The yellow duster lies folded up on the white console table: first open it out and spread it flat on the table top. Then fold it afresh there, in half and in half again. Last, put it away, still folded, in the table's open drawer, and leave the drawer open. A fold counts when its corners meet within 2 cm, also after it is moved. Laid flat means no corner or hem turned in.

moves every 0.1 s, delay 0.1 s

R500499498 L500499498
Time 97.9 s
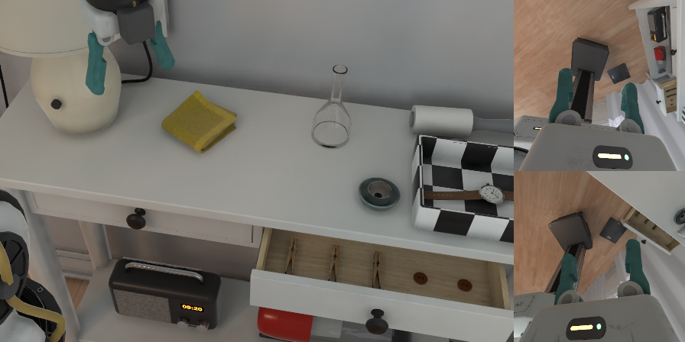C546 R470606387500600500582500558072e460510322 L375605348500600500582500558072e379514280

R500501498 L500501498
R500507498e500508500 L500507499e500508500
R500515499e500517500 L499515499e500517500
R499522499e500524500 L499523499e500524500
R499527499e500525502 L500528498e500525502
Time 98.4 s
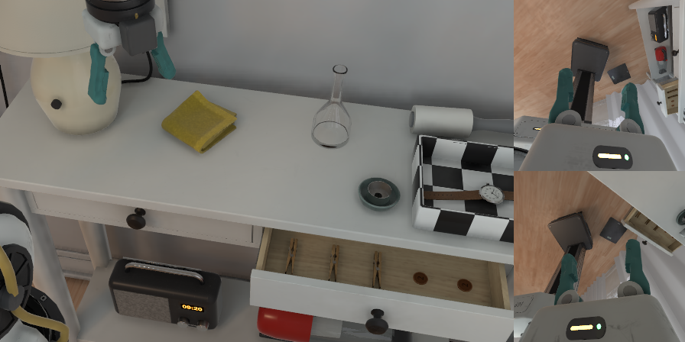C546 R470610387500600500582500557072e460513322 L375610348500600500582500558072e378517280

R500527498e501525502 L500528498e500525502
R500525498e500524501 L500525498e500524501
R500522498e500523500 L500522498e500523500
R500522498e500523500 L500522498e500523500
R500521499e500523500 L499522499e500523500
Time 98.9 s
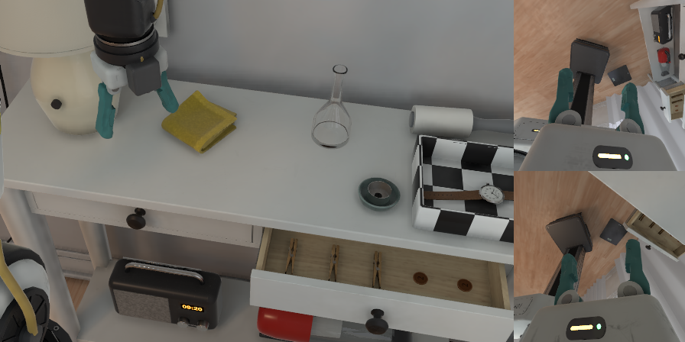C546 R470623387500600500582500557072e460525323 L375623348500600500582500558072e379529281

R499521499e500523500 L499522499e500523500
R499521499e500523500 L500521499e500523500
R500518499e500522498 L500518498e500522498
R500511498e499518497 L500512498e500517497
R500503498
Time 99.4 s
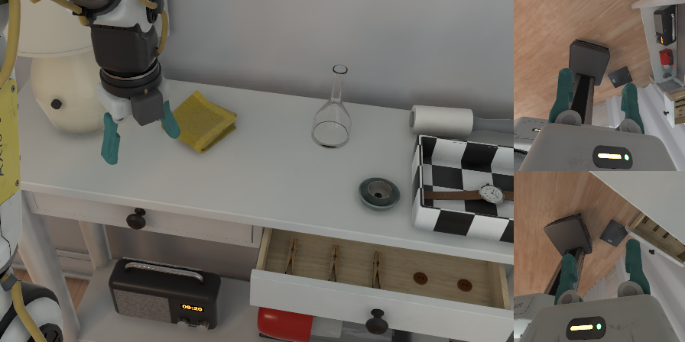C546 R470634387500600500582500557072e460536323 L375633348500600500582500558072e379540280

hold
hold
R500500499
hold
hold
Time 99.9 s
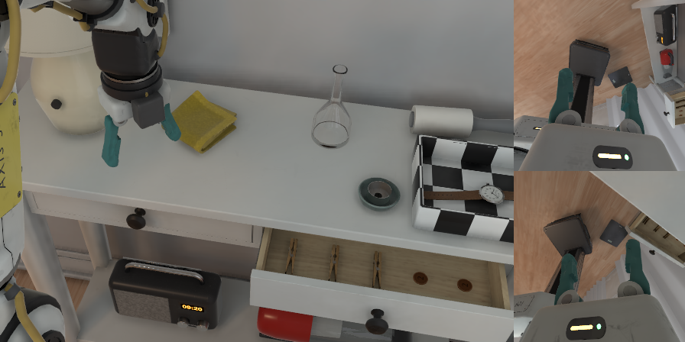C546 R470634387500600500582500557072e460538322 L375634348500600500582500558072e378542280

R499501502503502500500
R499502507506505500500
R500505514506510500500
R501507518504513501500
R501510522502516501500
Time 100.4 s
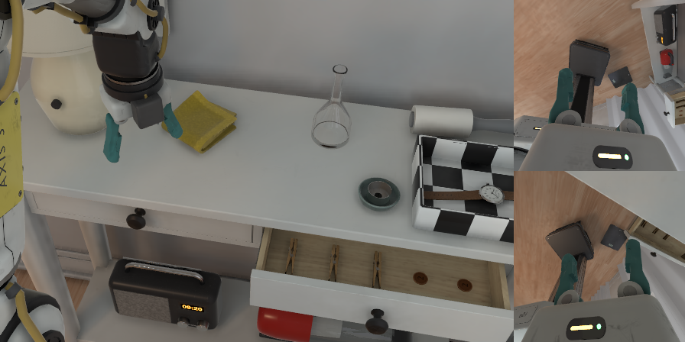C546 R470635391500600505587497550072e460539323 L375634348500600500582500558072e378542280

R501510523501517501500
R501510523501518501500
R500510523501517501500
R501510524502517501500
R501510524503517501500
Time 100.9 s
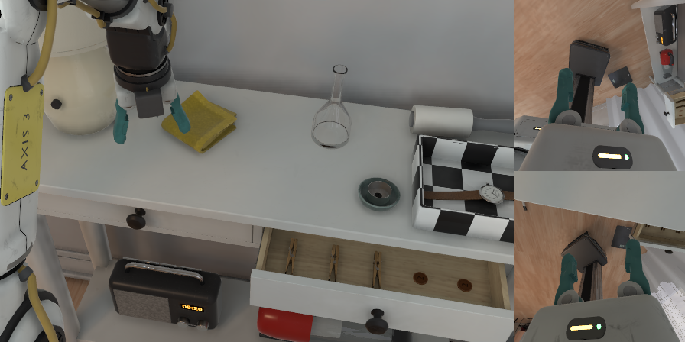C546 R470641403500600506597499523072e461544334 L375634348500600500582500558072e379542280

R501509524504517501500
R501509523504517501500
R501509523504517501500
R501509522504516500500
R500507517503513500500
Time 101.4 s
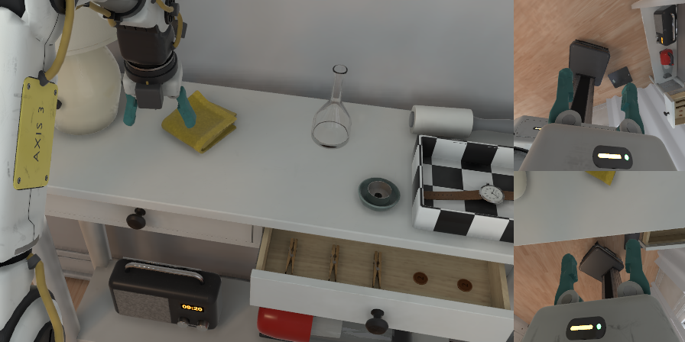C546 R471646415501599511600500494072e461551343 L375634348500600500582500558072e378542280

R500504511503509500500
R500502505502505500500
hold
hold
hold
hold
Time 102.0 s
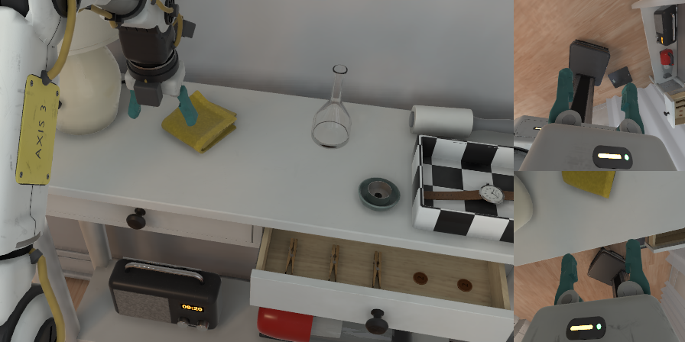C546 R471648420503599514599500483072e459554347 L375634348500600500582500558072e379542280

hold
R500498499
R500497498
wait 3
R501504506501501500496
R503510515502503500487
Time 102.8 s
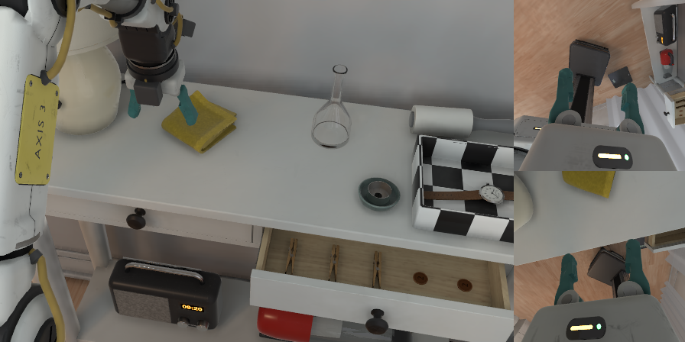C546 R471648420503599514599500483072e459554347 L375634348500600500582500558072e378542280

R506520528504505499500
R509526539505507499485
R510531545506507499500
R511531546506508499492
R511530543507507498500
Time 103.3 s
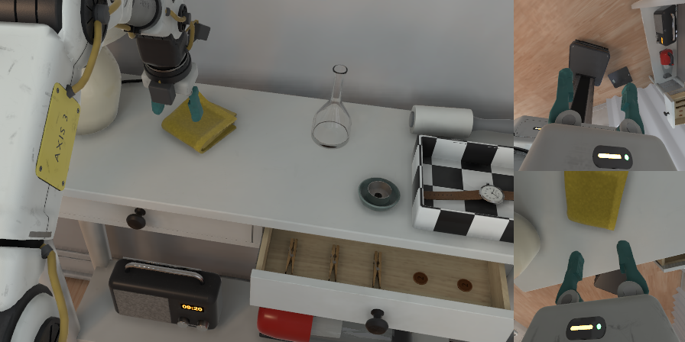C546 R475660436505598520597500474045e460567357 L375634348500600500582500558072e378542280

R509528538507507498500
R506525525
R503522513
R501519505502501500500
R500517500501500500500
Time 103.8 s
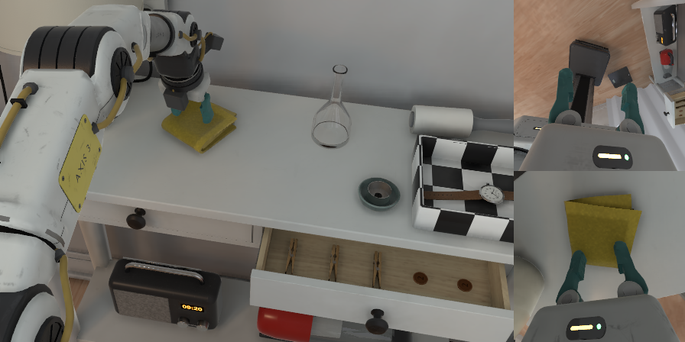C546 R479673450509596525594500467041e461589366 L375634348500600500582500558072e378542280

R503510491500496500500
R506503483499492500500
R509499474498488500497
R509499468497485500500
R511499465496483500500
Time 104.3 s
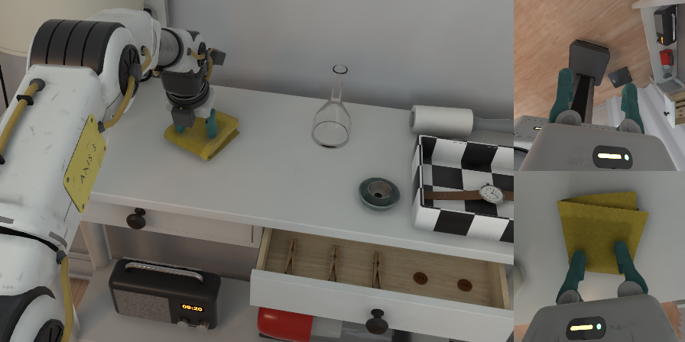C546 R481677444506597525597500477041e464587365 L375634348500600500582500558072e378542280

R511499465496483500500
R512499466496483501500
R511499466496483501500
R510499471497485501500
R508498476497488500500
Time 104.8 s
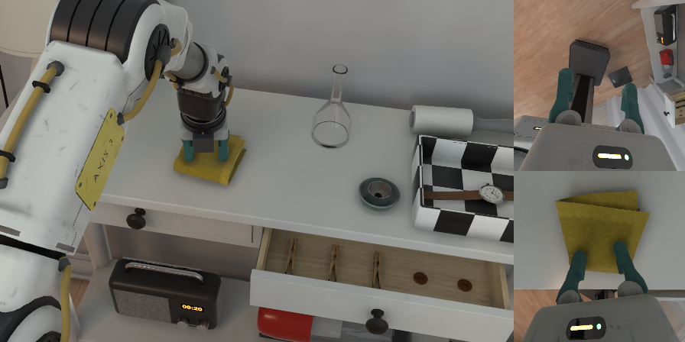C546 R486677427499598520600500506038e472575359 L375634348500600500582500558072e378542280

R505491486
R501483493499498500506
R497474494499502500500
R494469491499505500518
R490466484499510500500
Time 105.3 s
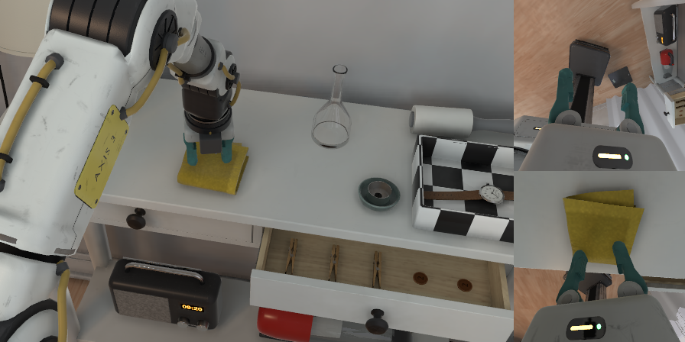C546 R487670422498598517599500512039e475569355 L375634348500600500582500558072e378542280

R485468478498514500521
R483470474498517500500
R483472475498516500505
R487477480498513500500
R491484486498509500500
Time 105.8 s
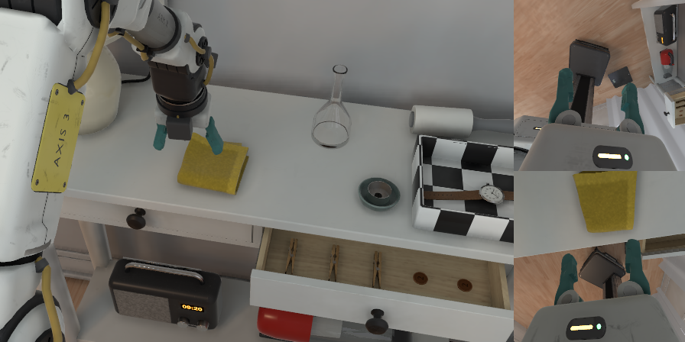C546 R480656412502599515599500489072e466554346 L375634348500600500582500558072e378542280

R495492492499505500500
L500499499
hold
hold
hold
R503503505500501500494
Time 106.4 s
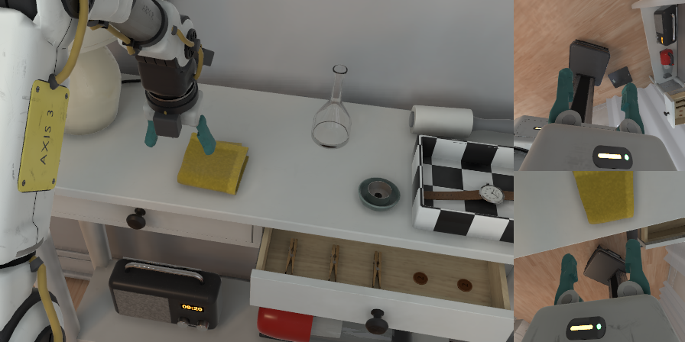C546 R478653409502599514599500483072e463551343 L375634348500600500582500558072e378542280

R507509514500501500478
R513518527500501501500
R517524536500502501463
R520528542500502500500
R519527540500502499492
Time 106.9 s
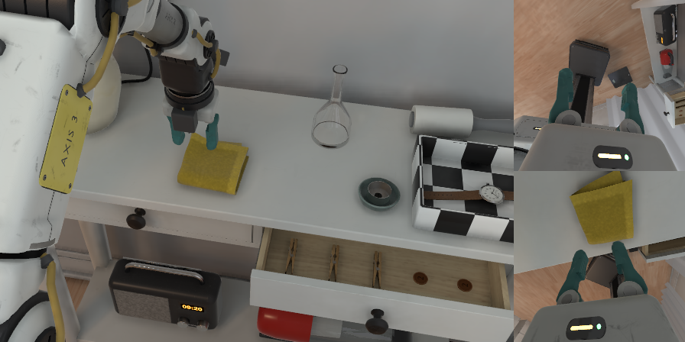C546 R484661421502599513598501481035e466560351 L375634348500600500582500558072e378542280

R515525532
R511521521
R506519511502500500500
R503518505
R501517501
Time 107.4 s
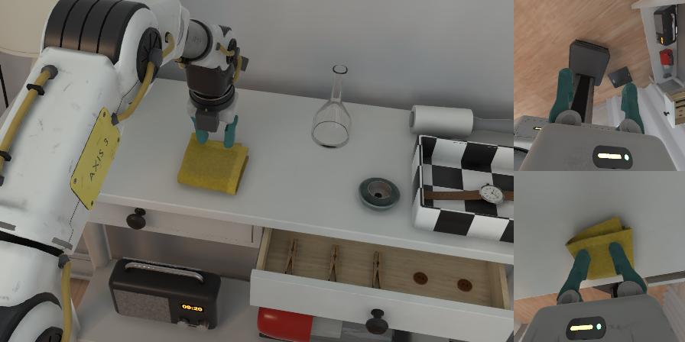C546 R490673433502599513598501480028e470579361 L375634348500600500582500558072e378542280

R500515500
R500509499
hold
hold
R500500498500500500490
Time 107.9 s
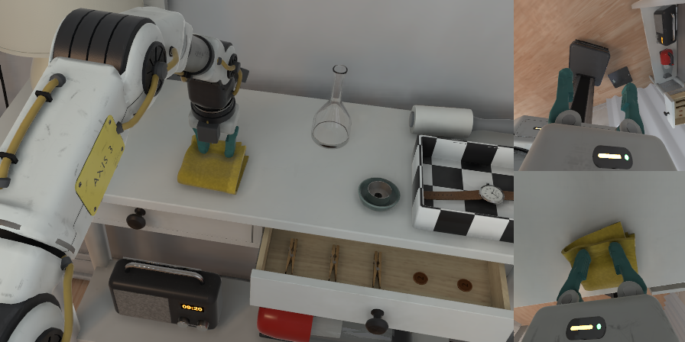C546 R490678433502599514598501480028e471583363 L375634348500600500582500558072e378542280

hold
hold
hold
R500499499500500500491
hold
hold
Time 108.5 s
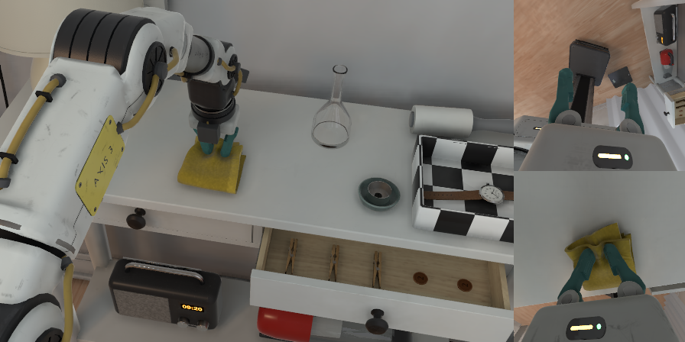C546 R490678433502599513598501480009e471583363 L375634348500600500582500558072e378542280

hold
R499499499500501500495
R499499499500501500495
R500499499500500500500
hold
hold
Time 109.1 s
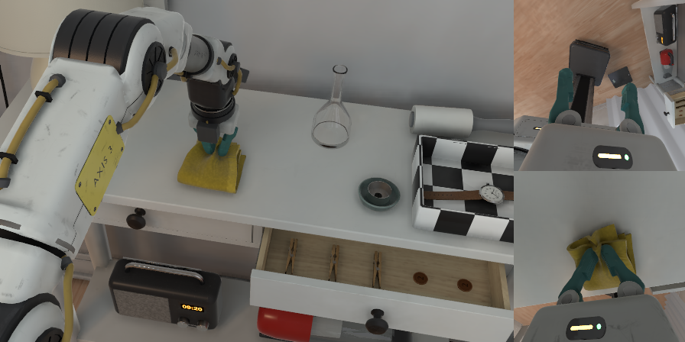C546 R490678433502599513598500479005e471583363 L375634348500600500582500558072e378542280

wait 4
R499493494
R498485489
R497475483
R496469480
R496470482
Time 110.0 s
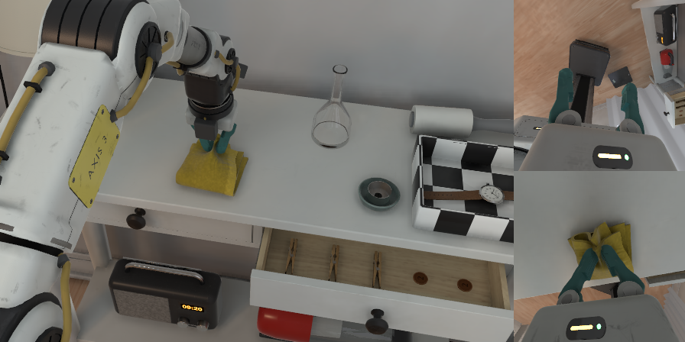C546 R489672429502599514598500479005e470577361 L375634348500600500582500558072e378542280

R497477486
R499487492
hold
R500498498
hold
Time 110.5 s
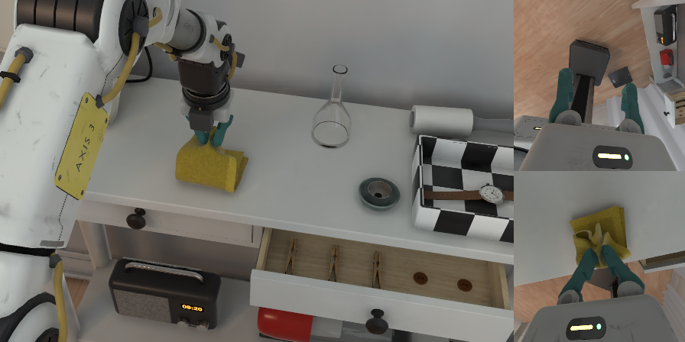C546 R488664425502599513598501479005e469567356 L375634348500600500582500558072e378542280

hold
hold
R500492493
R500484486
R501471476
R501462468500499500500e501465471
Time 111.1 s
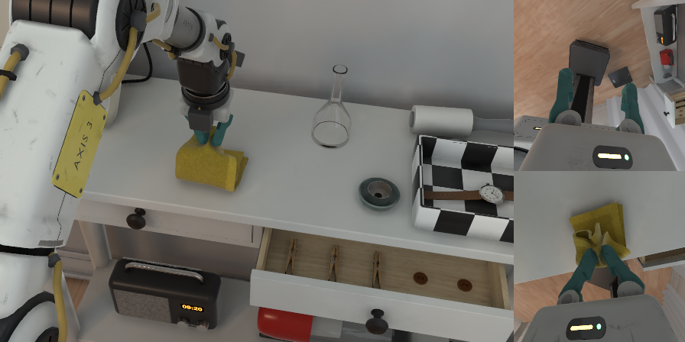C546 R488662423502599514598500479005e469564354 L375634348500600500582500558072e378542280

R502457462e500463464
R502456459
R502459455497499501500
R501465453495498501500
R502484461494498501500
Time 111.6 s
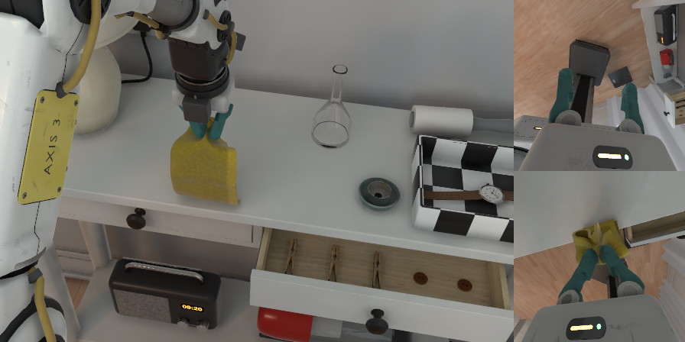C546 R489643405502599514598500480005e467547336 L375634348500600500582500558072e378542280

R503503475494499501500
R505518504497499501500
R507523531501499500500
R508523549504500499500
R508521554506500498500
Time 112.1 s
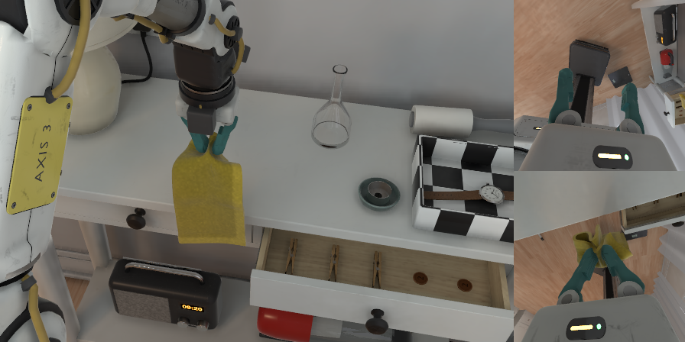C546 R491644400500600508599501483005e468547336 L375634348500600500582500558072e378542280

R508524552507500498500
R507529548508500499500
R507534546509500499500
R506535545509500499500
R505531538508500498500
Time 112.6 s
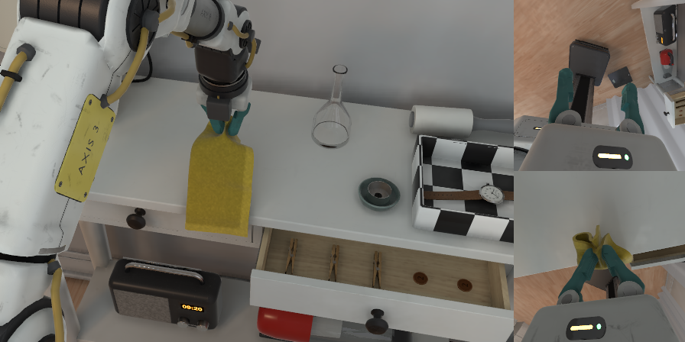C546 R495658425502599517598501483005e473565353 L375634348500600500582500558072e378542280

R504526532507500499500
R504522527506500499500
R504519524506500499500
R503519524506500499500
R503519524506500499500
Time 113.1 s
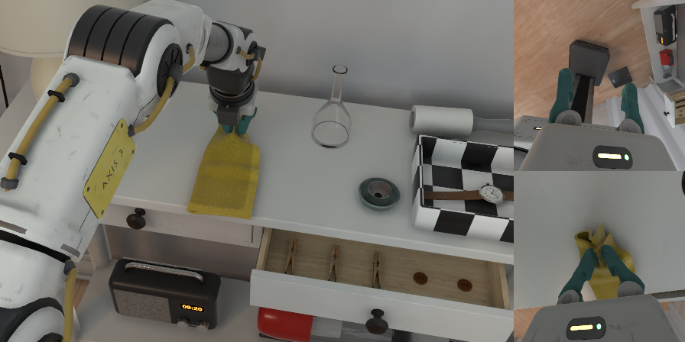C546 R498672441504596526598501483005e475583362 L375634348500600500582500558072e378542280

R503517521506500499500
R502514516505500499500
R501507509
R500502503
hold
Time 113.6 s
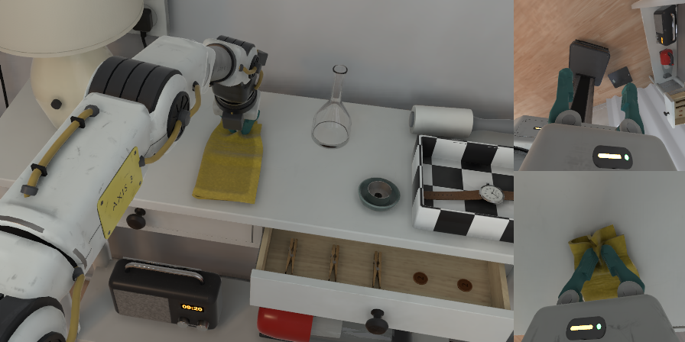C546 R499680450505594533598500483005e475598364 L375634348500600500582500558072e378542280

hold
hold
R500500499500500500527
hold
hold
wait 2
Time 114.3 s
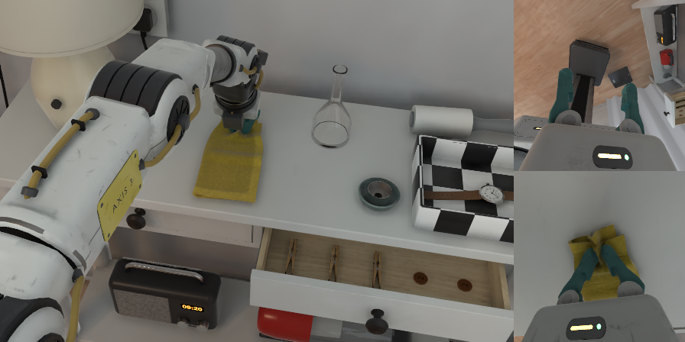C546 R499680450505594533598500483009e475599364 L375634348500600500582500558072e378542280

hold
hold
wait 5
R500496499
R500488499
R499479498
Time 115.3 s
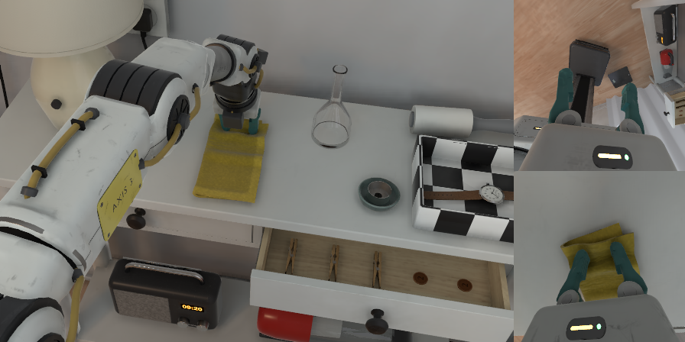C546 R499679450505594533598500483032e475599364 L375634348500600500582500558072e378542280

R498471494
R495467485499500500509
R491466473496500501500
R487467463494500501519
R484467457493500501500
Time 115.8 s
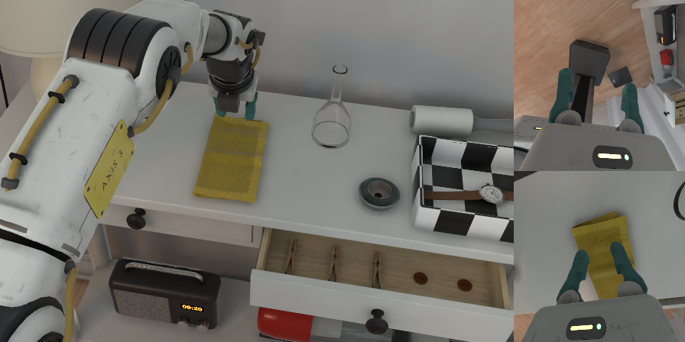C546 R497666444505595531598501483032e474583362 L375634348500600500582500558072e378542280

R483467454492500501523
R483467453492500501500
R484468454492500502509
R485469456492500502500
R487473461493500501504
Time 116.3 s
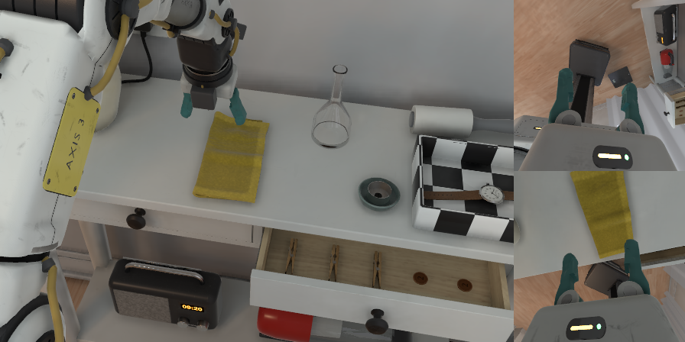C546 R489650423503598520598501482068e469559350 L375634348500600500582500558072e378542280

R490479470494500501500
R494487481
R497494492
R499498497
hold
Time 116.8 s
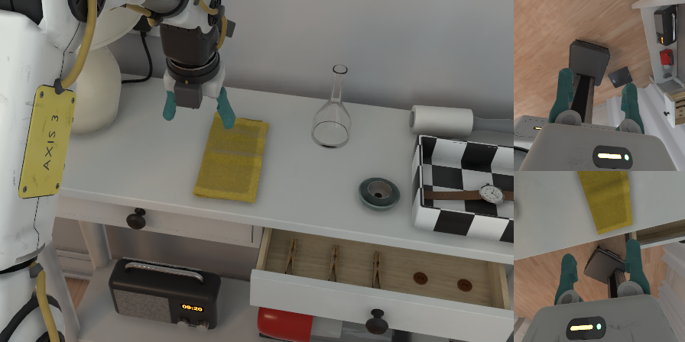C546 R485643413502599514598501482072e466550341 L375634348500600500582500558072e378542280

hold
hold
R504504503503499499495
R510512509506499499484
R518523517510499499500
R525531523513498498473
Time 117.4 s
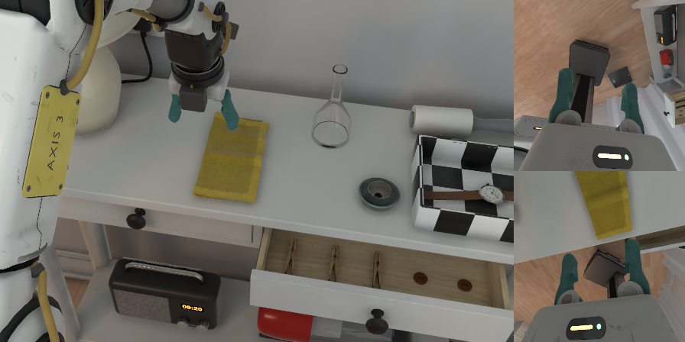C546 R488646415502598518599501484062e467551342 L375634348500600500582500558072e378542280

R529536527516498497500
R530536529518498497488
R529536528518498498500
R528534526517498498496
R521529519514498498500
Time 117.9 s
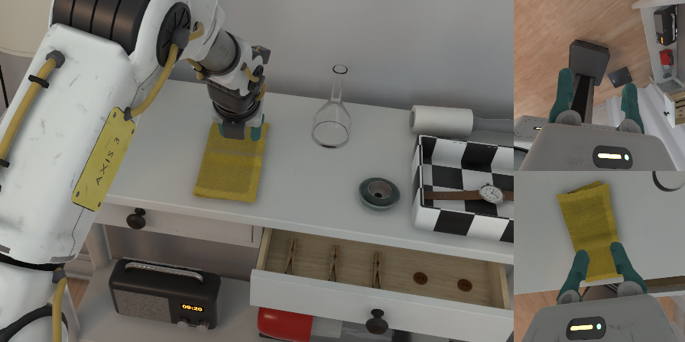C546 R502664429505590543599501487028e478564350 L375634348500600500582500558072e378542280

R513523512510499498500
R506519505
R502517501
R501516500
R500515499
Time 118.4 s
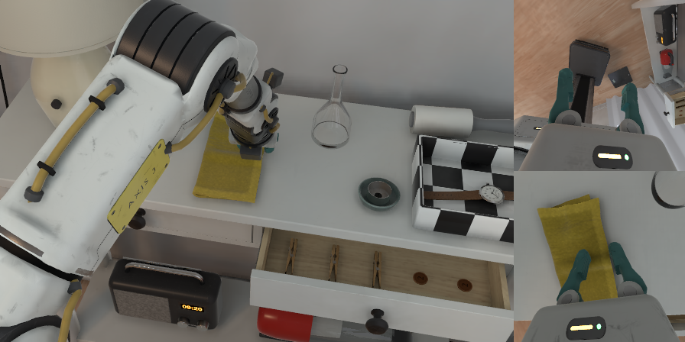C546 R507676434506585552599500488028e487576353 L375634348500600500582500558072e378542280

R500510499
hold
hold
R500499498500500500490
hold
hold
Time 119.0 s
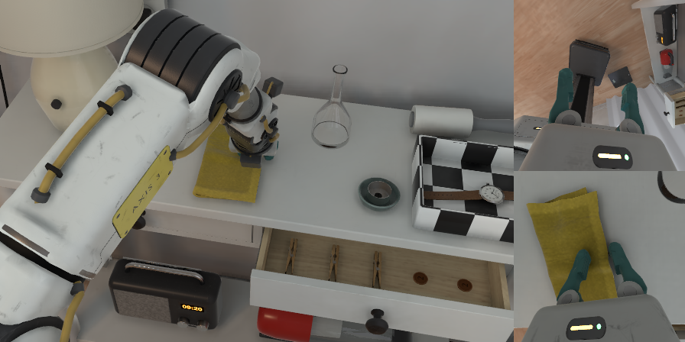C546 R507679434506585552599500488028e488579354 L375634348500600500582500558072e378542280

hold
hold
R500498499
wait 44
R500499499500500500491
hold
hold
hold
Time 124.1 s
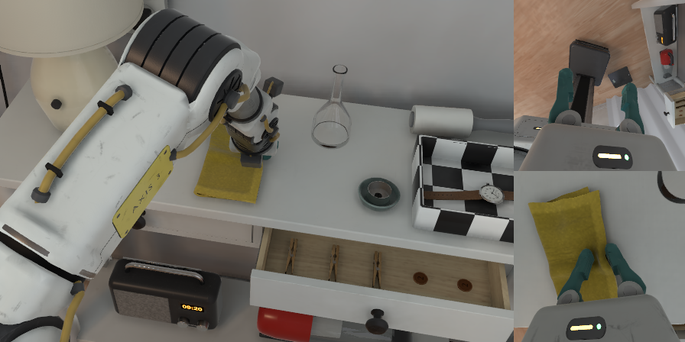C546 R507679434506585552599500488018e488579354 L375634348500600500582500558072e378542280

hold
hold
R499499499500500500495
hold
hold
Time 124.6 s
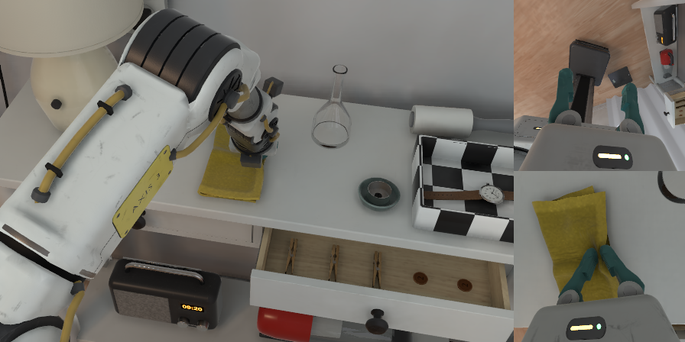C546 R507679434506585552599500488003e488579354 L375634348500600500582500558072e378542280

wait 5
R497491499500500498500
R493482499500500496500
R488473500500500493500
R484468500499500492500
R479468501499500489500
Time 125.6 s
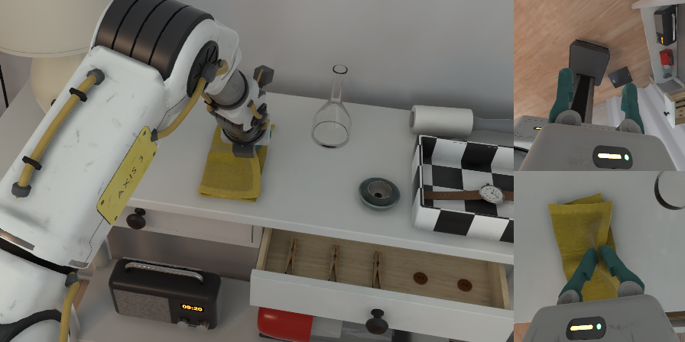C546 R504672434511585552599494489003e483574354 L375634348500600500582500558072e378542280

R476471501498500486500
R472475502498500484500
R470478503498501482500
R467486503499501482500
R465496503499500482500
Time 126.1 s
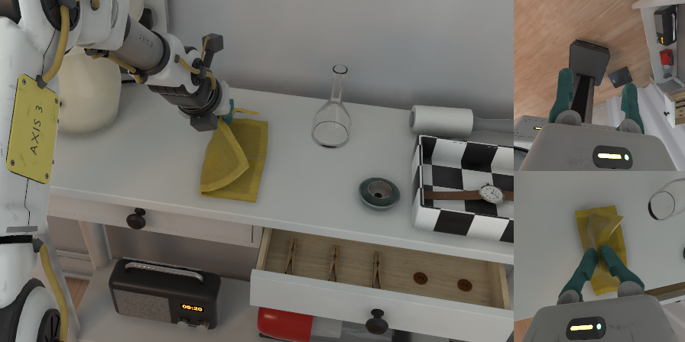C546 R491661436531581549595470489003e455565357 L375634348500600500582500558072e378542280

R465507503499500483500
R466515503499500484500
R471520503500500488500
R477522501500500492500
R484524500
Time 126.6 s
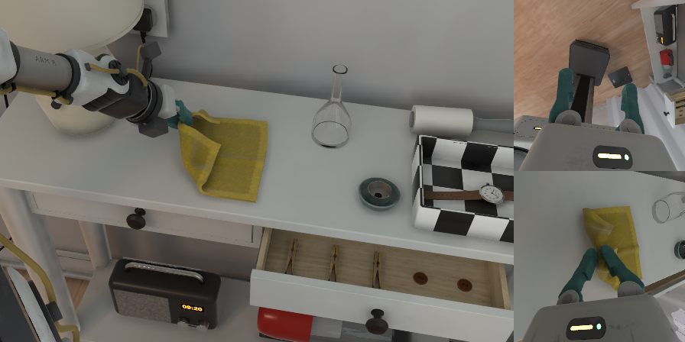C546 R476666438549573547585449490003e423581356 L375634348500600500582500558072e379542280

R487524500
R489522500
R491518499
R494510499
hold
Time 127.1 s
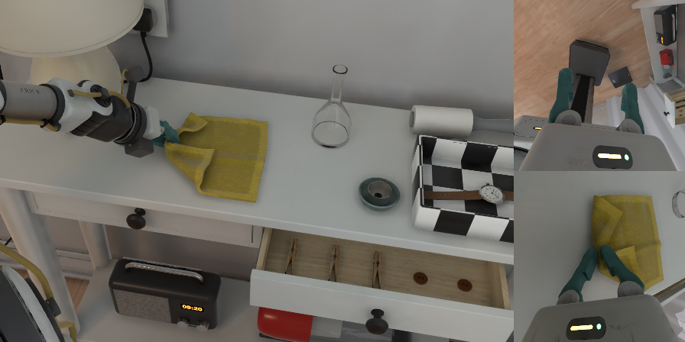C546 R470677438551572547584447490003e417593356 L375634348500600500582500558072e379542280

R499499499
hold
hold
hold
R500498499500500500521
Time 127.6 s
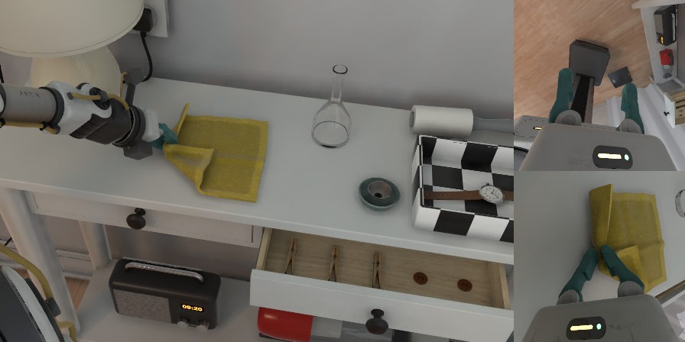C546 R470678438551572547584447490003e417594356 L375634348500600500582500558072e379542280

hold
hold
hold
hold
hold
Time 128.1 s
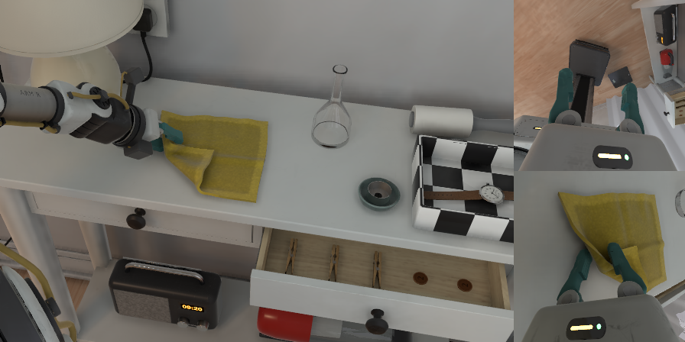C546 R470678438551572547584447490024e417594356 L375634348500600500582500558072e379542280

hold
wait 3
R499495497
R496487495
R493479493
R493474490499501501500
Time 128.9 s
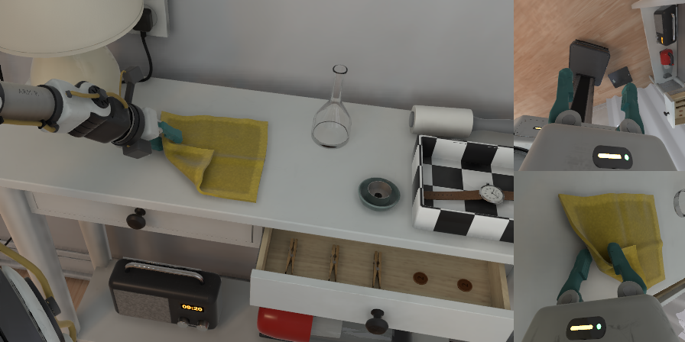C546 R469676438550572547584447491024e417592355 L375634348500600500582500558072e379542280

R497473486497502505510
R502474483494503510500
R507476480492504514519
R508476478491505516500
R509475476491505516511
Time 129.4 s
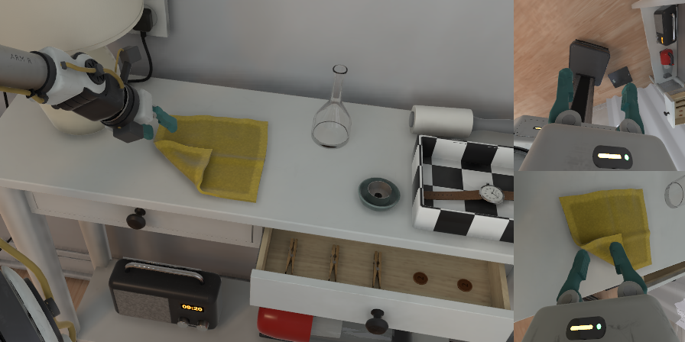C546 R468664431543580541589456491040e422575352 L375634348500600500582500558072e379542280

R509474476491505516500
R509475477490504516509
R508475477490505517500
R509475477490505517508
R509475477491505516500
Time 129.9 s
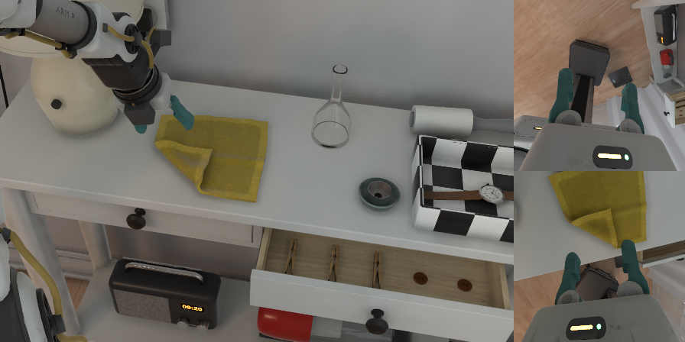C546 R472653420522594526597480488060e439557348 L375634348500600500582500558072e379542280

R507478480492504514504
R505483484494503511500
R503489490496502507500
hold
R501498498499500501500
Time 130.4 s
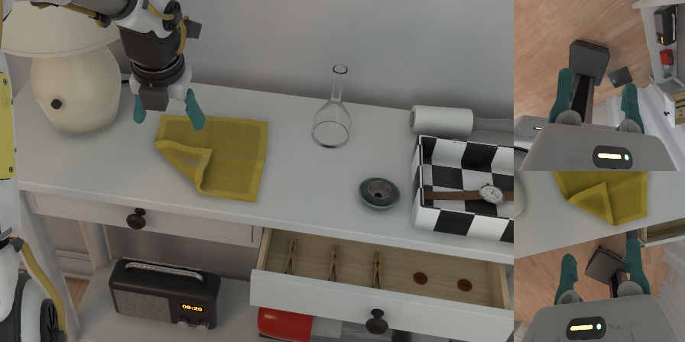C546 R475644412503599514599499483072e449550343 L375634348500600500582500558072e378542280

R500499498
hold
hold
hold
R501502502501497501497
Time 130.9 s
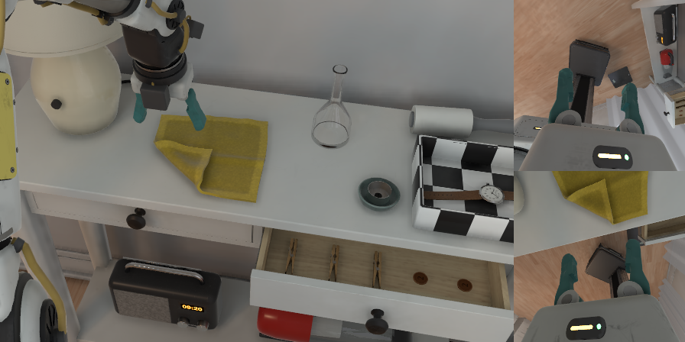C546 R475644412503599513599500483072e449550343 L375634348500600500582500558072e379542280

R503506505501494501491
R505512510501490501500
R506516513502486502485
R507519516503483502500
R507520516503482502493
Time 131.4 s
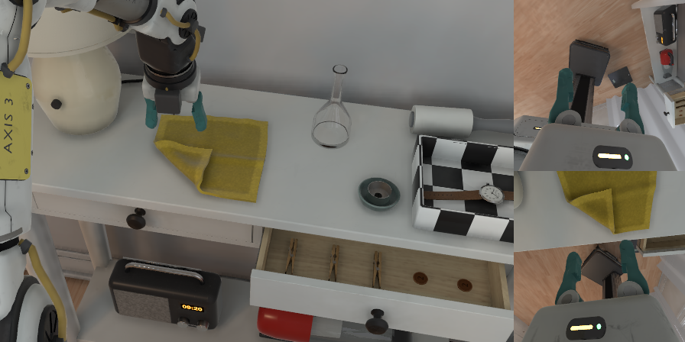C546 R477649417498599515600502498057e453554347 L375634348500600500582500558072e379542280

R507520516503482502500
R507520517503482503493
R508519517503482503500
R508520517503482502493
R507520516503482502500
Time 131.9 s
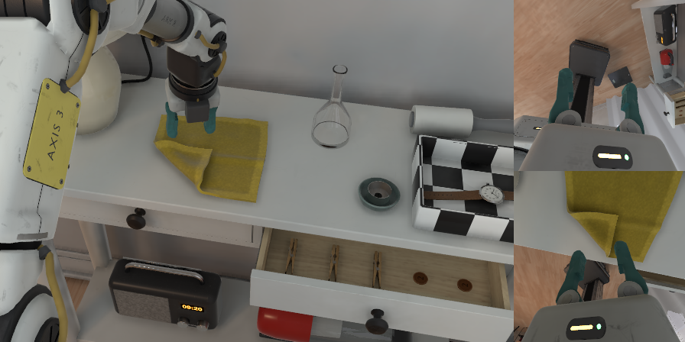C546 R481660425489598517596506529038e462563355 L375634348500600500582500558072e378542280

R507520516503482502494
R507519515503483502500
R506519514503484502500
R504517511503487502500
R503515507502491501500
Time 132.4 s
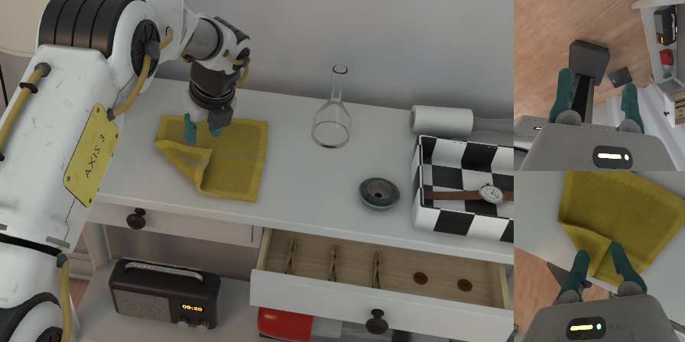C546 R484670433481597517583507555030e470577361 L375634348500600500582500558072e378542280

R502515503
R500517501
R500517500
R500514499
R500509498
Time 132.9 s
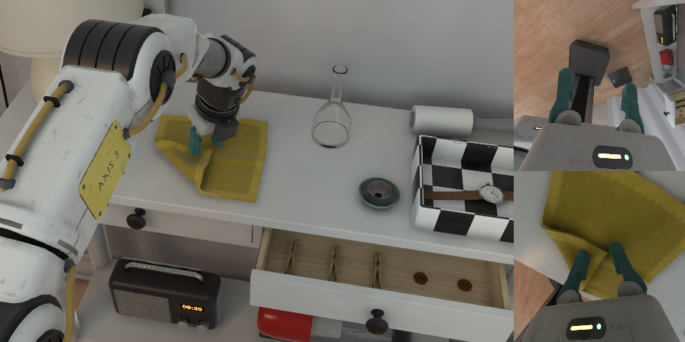C546 R485678435479596516580507559030e472586363 L375634348500600500582500558072e378542280

hold
R499499499500500500497
R499499499500500500490
hold
R500499499
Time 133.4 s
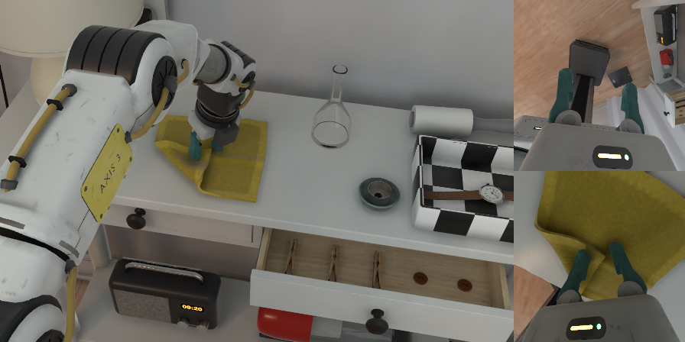C546 R485680435479596516580507559030e473588363 L375634348500600500582500558072e378542280

hold
R500499499500500500497
hold
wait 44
R500499498501500500491
R500499498501500500491
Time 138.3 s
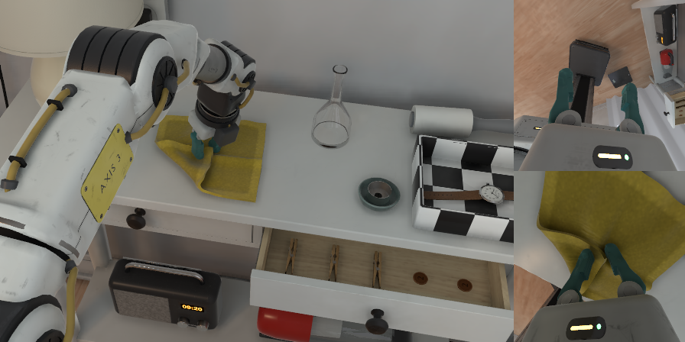C546 R485680435479596516580507559017e473588364 L375634348500600500582500558072e378542280

R500499499500500500491
R500499499
hold
hold
hold
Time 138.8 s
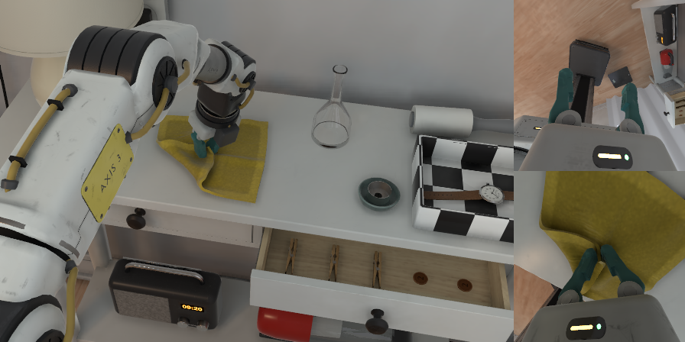C546 R485680435479596516580507559006e473588363 L375634348500600500582500558072e378542280

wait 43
R500499499501500500495
hold
hold
R500498498500500500500
hold
hold
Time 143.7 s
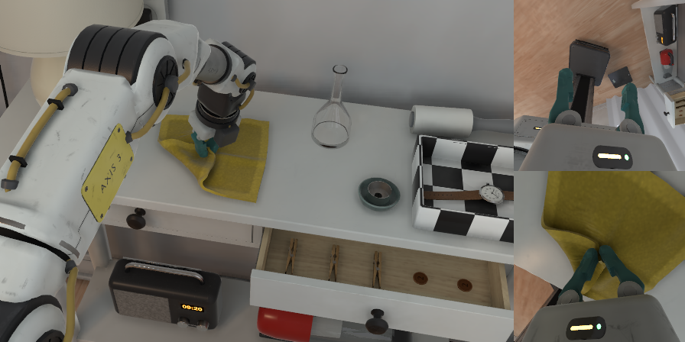C546 R485680435479596517580507559002e473587363 L375634348500600500582500558072e378542280

hold
R499499499
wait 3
R497490497502500497500
R494481494504500494500
R490473491507500491500
R487471488508500489500
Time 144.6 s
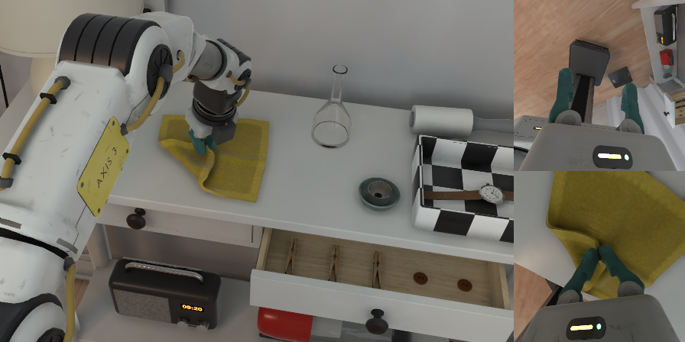C546 R484677434483597519580503559002e471582362 L375634348500600500582500558072e378542280

R485473488510500487500
R485478488511500486500
R484484487511500485500
R483488486511500484500
R482495485511500484500
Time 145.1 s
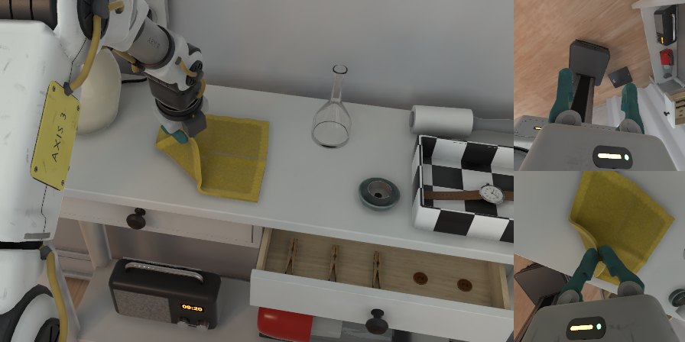C546 R477666429503594535578476557002e459564355 L375634348500600500582500558072e378542280

R481502484511500485500
R480510484512500485500
R481516485511500486500
R484520486508500490500
R487522488
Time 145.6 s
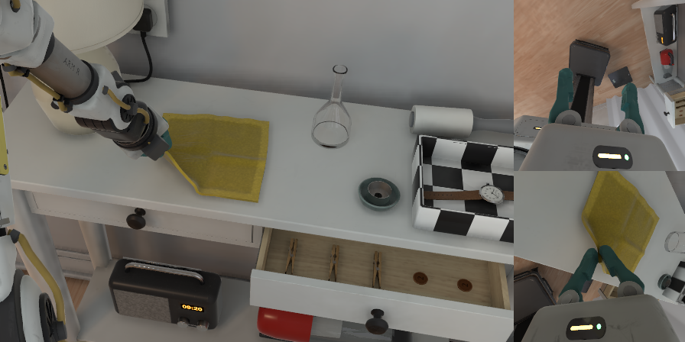C546 R468668422525582551568447551002e438562352 L375634348500600500582500558072e379542280

R490522491
R492520493
R495512495500500499500
hold
hold
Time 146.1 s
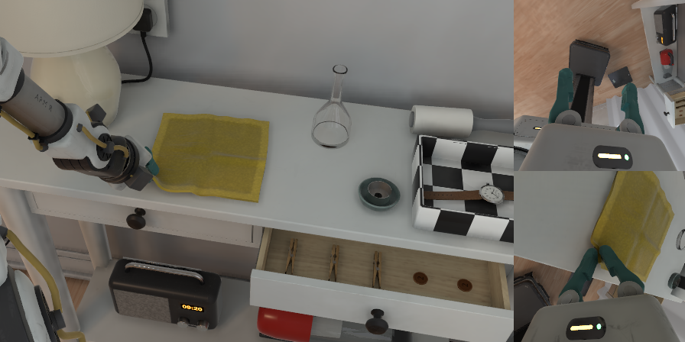C546 R463678419529579554566443549002e430570354 L375634348500600500582500558072e379542280

R500499499
hold
R500499499500500500522
hold
hold
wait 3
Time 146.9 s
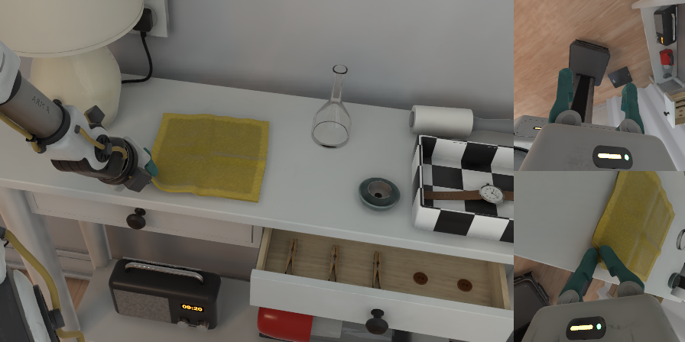C546 R463678419529579554566443549002e429570354 L375634348500600500582500558072e379542280

hold
hold
hold
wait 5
R498495497
R495488495
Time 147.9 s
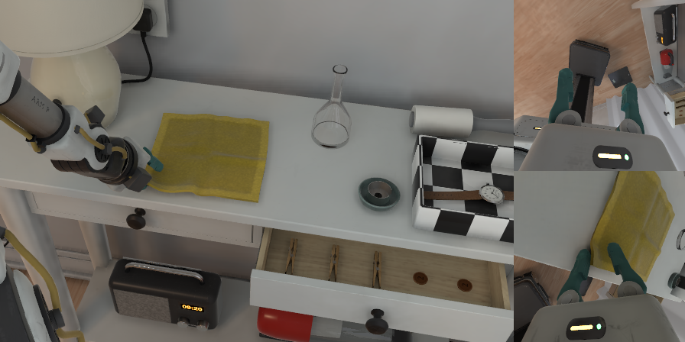C546 R463678419529579554566443549024e429570354 L375634348500600500582500558072e379542280

R493481493500501501500
R493475491
R496475492499504503506
R500479494497508506500
R505483496496512508512
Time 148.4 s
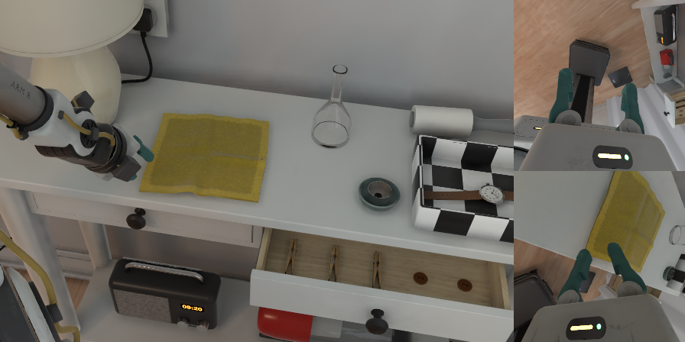C546 R460669415529581552569445547024e427563348 L375634348500600500582500558072e379542280

R508484497496514509500
R510484497495515510516
R510483497495515510500
R510483497495514510505
R510483497495514510500e503496498
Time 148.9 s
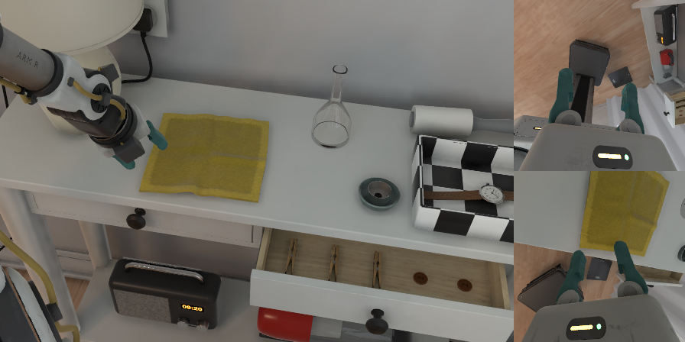C546 R464661414526588539586461532046e429558345 L375634348500600500582500558072e379542280

R510483497496514510506
R510484497495514510500
R510484497495515510506
R510484497495515510500
R510483497496515510505
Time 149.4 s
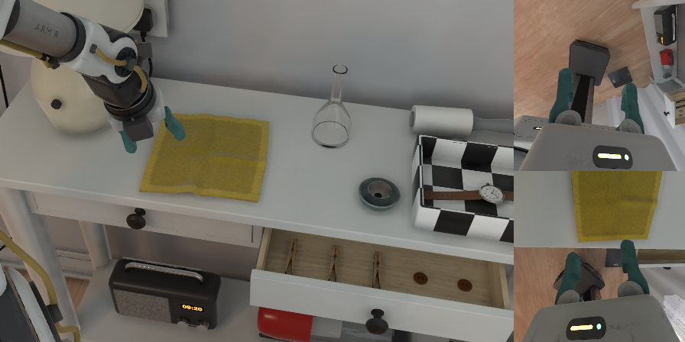C546 R469654413518595526597479512059e432556344 L375634348500600500582500558072e379542280

R510483497496514510500
R510483497495514510506
R509484497495513510500
R508486497496512509500
R506489498497509506500
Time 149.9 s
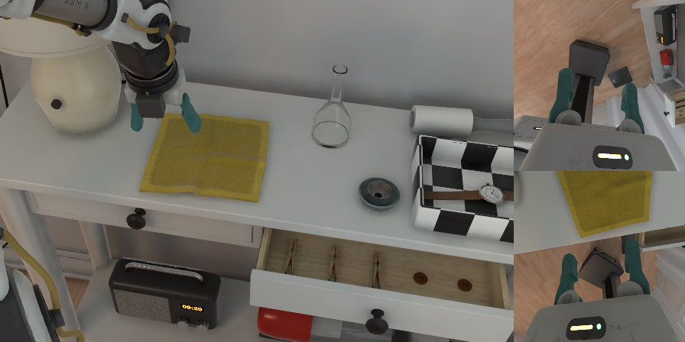C546 R474646412506599516599496490070e436555345 L375634348500600500582500558072e379542280

R503492498498505504500
hold
R500498499
hold
hold
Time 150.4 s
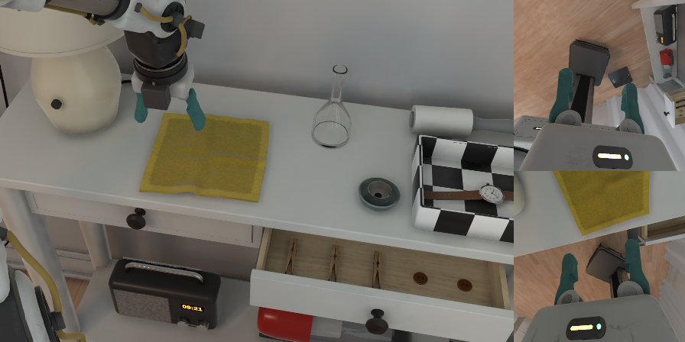C546 R475644412502599513599500483070e439555345 L375634348500600500582500558072e378542280

hold
R506504503502500500500
R512510508505500500489
R523518515508499501500
R530524521510499502479
R537528525512498502500
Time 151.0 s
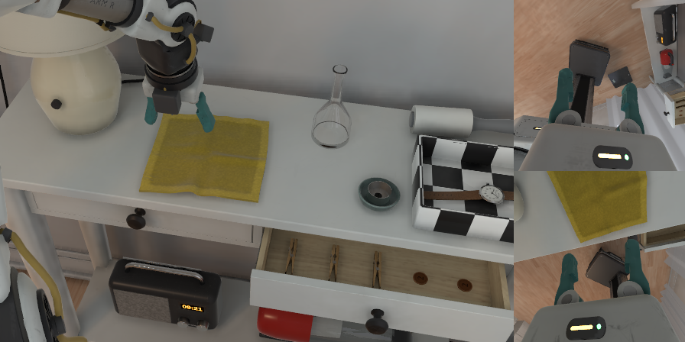C546 R479648415502598518599501484070e442557348 L375634348500600500582500558072e379542280

R538529526513498502475
R539530526514498501500
R539530526514498501490
R538528525514498502500
R536527524513498502497
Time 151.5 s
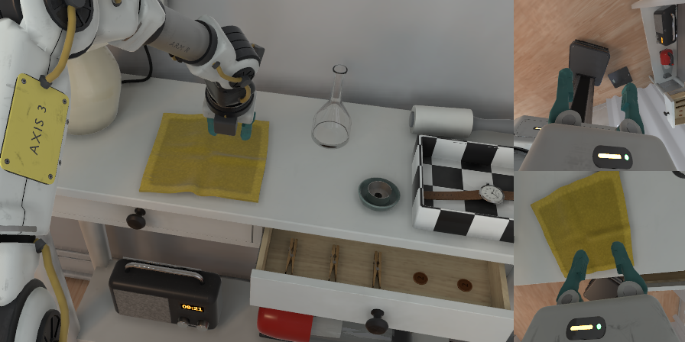C546 R498663428498593537599507488029e460568358 L375634348500600500582500558072e378542280

R527524518511499501500
R517520511508500500500
R508517505
R504517502502500500500
R501516500
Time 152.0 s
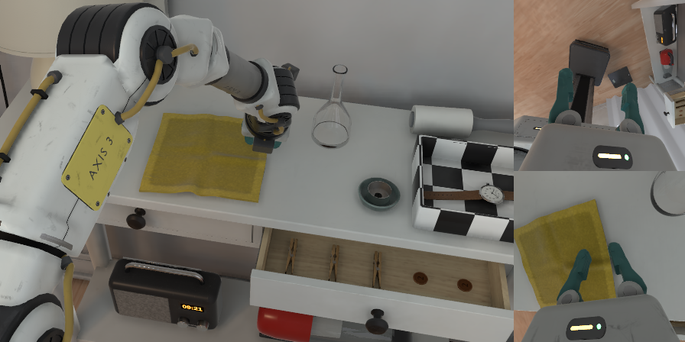C546 R510674436496586550599510490026e474581361 L375634348500600500582500558072e378542280

R500514499
R500509498
hold
hold
R500500499500500500491
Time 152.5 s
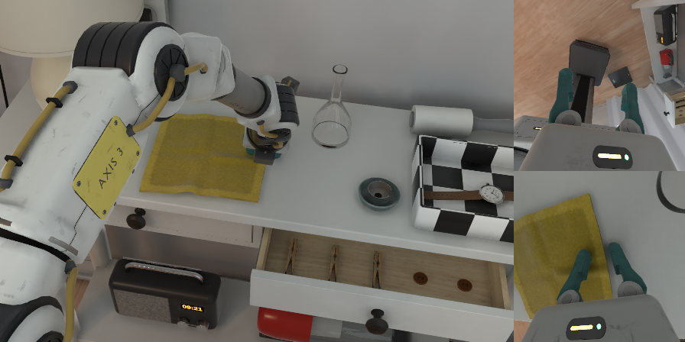C546 R510680437496586551599510491026e476585362 L375634348500600500582500558072e378542280

hold
hold
hold
hold
hold
R499500499500500500491
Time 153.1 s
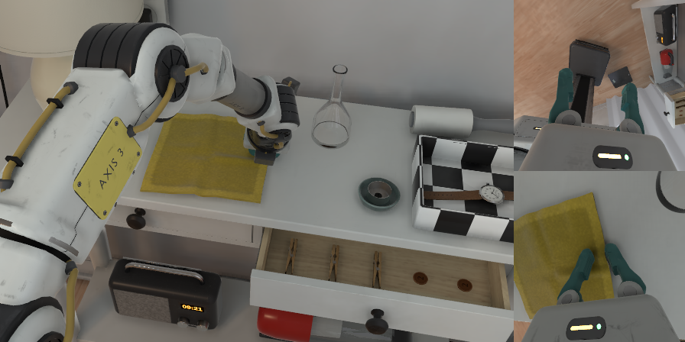C546 R510680436496586551599510491017e476585362 L375634348500600500582500558072e378542280

hold
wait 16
R500499499500500500495
hold
hold
hold
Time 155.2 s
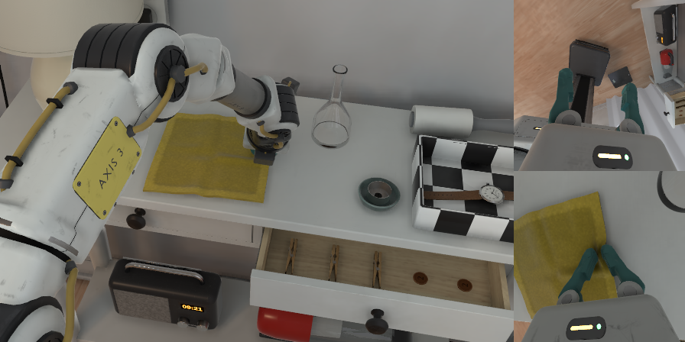C546 R510681437496586551599510491004e476585362 L375634348500600500582500558072e378542280

hold
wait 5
R496491499500500498500e491494501
R492482499500500496500
R486473500500500495500
R483469500499500493500
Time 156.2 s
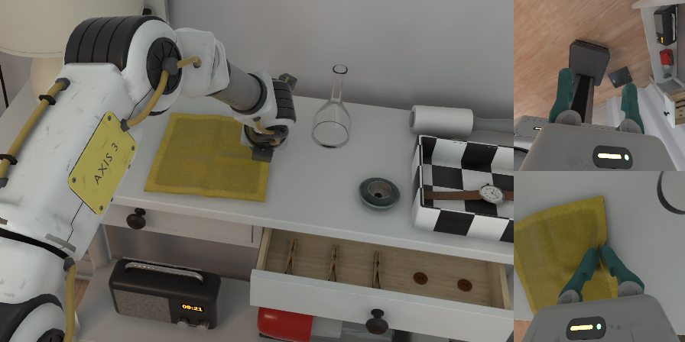C546 R509678437498586551599508491002e473582362 L375634348500600500582500558072e378542280

R477467501499500490500
R471469501499500487500
R464475501499500485500
R460483502498500483500
R458494502498500483500
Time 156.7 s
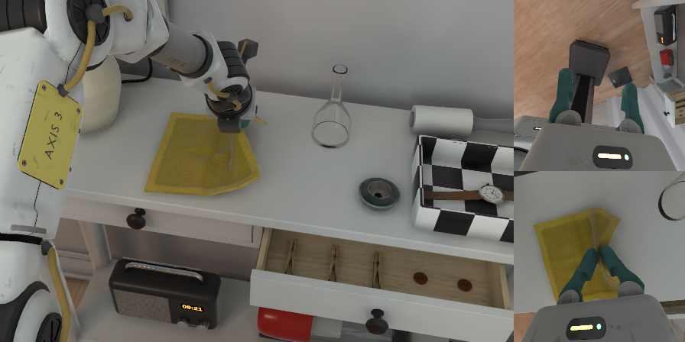C546 R497664438512586549599491491002e457570360 L375634348500600500582500558072e378542280

R459505503499500485500
R463513502500500487500
R468518502500500489500
R474521501500500493500
R479522500
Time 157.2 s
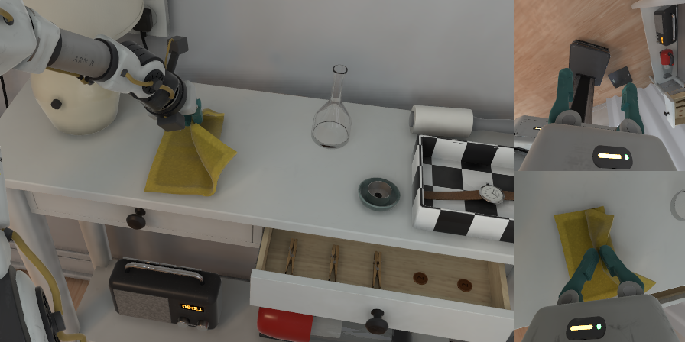C546 R479667439532582547594468491002e431578359 L375634348500600500582500558072e379542280

R485520499
R488517499
R492510499
hold
hold
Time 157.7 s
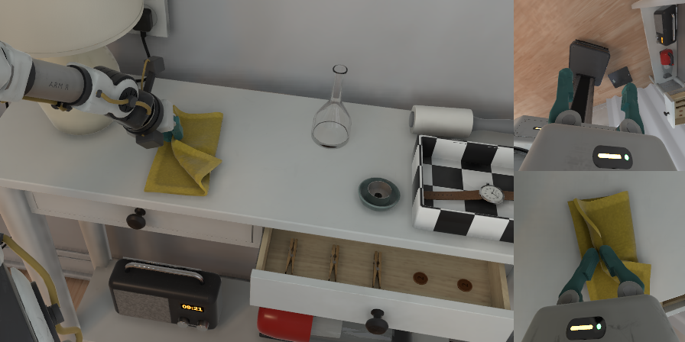C546 R471676440534581547593466491002e425587359 L375634348500600500582500558072e379542280

hold
hold
R500498499500500500522
hold
hold
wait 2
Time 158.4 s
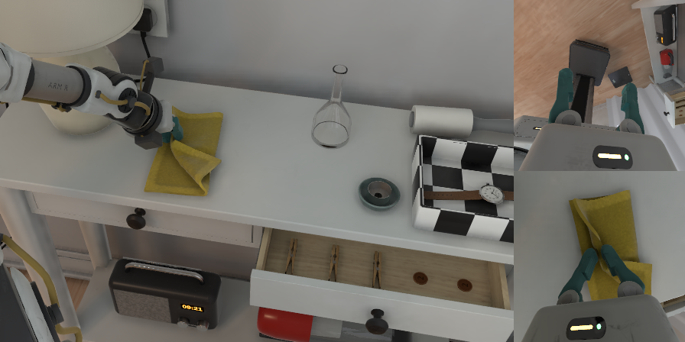C546 R471676440534581547594466491015e425587359 L375634348500600500582500558072e379542280

hold
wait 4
R498495497
R496488495
R493480492
R493475490501500501500
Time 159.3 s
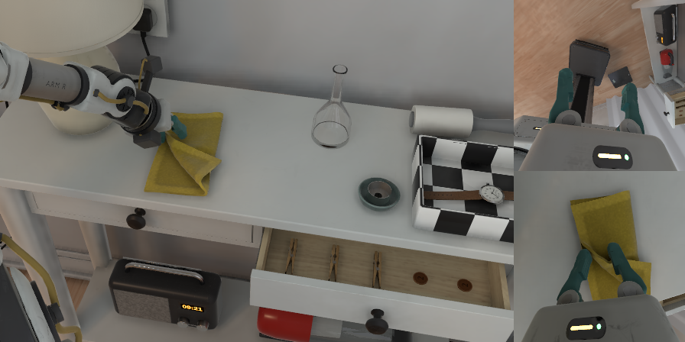C546 R470674440534581547594466491024e424585358 L375634348500600500582500558072e379542280

R495475490502501504509e500476490
R499478491505502509500e516468494
R501481492507503513517e536460497
R503481491508503515500e556454497
R503481490508503516518e573457493
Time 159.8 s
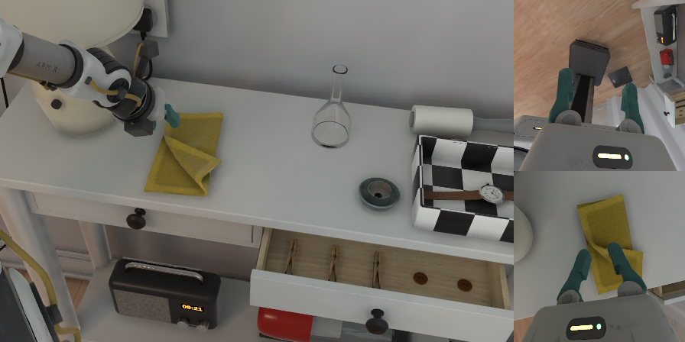C546 R468664436527581552596476488032e429571354 L375634348500600500582500558072e379542280

R502481489508503516500e585465488
R501482489504502513505
R500483490498500509500
R497486490492499505505
R495484489488500503500
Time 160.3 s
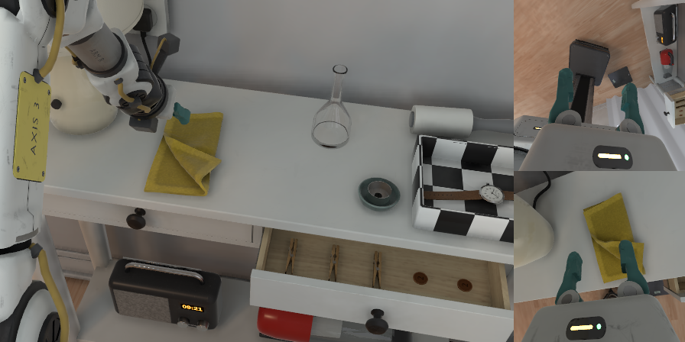C546 R469656431511581557598499483055e454556349 L375634348500600500582500558072e378542280

R495483484485500503505
R496484480483501503500
R497485479482501502505
R496486480481501502500
R495486480482500502500e488505500
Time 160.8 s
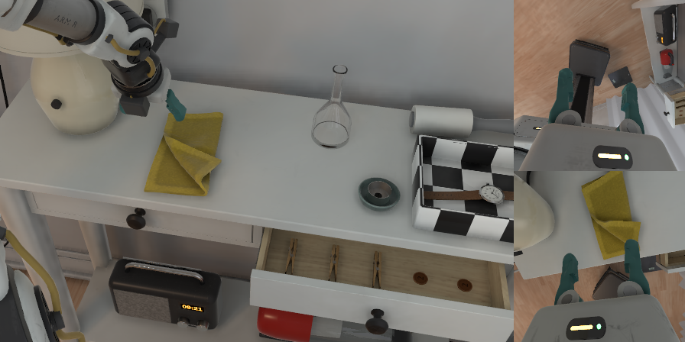C546 R467649424506593537598501483070e436556346 L375634348500600500582500558072e379542280

R496488483485500502500e493504501
R497491487488500501500e499502501
R499494491
R500497495497500500500
R500498498499500500500
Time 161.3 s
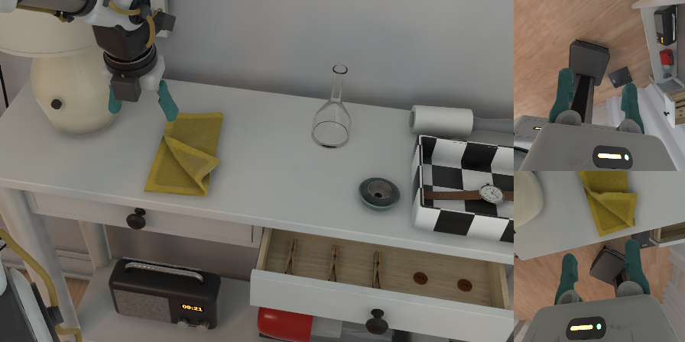C546 R465644417503599515598500483070e434557345 L375634348500600500582500558072e379542280

hold
hold
hold
R501502500500497500500
R503505501501494501495
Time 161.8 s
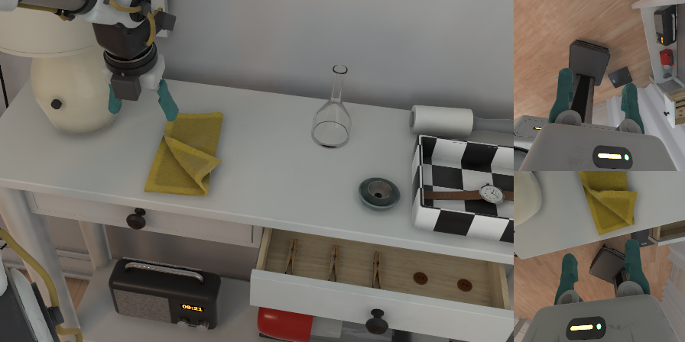C546 R465644417503599514598500483070e434557346 L375634348500600500582500558072e379542280

R506509504502489501500e513502507
R509511506502486501490
R510512507502483501500
R510514507502482501495
R509514507503481501500
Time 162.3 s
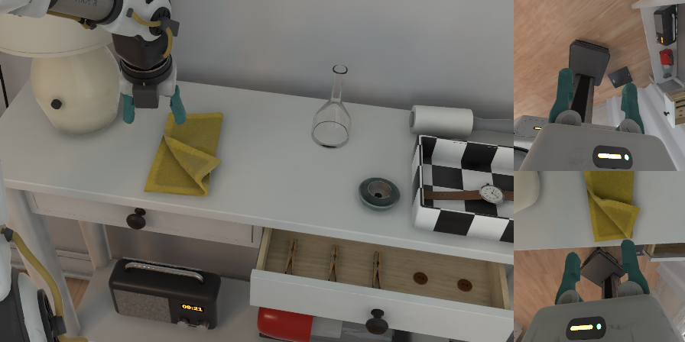C546 R468649420498599516600502504056e439558349 L375634348500600500582500558072e379542280

R510515507503481501495
R510513507503482502500
R510514507502482502495
R510514507502482501500
R510514507503481501495
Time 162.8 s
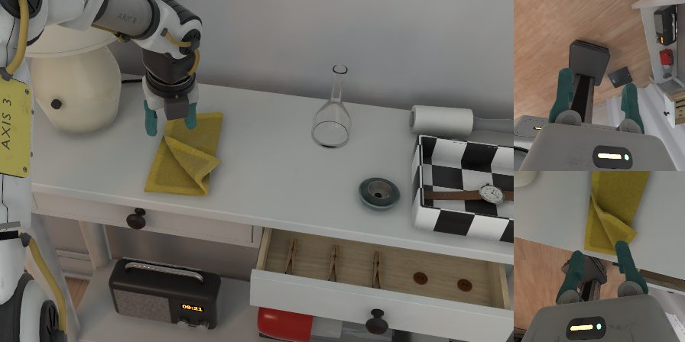C546 R473657424490598518593503535045e448563355 L375634348500600500582500558072e378542280

R510514507503481501500
R510514506503482501495
R510514506503482501500
R510514507503482502495
R509513506502482502500
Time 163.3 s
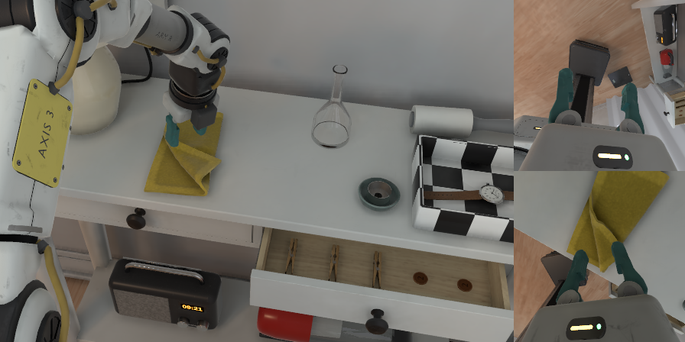C546 R478665428483597518578502563031e457570359 L375634348500600500582500558072e378542280

R508514505502483501500
R506513504502487500500e516516505
R505512502502492500500
R504514501501496500500
R502516500501499500497
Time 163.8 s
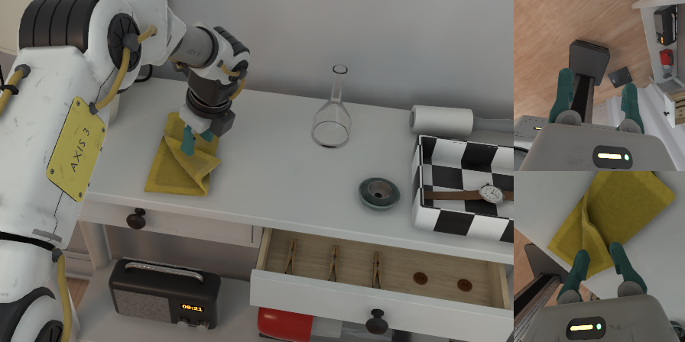C546 R482672430478596516562502579030e465578362 L375634348500600500582500558072e378542280

R500517500500500500500
R500515499
R500508499
R500503498
hold
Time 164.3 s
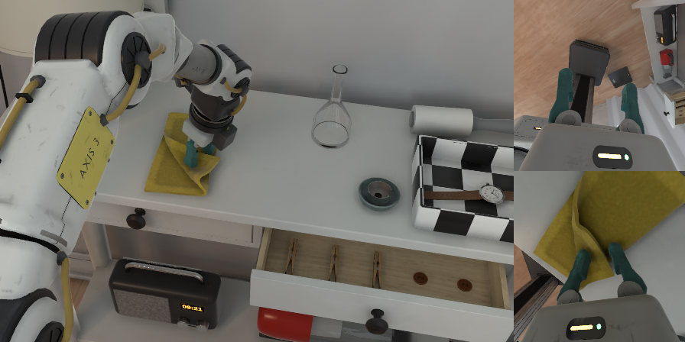C546 R482679431477596515561502579027e467584364 L375634348500600500582500558072e378542280

R500499498500500500490
R500499499500500500490
hold
hold
hold
R500499499501500500492
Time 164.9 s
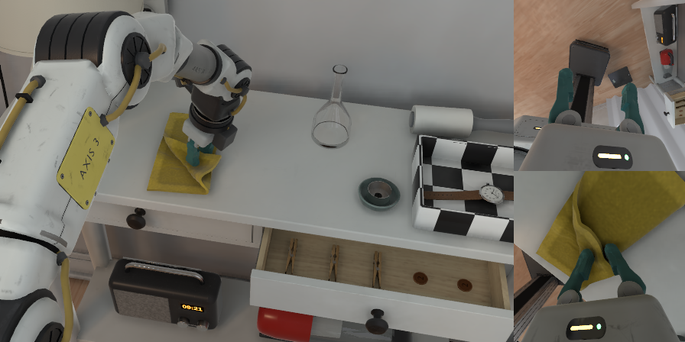C546 R482679431477596515561502579017e467584364 L375634348500600500582500558072e378542280

hold
hold
hold
R499499498500500500495
R499499498500500500495
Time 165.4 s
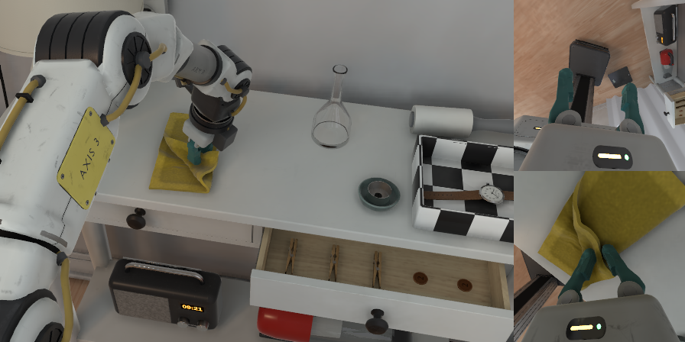C546 R482679431477596516561502579008e467584364 L375634348500600500582500558072e378542280

hold
R500499499
hold
R500499499500500500490
hold
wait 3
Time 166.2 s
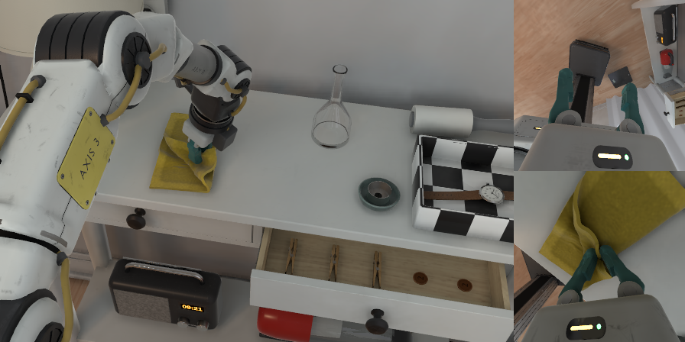C546 R482679431477596516561502579003e467584364 L375634348500600500582500558072e378542280

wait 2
R498493498501503497500
R497488496501505494500
R494482495502508490500
R493481494502510488500
R493483494503512487500
R494488494502514488500
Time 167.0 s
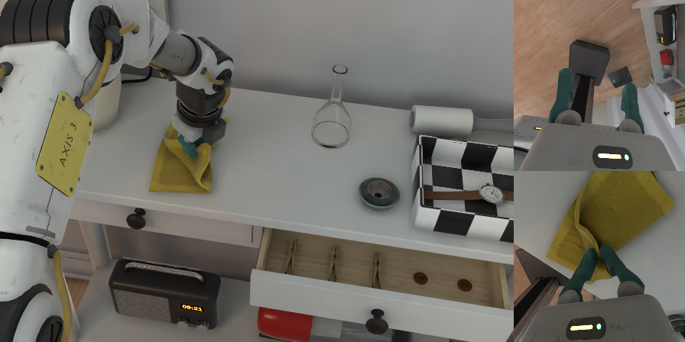C546 R480674429490598519568493573003e460576362 L375634348500600500582500558072e378542280

R494491495503514489500
R494492495503514489500
R494493494503514489500
R494494494503515489500
R493497494504515489500
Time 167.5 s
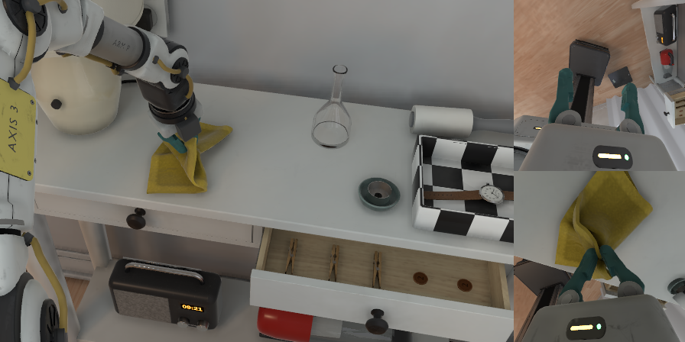C546 R478669427513597523580476555003e445571359 L375634348500600500582500558072e379542280

R493499494504514490500
R493501495505514490500
R493502494506514490500
R492504494506515490500
R492505494506514491500
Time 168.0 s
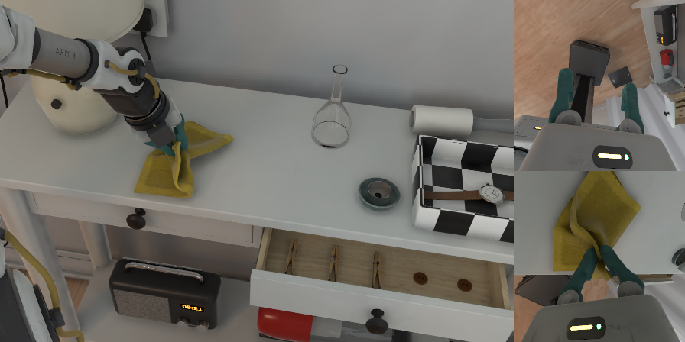C546 R474670425534591524586459532003e427576356 L375634348500600500582500558072e379542280

R492508495507514492500
R492510495508512494500
R492513495508510497500
R493514495507507499500
R496510496505504500500
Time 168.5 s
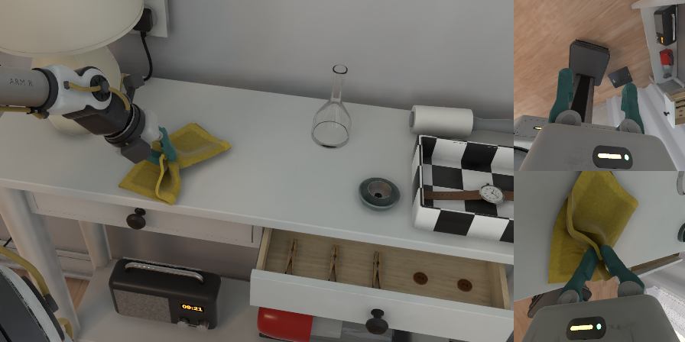C546 R470674423550583525585447508003e414587352 L375634348500600500582500558072e379542280

hold
hold
hold
hold
R500499499500500500521
hold
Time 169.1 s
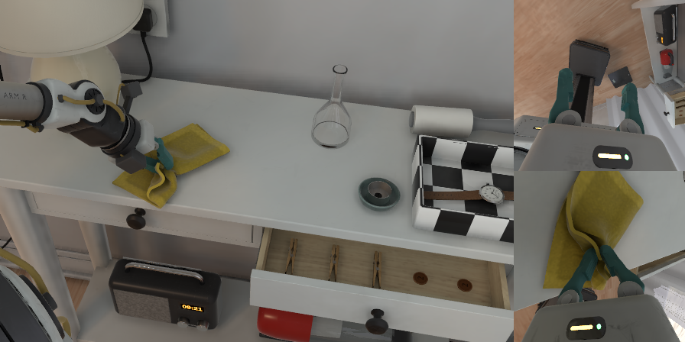C546 R469677422550582526585447503003e412590352 L375634348500600500582500558072e379542280

hold
hold
hold
R499500499
hold
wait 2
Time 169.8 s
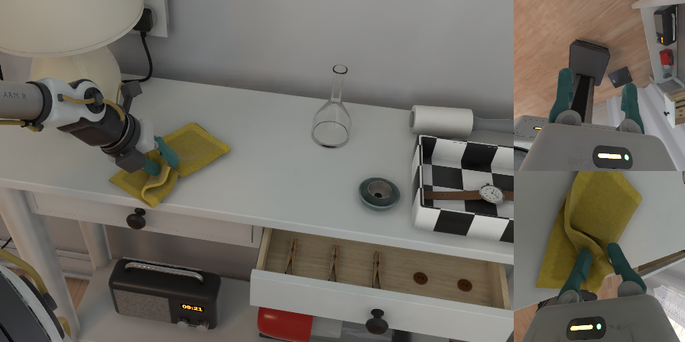C546 R469677422550582526585447503023e412590352 L375634348500600500582500558072e379542280

hold
R499499499
R496493499e495501496
R492486499
R489478498
R489474497500501501508
R491474496499503506500
R495476495498505511518
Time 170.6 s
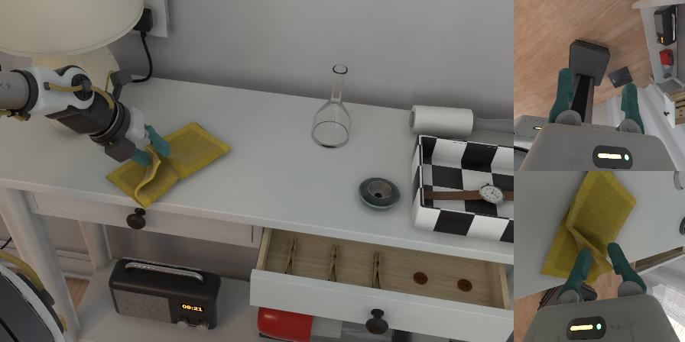C546 R466670422550583526585447503024e409586348 L375634348500600500582500558072e379542280

R499477495498506514500
R501476494498506515513
R501476493498506516500
R500475493498507516509
R500475493498507516500
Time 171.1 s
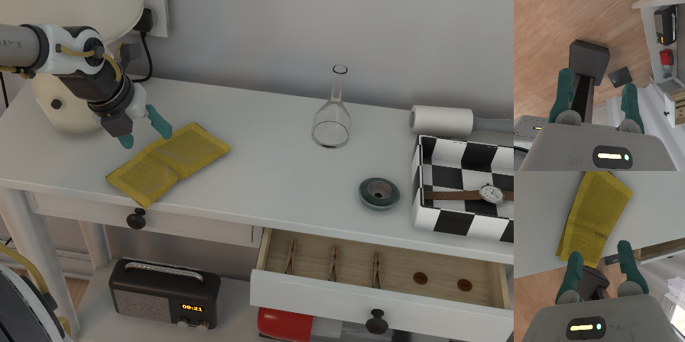C546 R465659420533592520594467496051e418571348 L375634348500600500582500558072e379542280

R500475493498507516509
R500476494498506516500
R500477494498506515503e525481498
R501482495498504511500e523484498
R501487496499503508500e517489498
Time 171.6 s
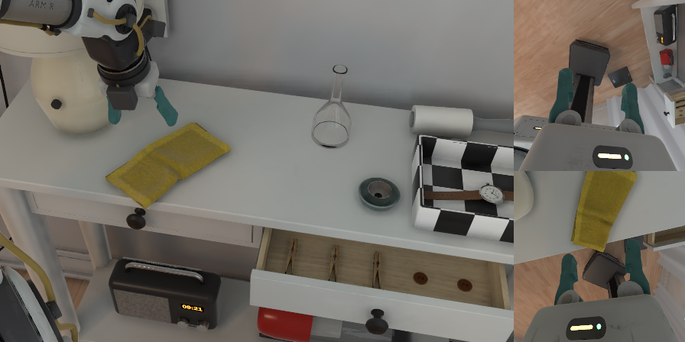C546 R464647417509598515599493486072e429560346 L375634348500600500582500558072e379542280

R500493497e509495500
R499496498500501502500
hold
hold
R500499499
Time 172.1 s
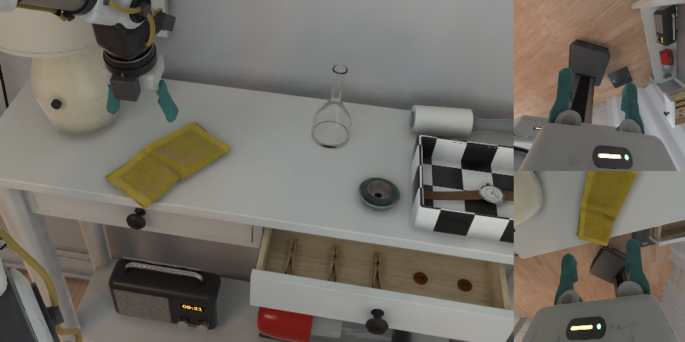C546 R465644417502599514599500483072e434557346 L375634348500600500582500558072e379542280

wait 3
R501506502501497500497e505502505
R503515506501494500491e511505509
R505526512503489500500
R506534516504485500486
R507540519505482500500
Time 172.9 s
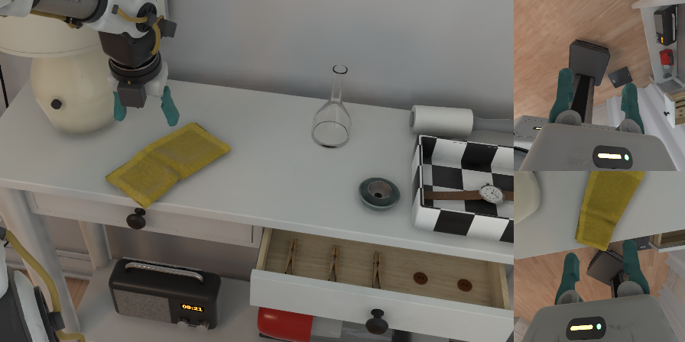C546 R466649419501599515600500490063e437559349 L375634348500600500582500558072e379542280

R508542519505481500495
R507540518505482500500
R506536515505485500500
R504530510504489500500
R502524505
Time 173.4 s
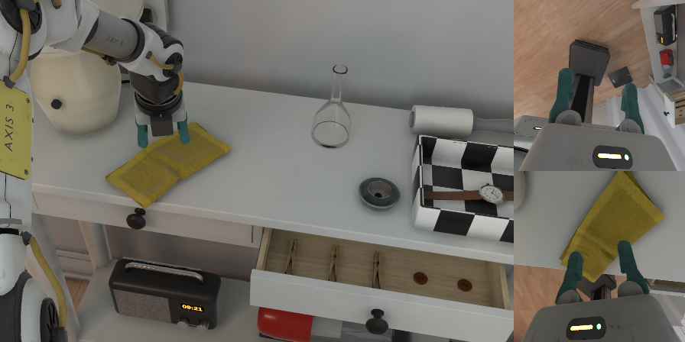C546 R469670429496598521598500519051e446571360 L375634348500600500582500558072e379542280

R501519501
R501517499
R506511499501504500500
R512504499501508500500
R518499498500513500497
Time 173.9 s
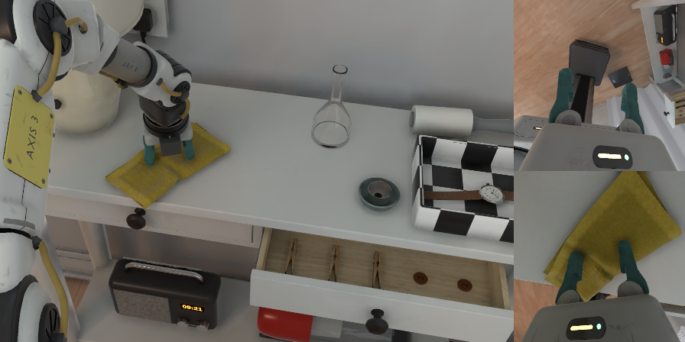C546 R470680430495597523597500523051e450578363 L375634348500600500582500558072e378542280

R521499497500515500500
R522499497500516500500
R523499497500516500500
R522499498500516500500
R522499498500516500500
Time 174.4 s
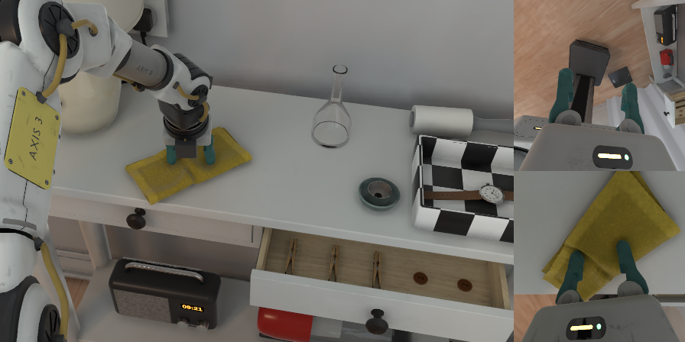C546 R480680429500597524600500498048e451579363 L375634348500600500582500558072e378542280

R522499498500516500500
R522499497500516499500
R520499498501514499500
R516498498501512499500e499506502
R510493498500506500500e498503501
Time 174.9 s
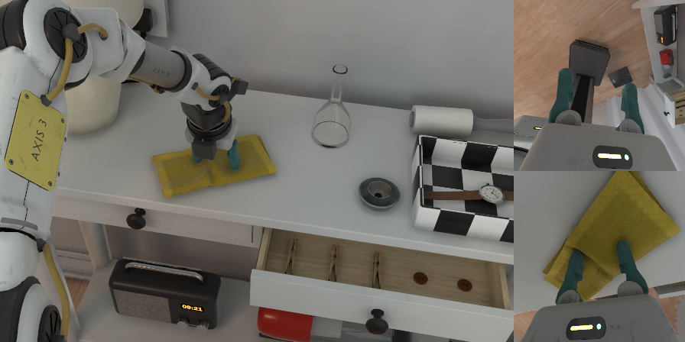C546 R491679429507597523596500472048e452582364 L375634348500600500582500558072e378542280

R503485498500500500504
R498476497500495500500
R494469493499493500513
R488465486498493500500
R482463481497493501519
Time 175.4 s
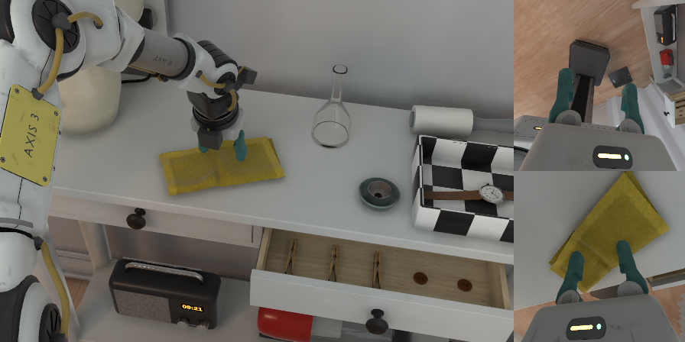C546 R493672428507597523596500472050e451577363 L375634348500600500582500558072e378542280

R479465477496494501500
R480467477496494501503
R484474482496496501500
R489481488497497501500
R494490493
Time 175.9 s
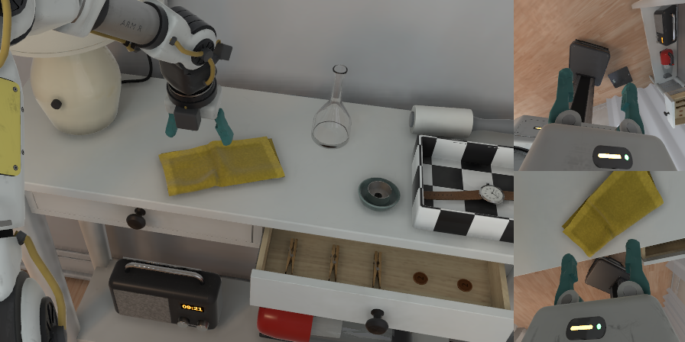C546 R484656419504598518598500481072e445562354 L375634348500600500582500558072e379542280

hold
hold
hold
hold
R506503502501497500497
R513507507502494501488
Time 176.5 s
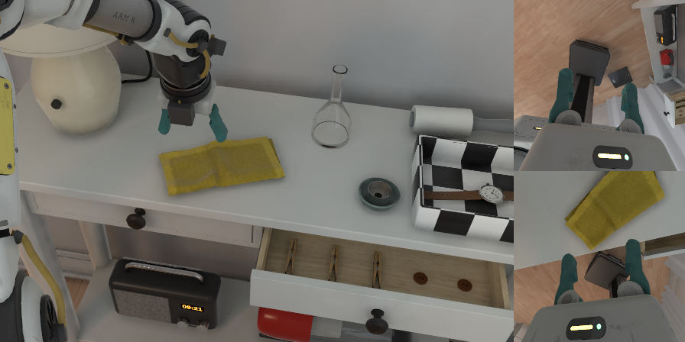C546 R482654417503599517599500483072e445561352 L375634348500600500582500558072e378542280

R523514514504490502500
R531519519505487503480
R537522521505484504500
R539523522506483504491
R538523522506483504500
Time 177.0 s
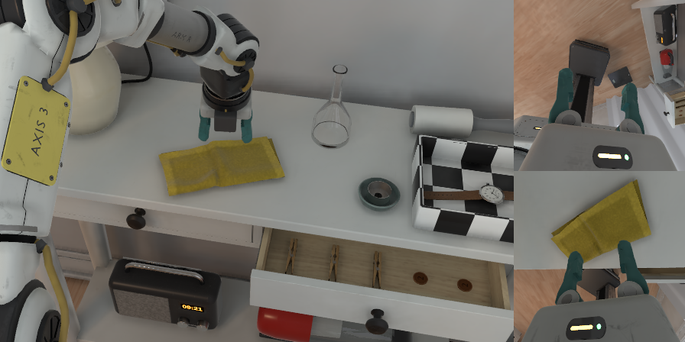C546 R496663426494597522600505503047e457569359 L375634348500600500582500558072e378542280

R536522521506484504497e547541506
R528520515505488503500e540537503
R519518509504492502500e529530500
R509517505e518522498
R504516502502499500500
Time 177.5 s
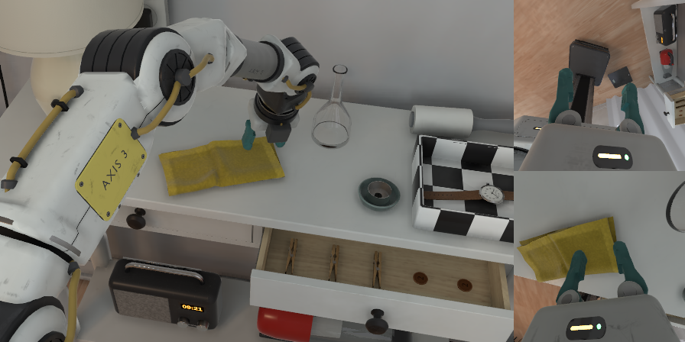C546 R510674433484595526597509525040e477587362 L375634348500600500582500558072e378542280

R501516500
R500514499
R499509499
hold
hold
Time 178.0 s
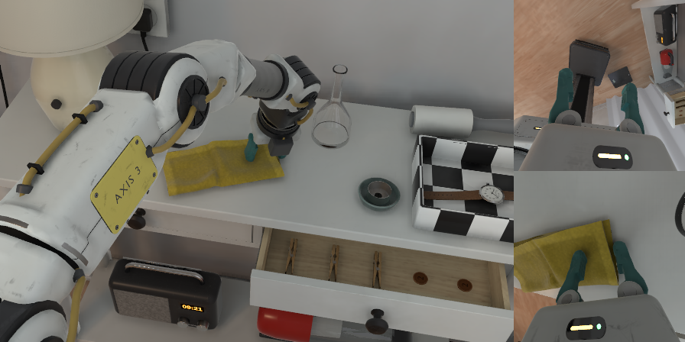C546 R510680434484595528597509525040e480593362 L375634348500600500582500558072e378542280

R500500498500500500490
R500500499500500500490
R500500499500500500490
hold
R500499498500500499490
hold
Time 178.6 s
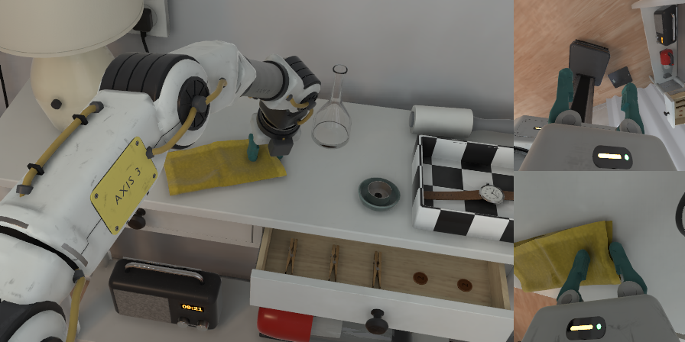C546 R510680434484595528597509525030e480593362 L375634348500600500582500558072e378542280

R500500499
hold
R499500499500500500490
hold
R500500499500500500497
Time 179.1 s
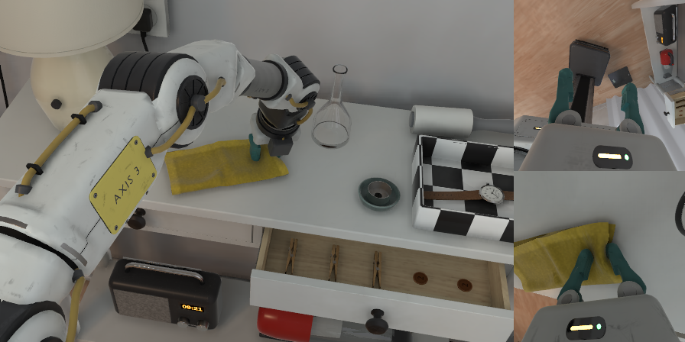C546 R510680434485595528597509525015e480593362 L375634348500600500582500558072e378542280

hold
hold
hold
R500499499501500500494
R500499499501500500494
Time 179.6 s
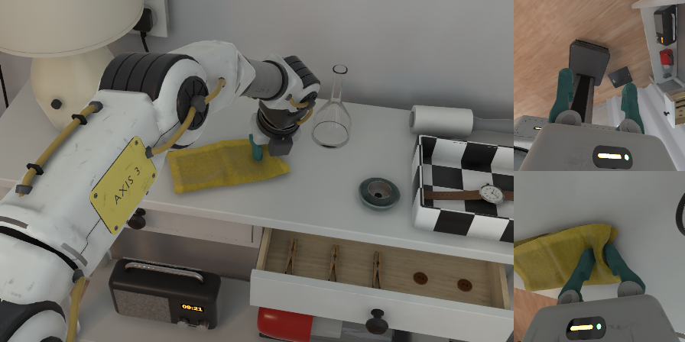C546 R510680434484595527597509524008e480593362 L375634348500600500582500558072e378542280

hold
hold
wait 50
R497492497501500497500
R493484497501500494500
R488475496502500491500
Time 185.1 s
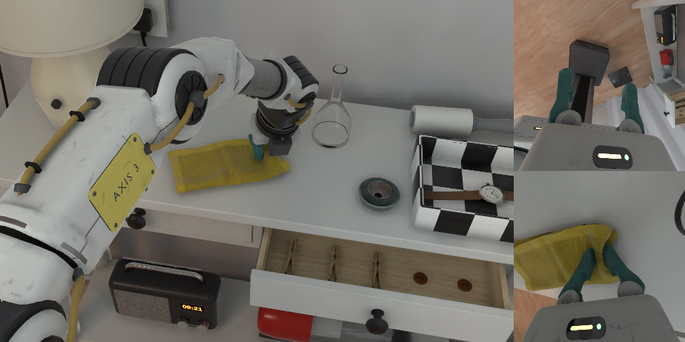C546 R510679434486595529597506525006e480592362 L375634348500600500582500558072e378542280

R485472495503500489500
R483474494504500486500
R483479494504500484500
R482483494504500484490
R481487494504500483500
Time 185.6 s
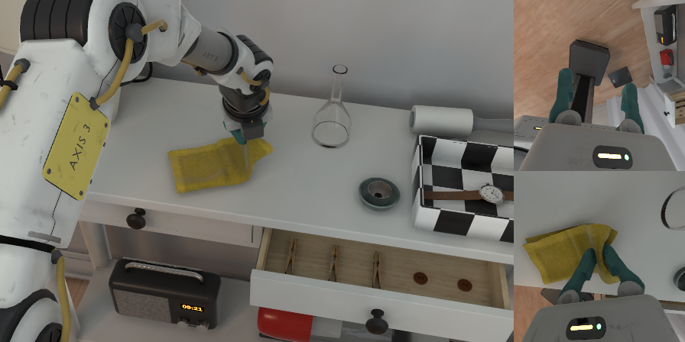C546 R502668432507594534596484524006e467574360 L375634348500600500582500558072e378542280

R479492493504500483500
R477497493505500483500
R476504493505500483500
R475511492504500483500
R477515492503500486500
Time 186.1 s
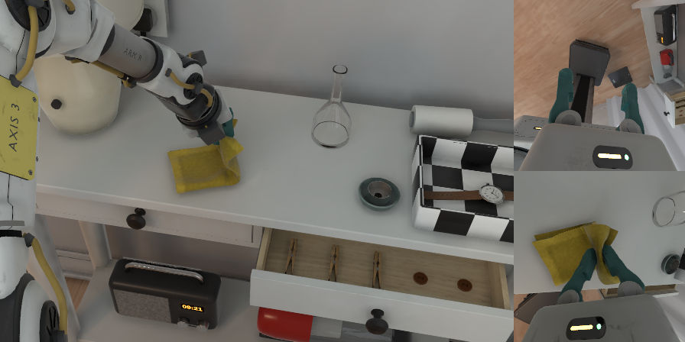C546 R492667429532586540588457523004e448569358 L375634348500600500582500558072e378542280

R479516493503500490500
R483516494
R487514495
R493509497
R497503498
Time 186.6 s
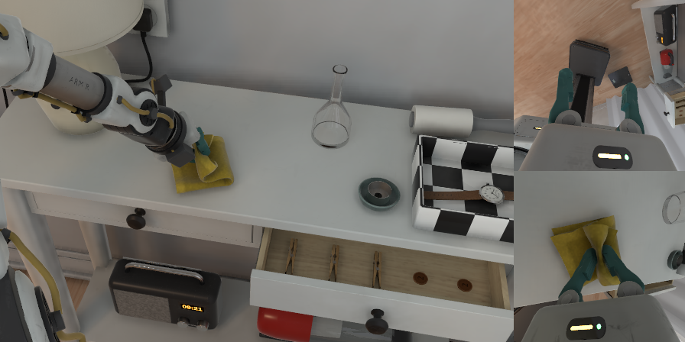C546 R483674427541581543582447521004e431577358 L375634348500600500582500558072e379542280

hold
hold
hold
R500499499500500500518
hold
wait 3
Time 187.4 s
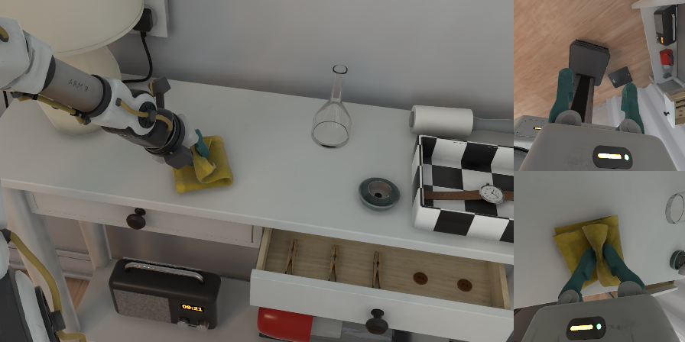C546 R483675427541581542582447521015e431577358 L375634348500600500582500558072e379542280

hold
hold
hold
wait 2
R498498498499500503500
R493498496498500508500
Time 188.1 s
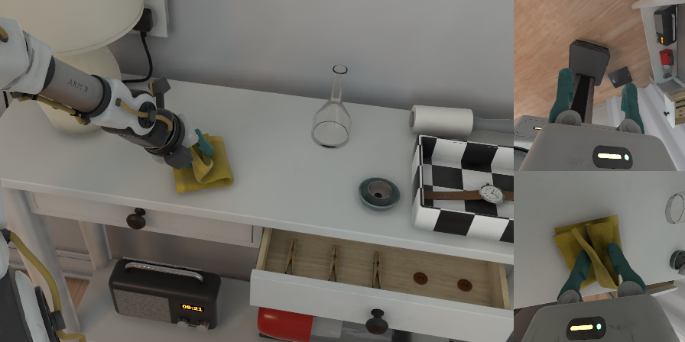C546 R483675427541581542582447521022e431577358 L375634348500600500582500558072e379542280

R488499495497500513500
R485498495496500516500
R482497494495500518500
R478496493495500519500
R480492494495500518500e526486496
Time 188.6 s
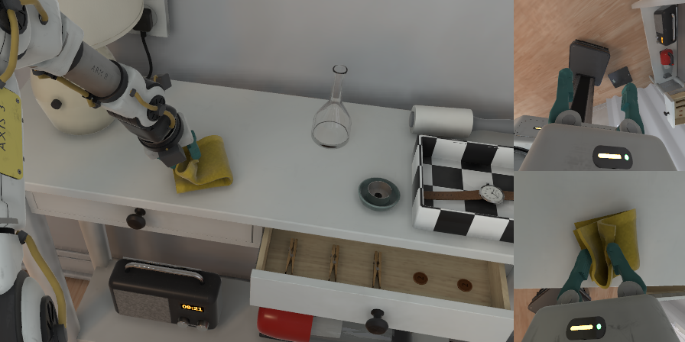C546 R476675425521591537592469524022e442570358 L375634348500600500582500558072e379542280

R487484496495500517500e523487495
R496476498496500516500e522486493
R503471497496502515500
R505474497497507512503
R505483497498513507500
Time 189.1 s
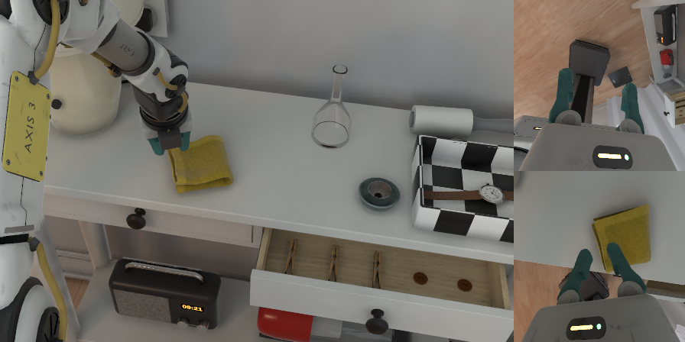C546 R473666423497595530597496523022e453563355 L375634348500600500582500558072e378542280

R502491497498517503506
R501495497498518501500
R502495497498519500503
R503495496498519500500
R502495496499519500503
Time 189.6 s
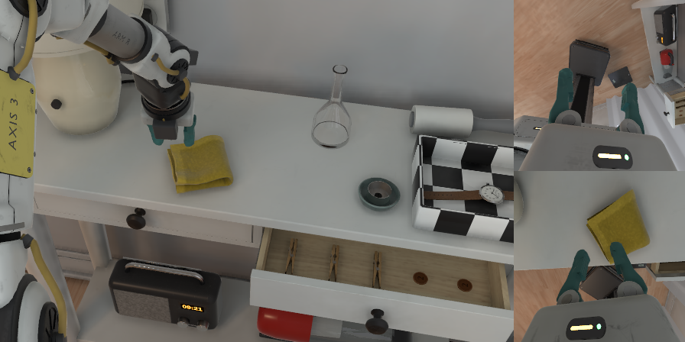C546 R474662423501596528600501494031e450561353 L375634348500600500582500558072e378542280

R502495496499519500500
R502495496498519501504
R502495495498519501500
R502495495498518500500
R502495495499518500500
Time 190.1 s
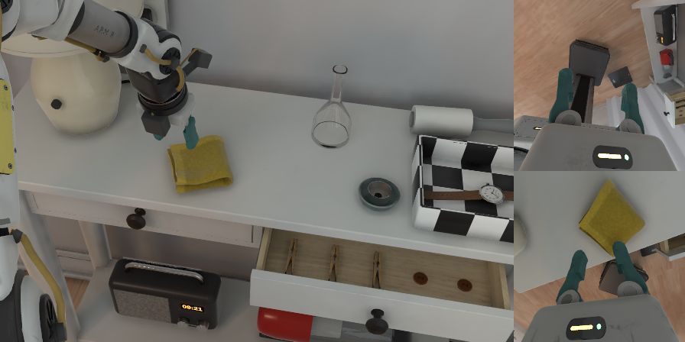C546 R475660421508597524593501462038e443562353 L375634348500600500582500558072e379542280

R502495496499519500506
R502496495498519501500
R501496495498518500500
R502495495498518500500
R501496496499516500504
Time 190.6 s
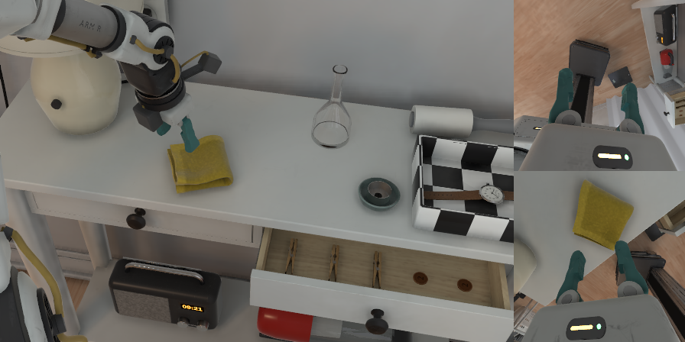C546 R476658419514597517576500435044e437564353 L375634348500600500582500558072e379542280

R501496497499512501500
R501497497499507500500
R500498498500503500500
R500499498
hold
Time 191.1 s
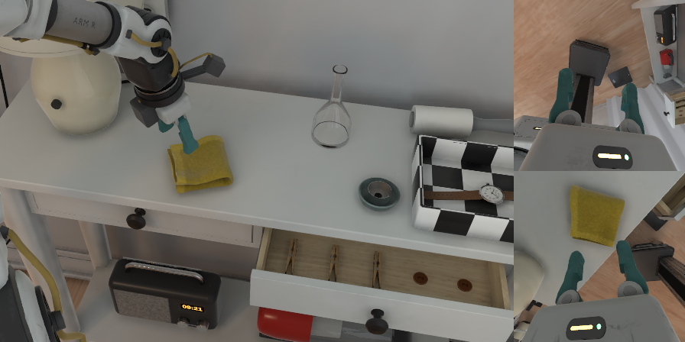C546 R477658418516598514566500425048e435565353 L375634348500600500582500558072e379542280

hold
hold
R500501500501502499500
R501503501502504497500
R502506502503507494500
R502508504504510492500
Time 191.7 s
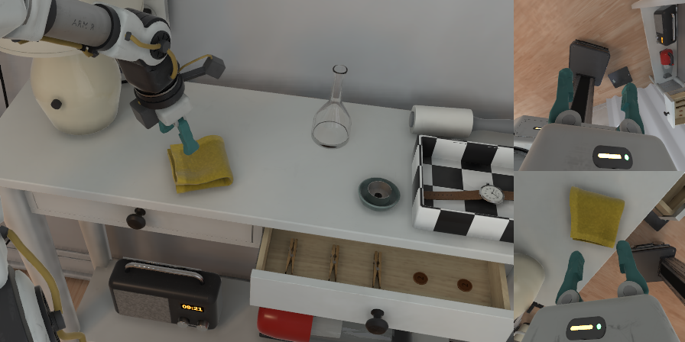C546 R477658419518597514564500423048e434566353 L375634348500600500582500558072e379542280

R502510504505512490500
R503510505506513490500
R503511504506513489500
R503511505506513489497
R503511504506513489497
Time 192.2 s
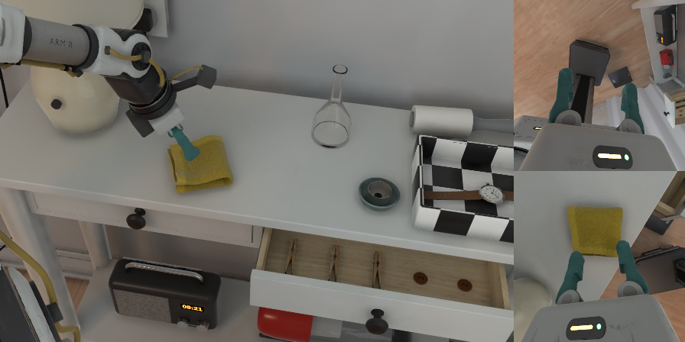C546 R478663421536592516547497412048e425576355 L375634348500600500582500558072e379542280

R503510504506513490500
R503510503505512490497
R502510503505510491500
R502511501504507494500
R501511501502504497500
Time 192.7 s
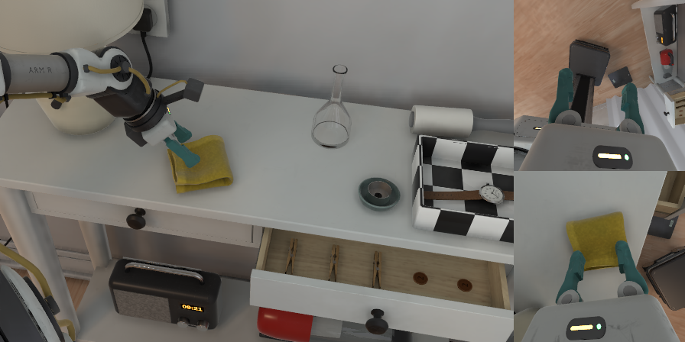C546 R480669424554583514528498404045e417591355 L375634348500600500582500558072e379542280

R501513500501502498500
R501515499
R500516499
R500514499
R499508499
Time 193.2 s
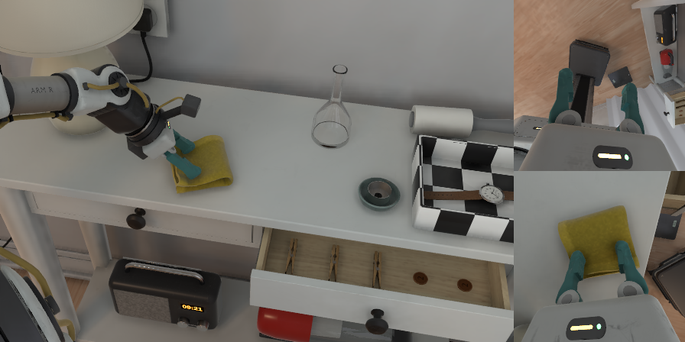C546 R480677424557581513524499403045e416599356 L375634348500600500582500558072e379542280

hold
R500503498500500501490
hold
hold
hold
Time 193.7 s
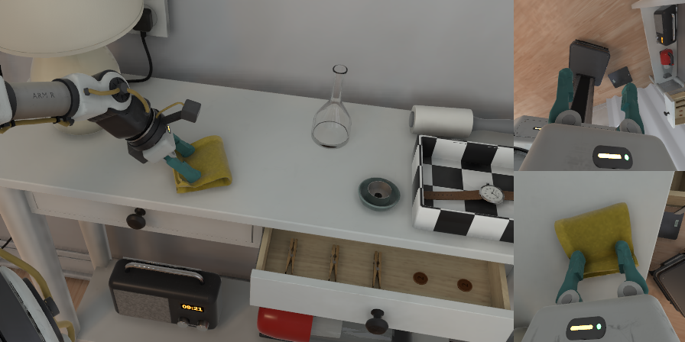C546 R480678424557581514524500403045e417599356 L375634348500600500582500558072e379542280

hold
R500502499500500500497
hold
hold
R501503498499500501490
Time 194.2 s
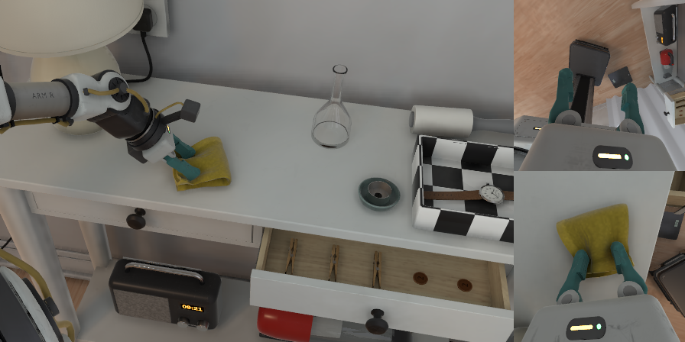C546 R480678424558581514524500403033e416600356 L375634348500600500582500558072e379542280

hold
R501502498500500500497
R500502498500500500500
R500502498500500500490
Re500505501
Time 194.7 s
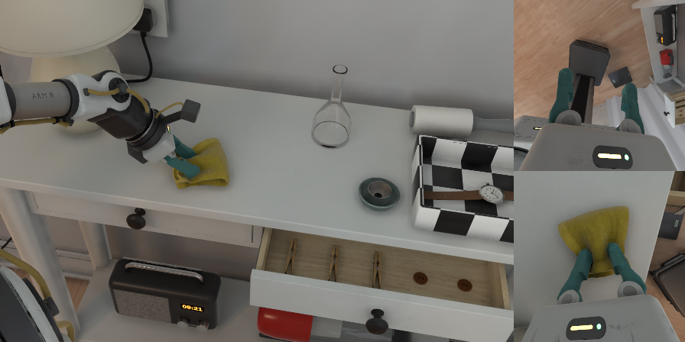C546 R480678424557581514524500403022e416600356 L375634348500600500582500558072e379542280

R501502499499500501493
hold
R501502499500501500493
R501502498500501500493
R500502498500500500494
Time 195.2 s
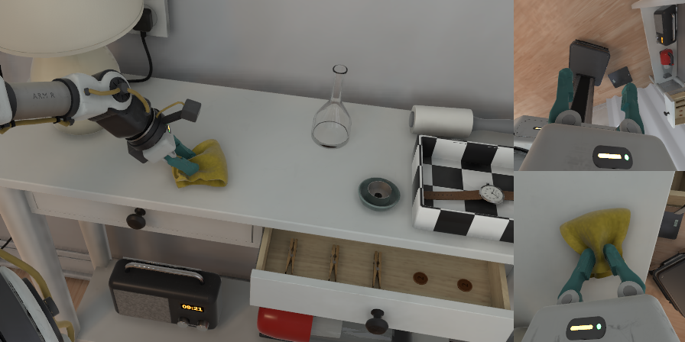C546 R480678424557581514524500403012e416600356 L375634348500600500582500558072e379542280

R500502498500500500494
R500502499500500500494
hold
hold
R501502498
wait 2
R505494497498497502500
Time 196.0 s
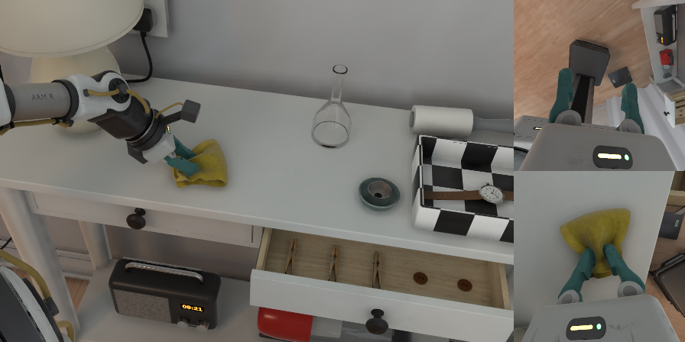C546 R480678424557581514524500403011e416600356 L375634348500600500582500558072e379542280

R510486495498493505500
R516477491497489507500
R520473487497486508500
R523477483495484508500
R525486480494484506500
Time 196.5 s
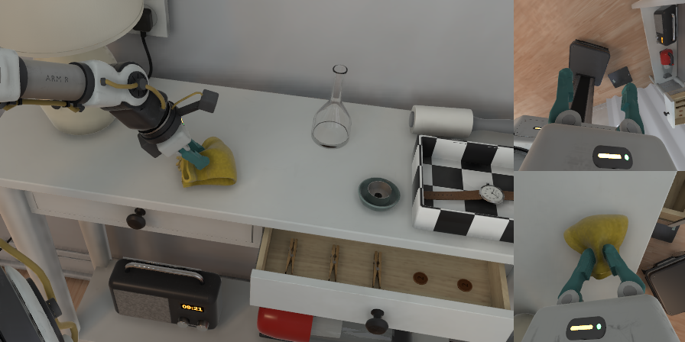C546 R486671422549585519537500407011e421586357 L375634348500600500582500558072e379542280

R529494477493484505500
R530497474493483505500
R531498473493483506500
R531498472493482506500
R531498473493482505500
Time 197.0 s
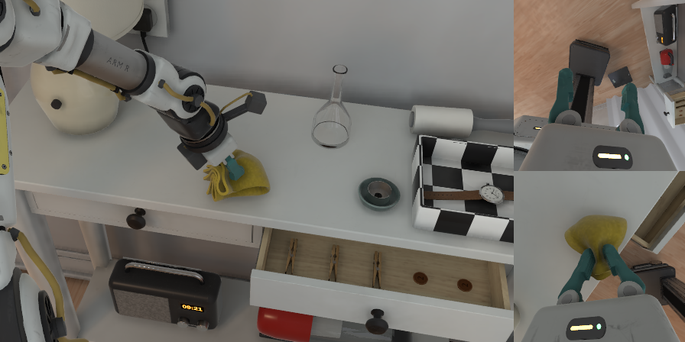C546 R499668411534592521561495421010e442567357 L375634348500600500582500558072e378542280

R531498472493482505500
R531499472493483506500
R530499473493483506500e539494491
R531499473493483505500
R530498473493483505500
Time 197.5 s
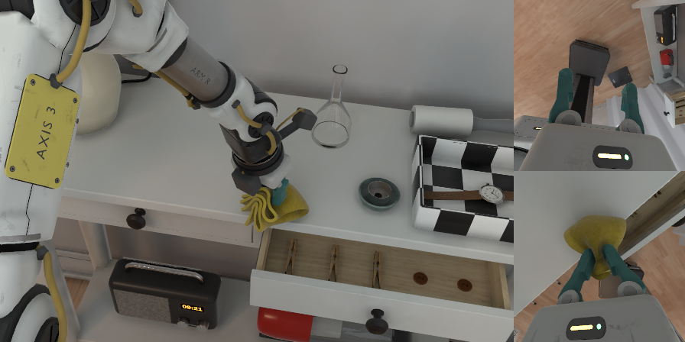C546 R514668397520596518581494442010e465560352 L375634348500600500582500558072e378542280

R531499472493483505500
R531499471493482506500
R531499471493482506500
R530500473493483505500
R525509480493486504500
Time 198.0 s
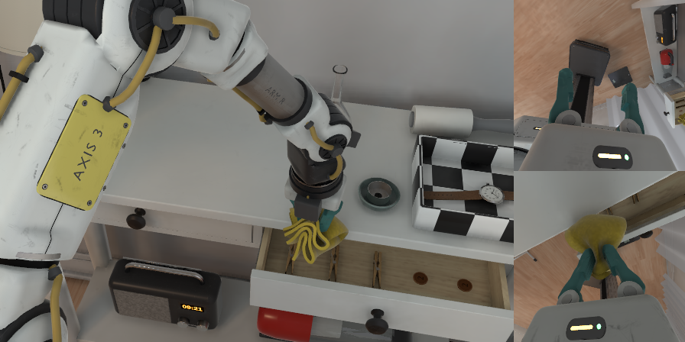C546 R529668384506599510595497468010e480561347 L375634348500600500582500558072e378542280

R518519488493490503500
R510528499494495502500
R505531506495498501500
R502530512496499501500
R501526514497499500500
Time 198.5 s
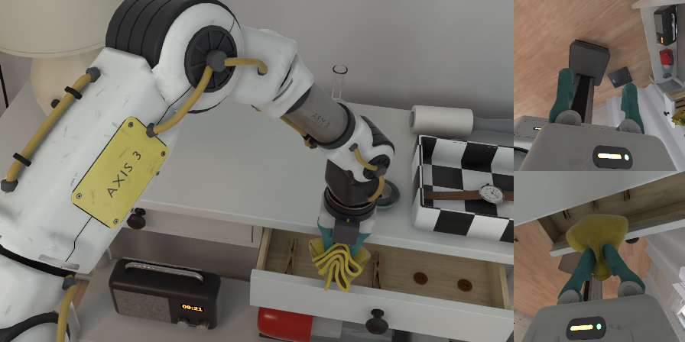C546 R537678380500600499598500483010e488572350 L375634348500600500582500558072e378542280

R501523515499500500500
R502521516502500499500
R502521514507500499500
R502523511511500498500
R501524508514500498500
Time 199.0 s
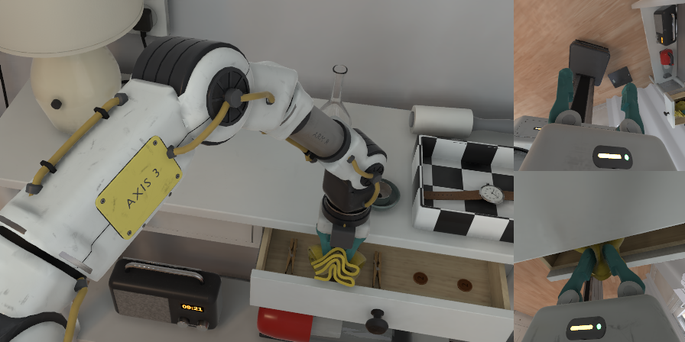C546 R538690388500600499599500483010e491585354 L375634348500600500582500558072e378542280

R501522506516500498500
R500520504517500498500
R500516502515500497500
R500509501510500498500
hold
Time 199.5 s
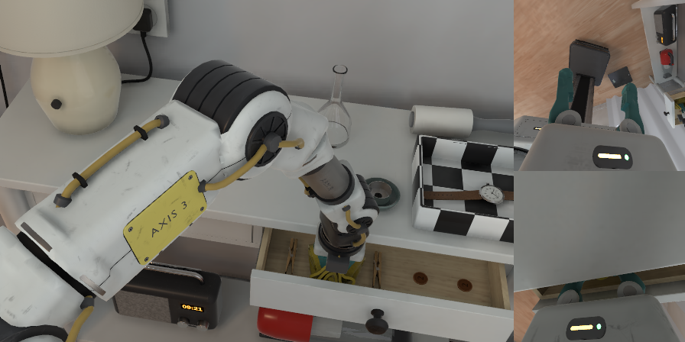C546 R539701391504597523598500483010e500588348 L375634348500600500582500558072e378542280

hold
hold
hold
R500501499500499500536
R499502499
R499502499
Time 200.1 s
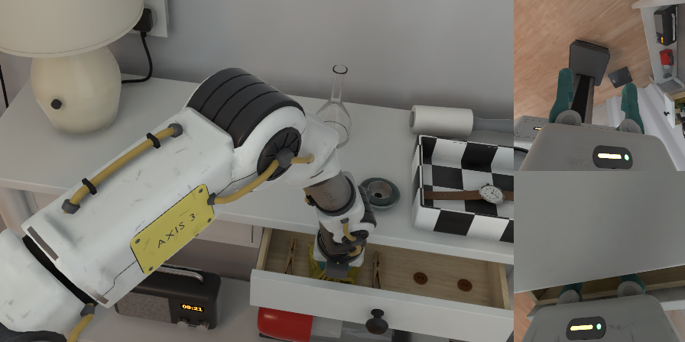C546 R539702391505596527598500483010e502589346 L375634348500600500582500558072e378542280

R499502499
hold
R499501498
R499493496498500500500
R499483494496500501500
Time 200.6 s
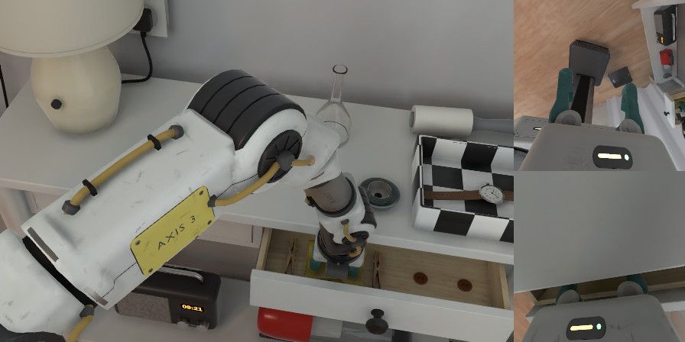C546 R539702391505596527599500483046e502589346 L375634348500600500582500558072e378542280

R498469493493500501500
R498460491492500501510
R498453493492500501500
R499448495492500501521
R500445498492501501500
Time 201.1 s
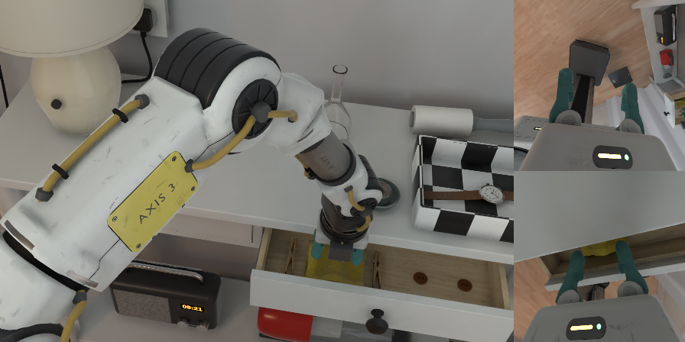C546 R538688388503598518599500483046e495577348 L375634348500600500582500558072e378542280

R501445500493501501522
R500454500494500501500e483483500
R500467500496500501500e488490500
R500482500
hold
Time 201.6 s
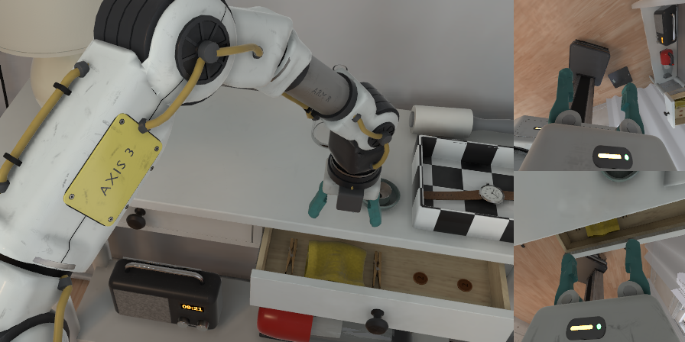C546 R538666388502600508599500483072e486566348 L375634348500600500582500558072e378542280

hold
hold
hold
hold
hold
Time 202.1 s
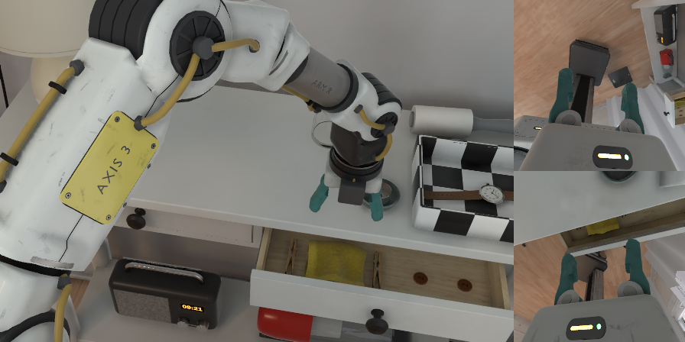C546 R538664388501600507598500483072e486566348 L375634348500600500582500558072e378543280

hold
hold
hold
hold
hold
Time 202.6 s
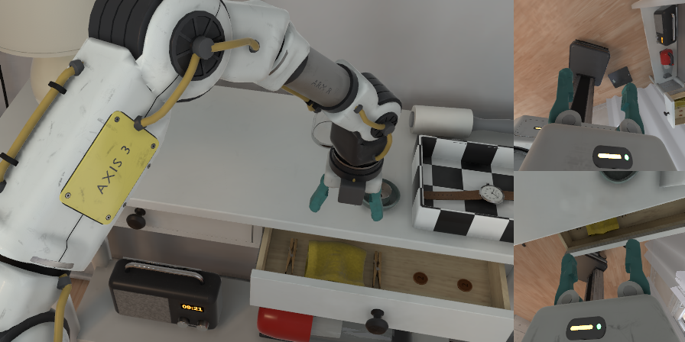C546 R538664388501600507598500483072e486566348 L375634348500600500582500558072e378543280

done
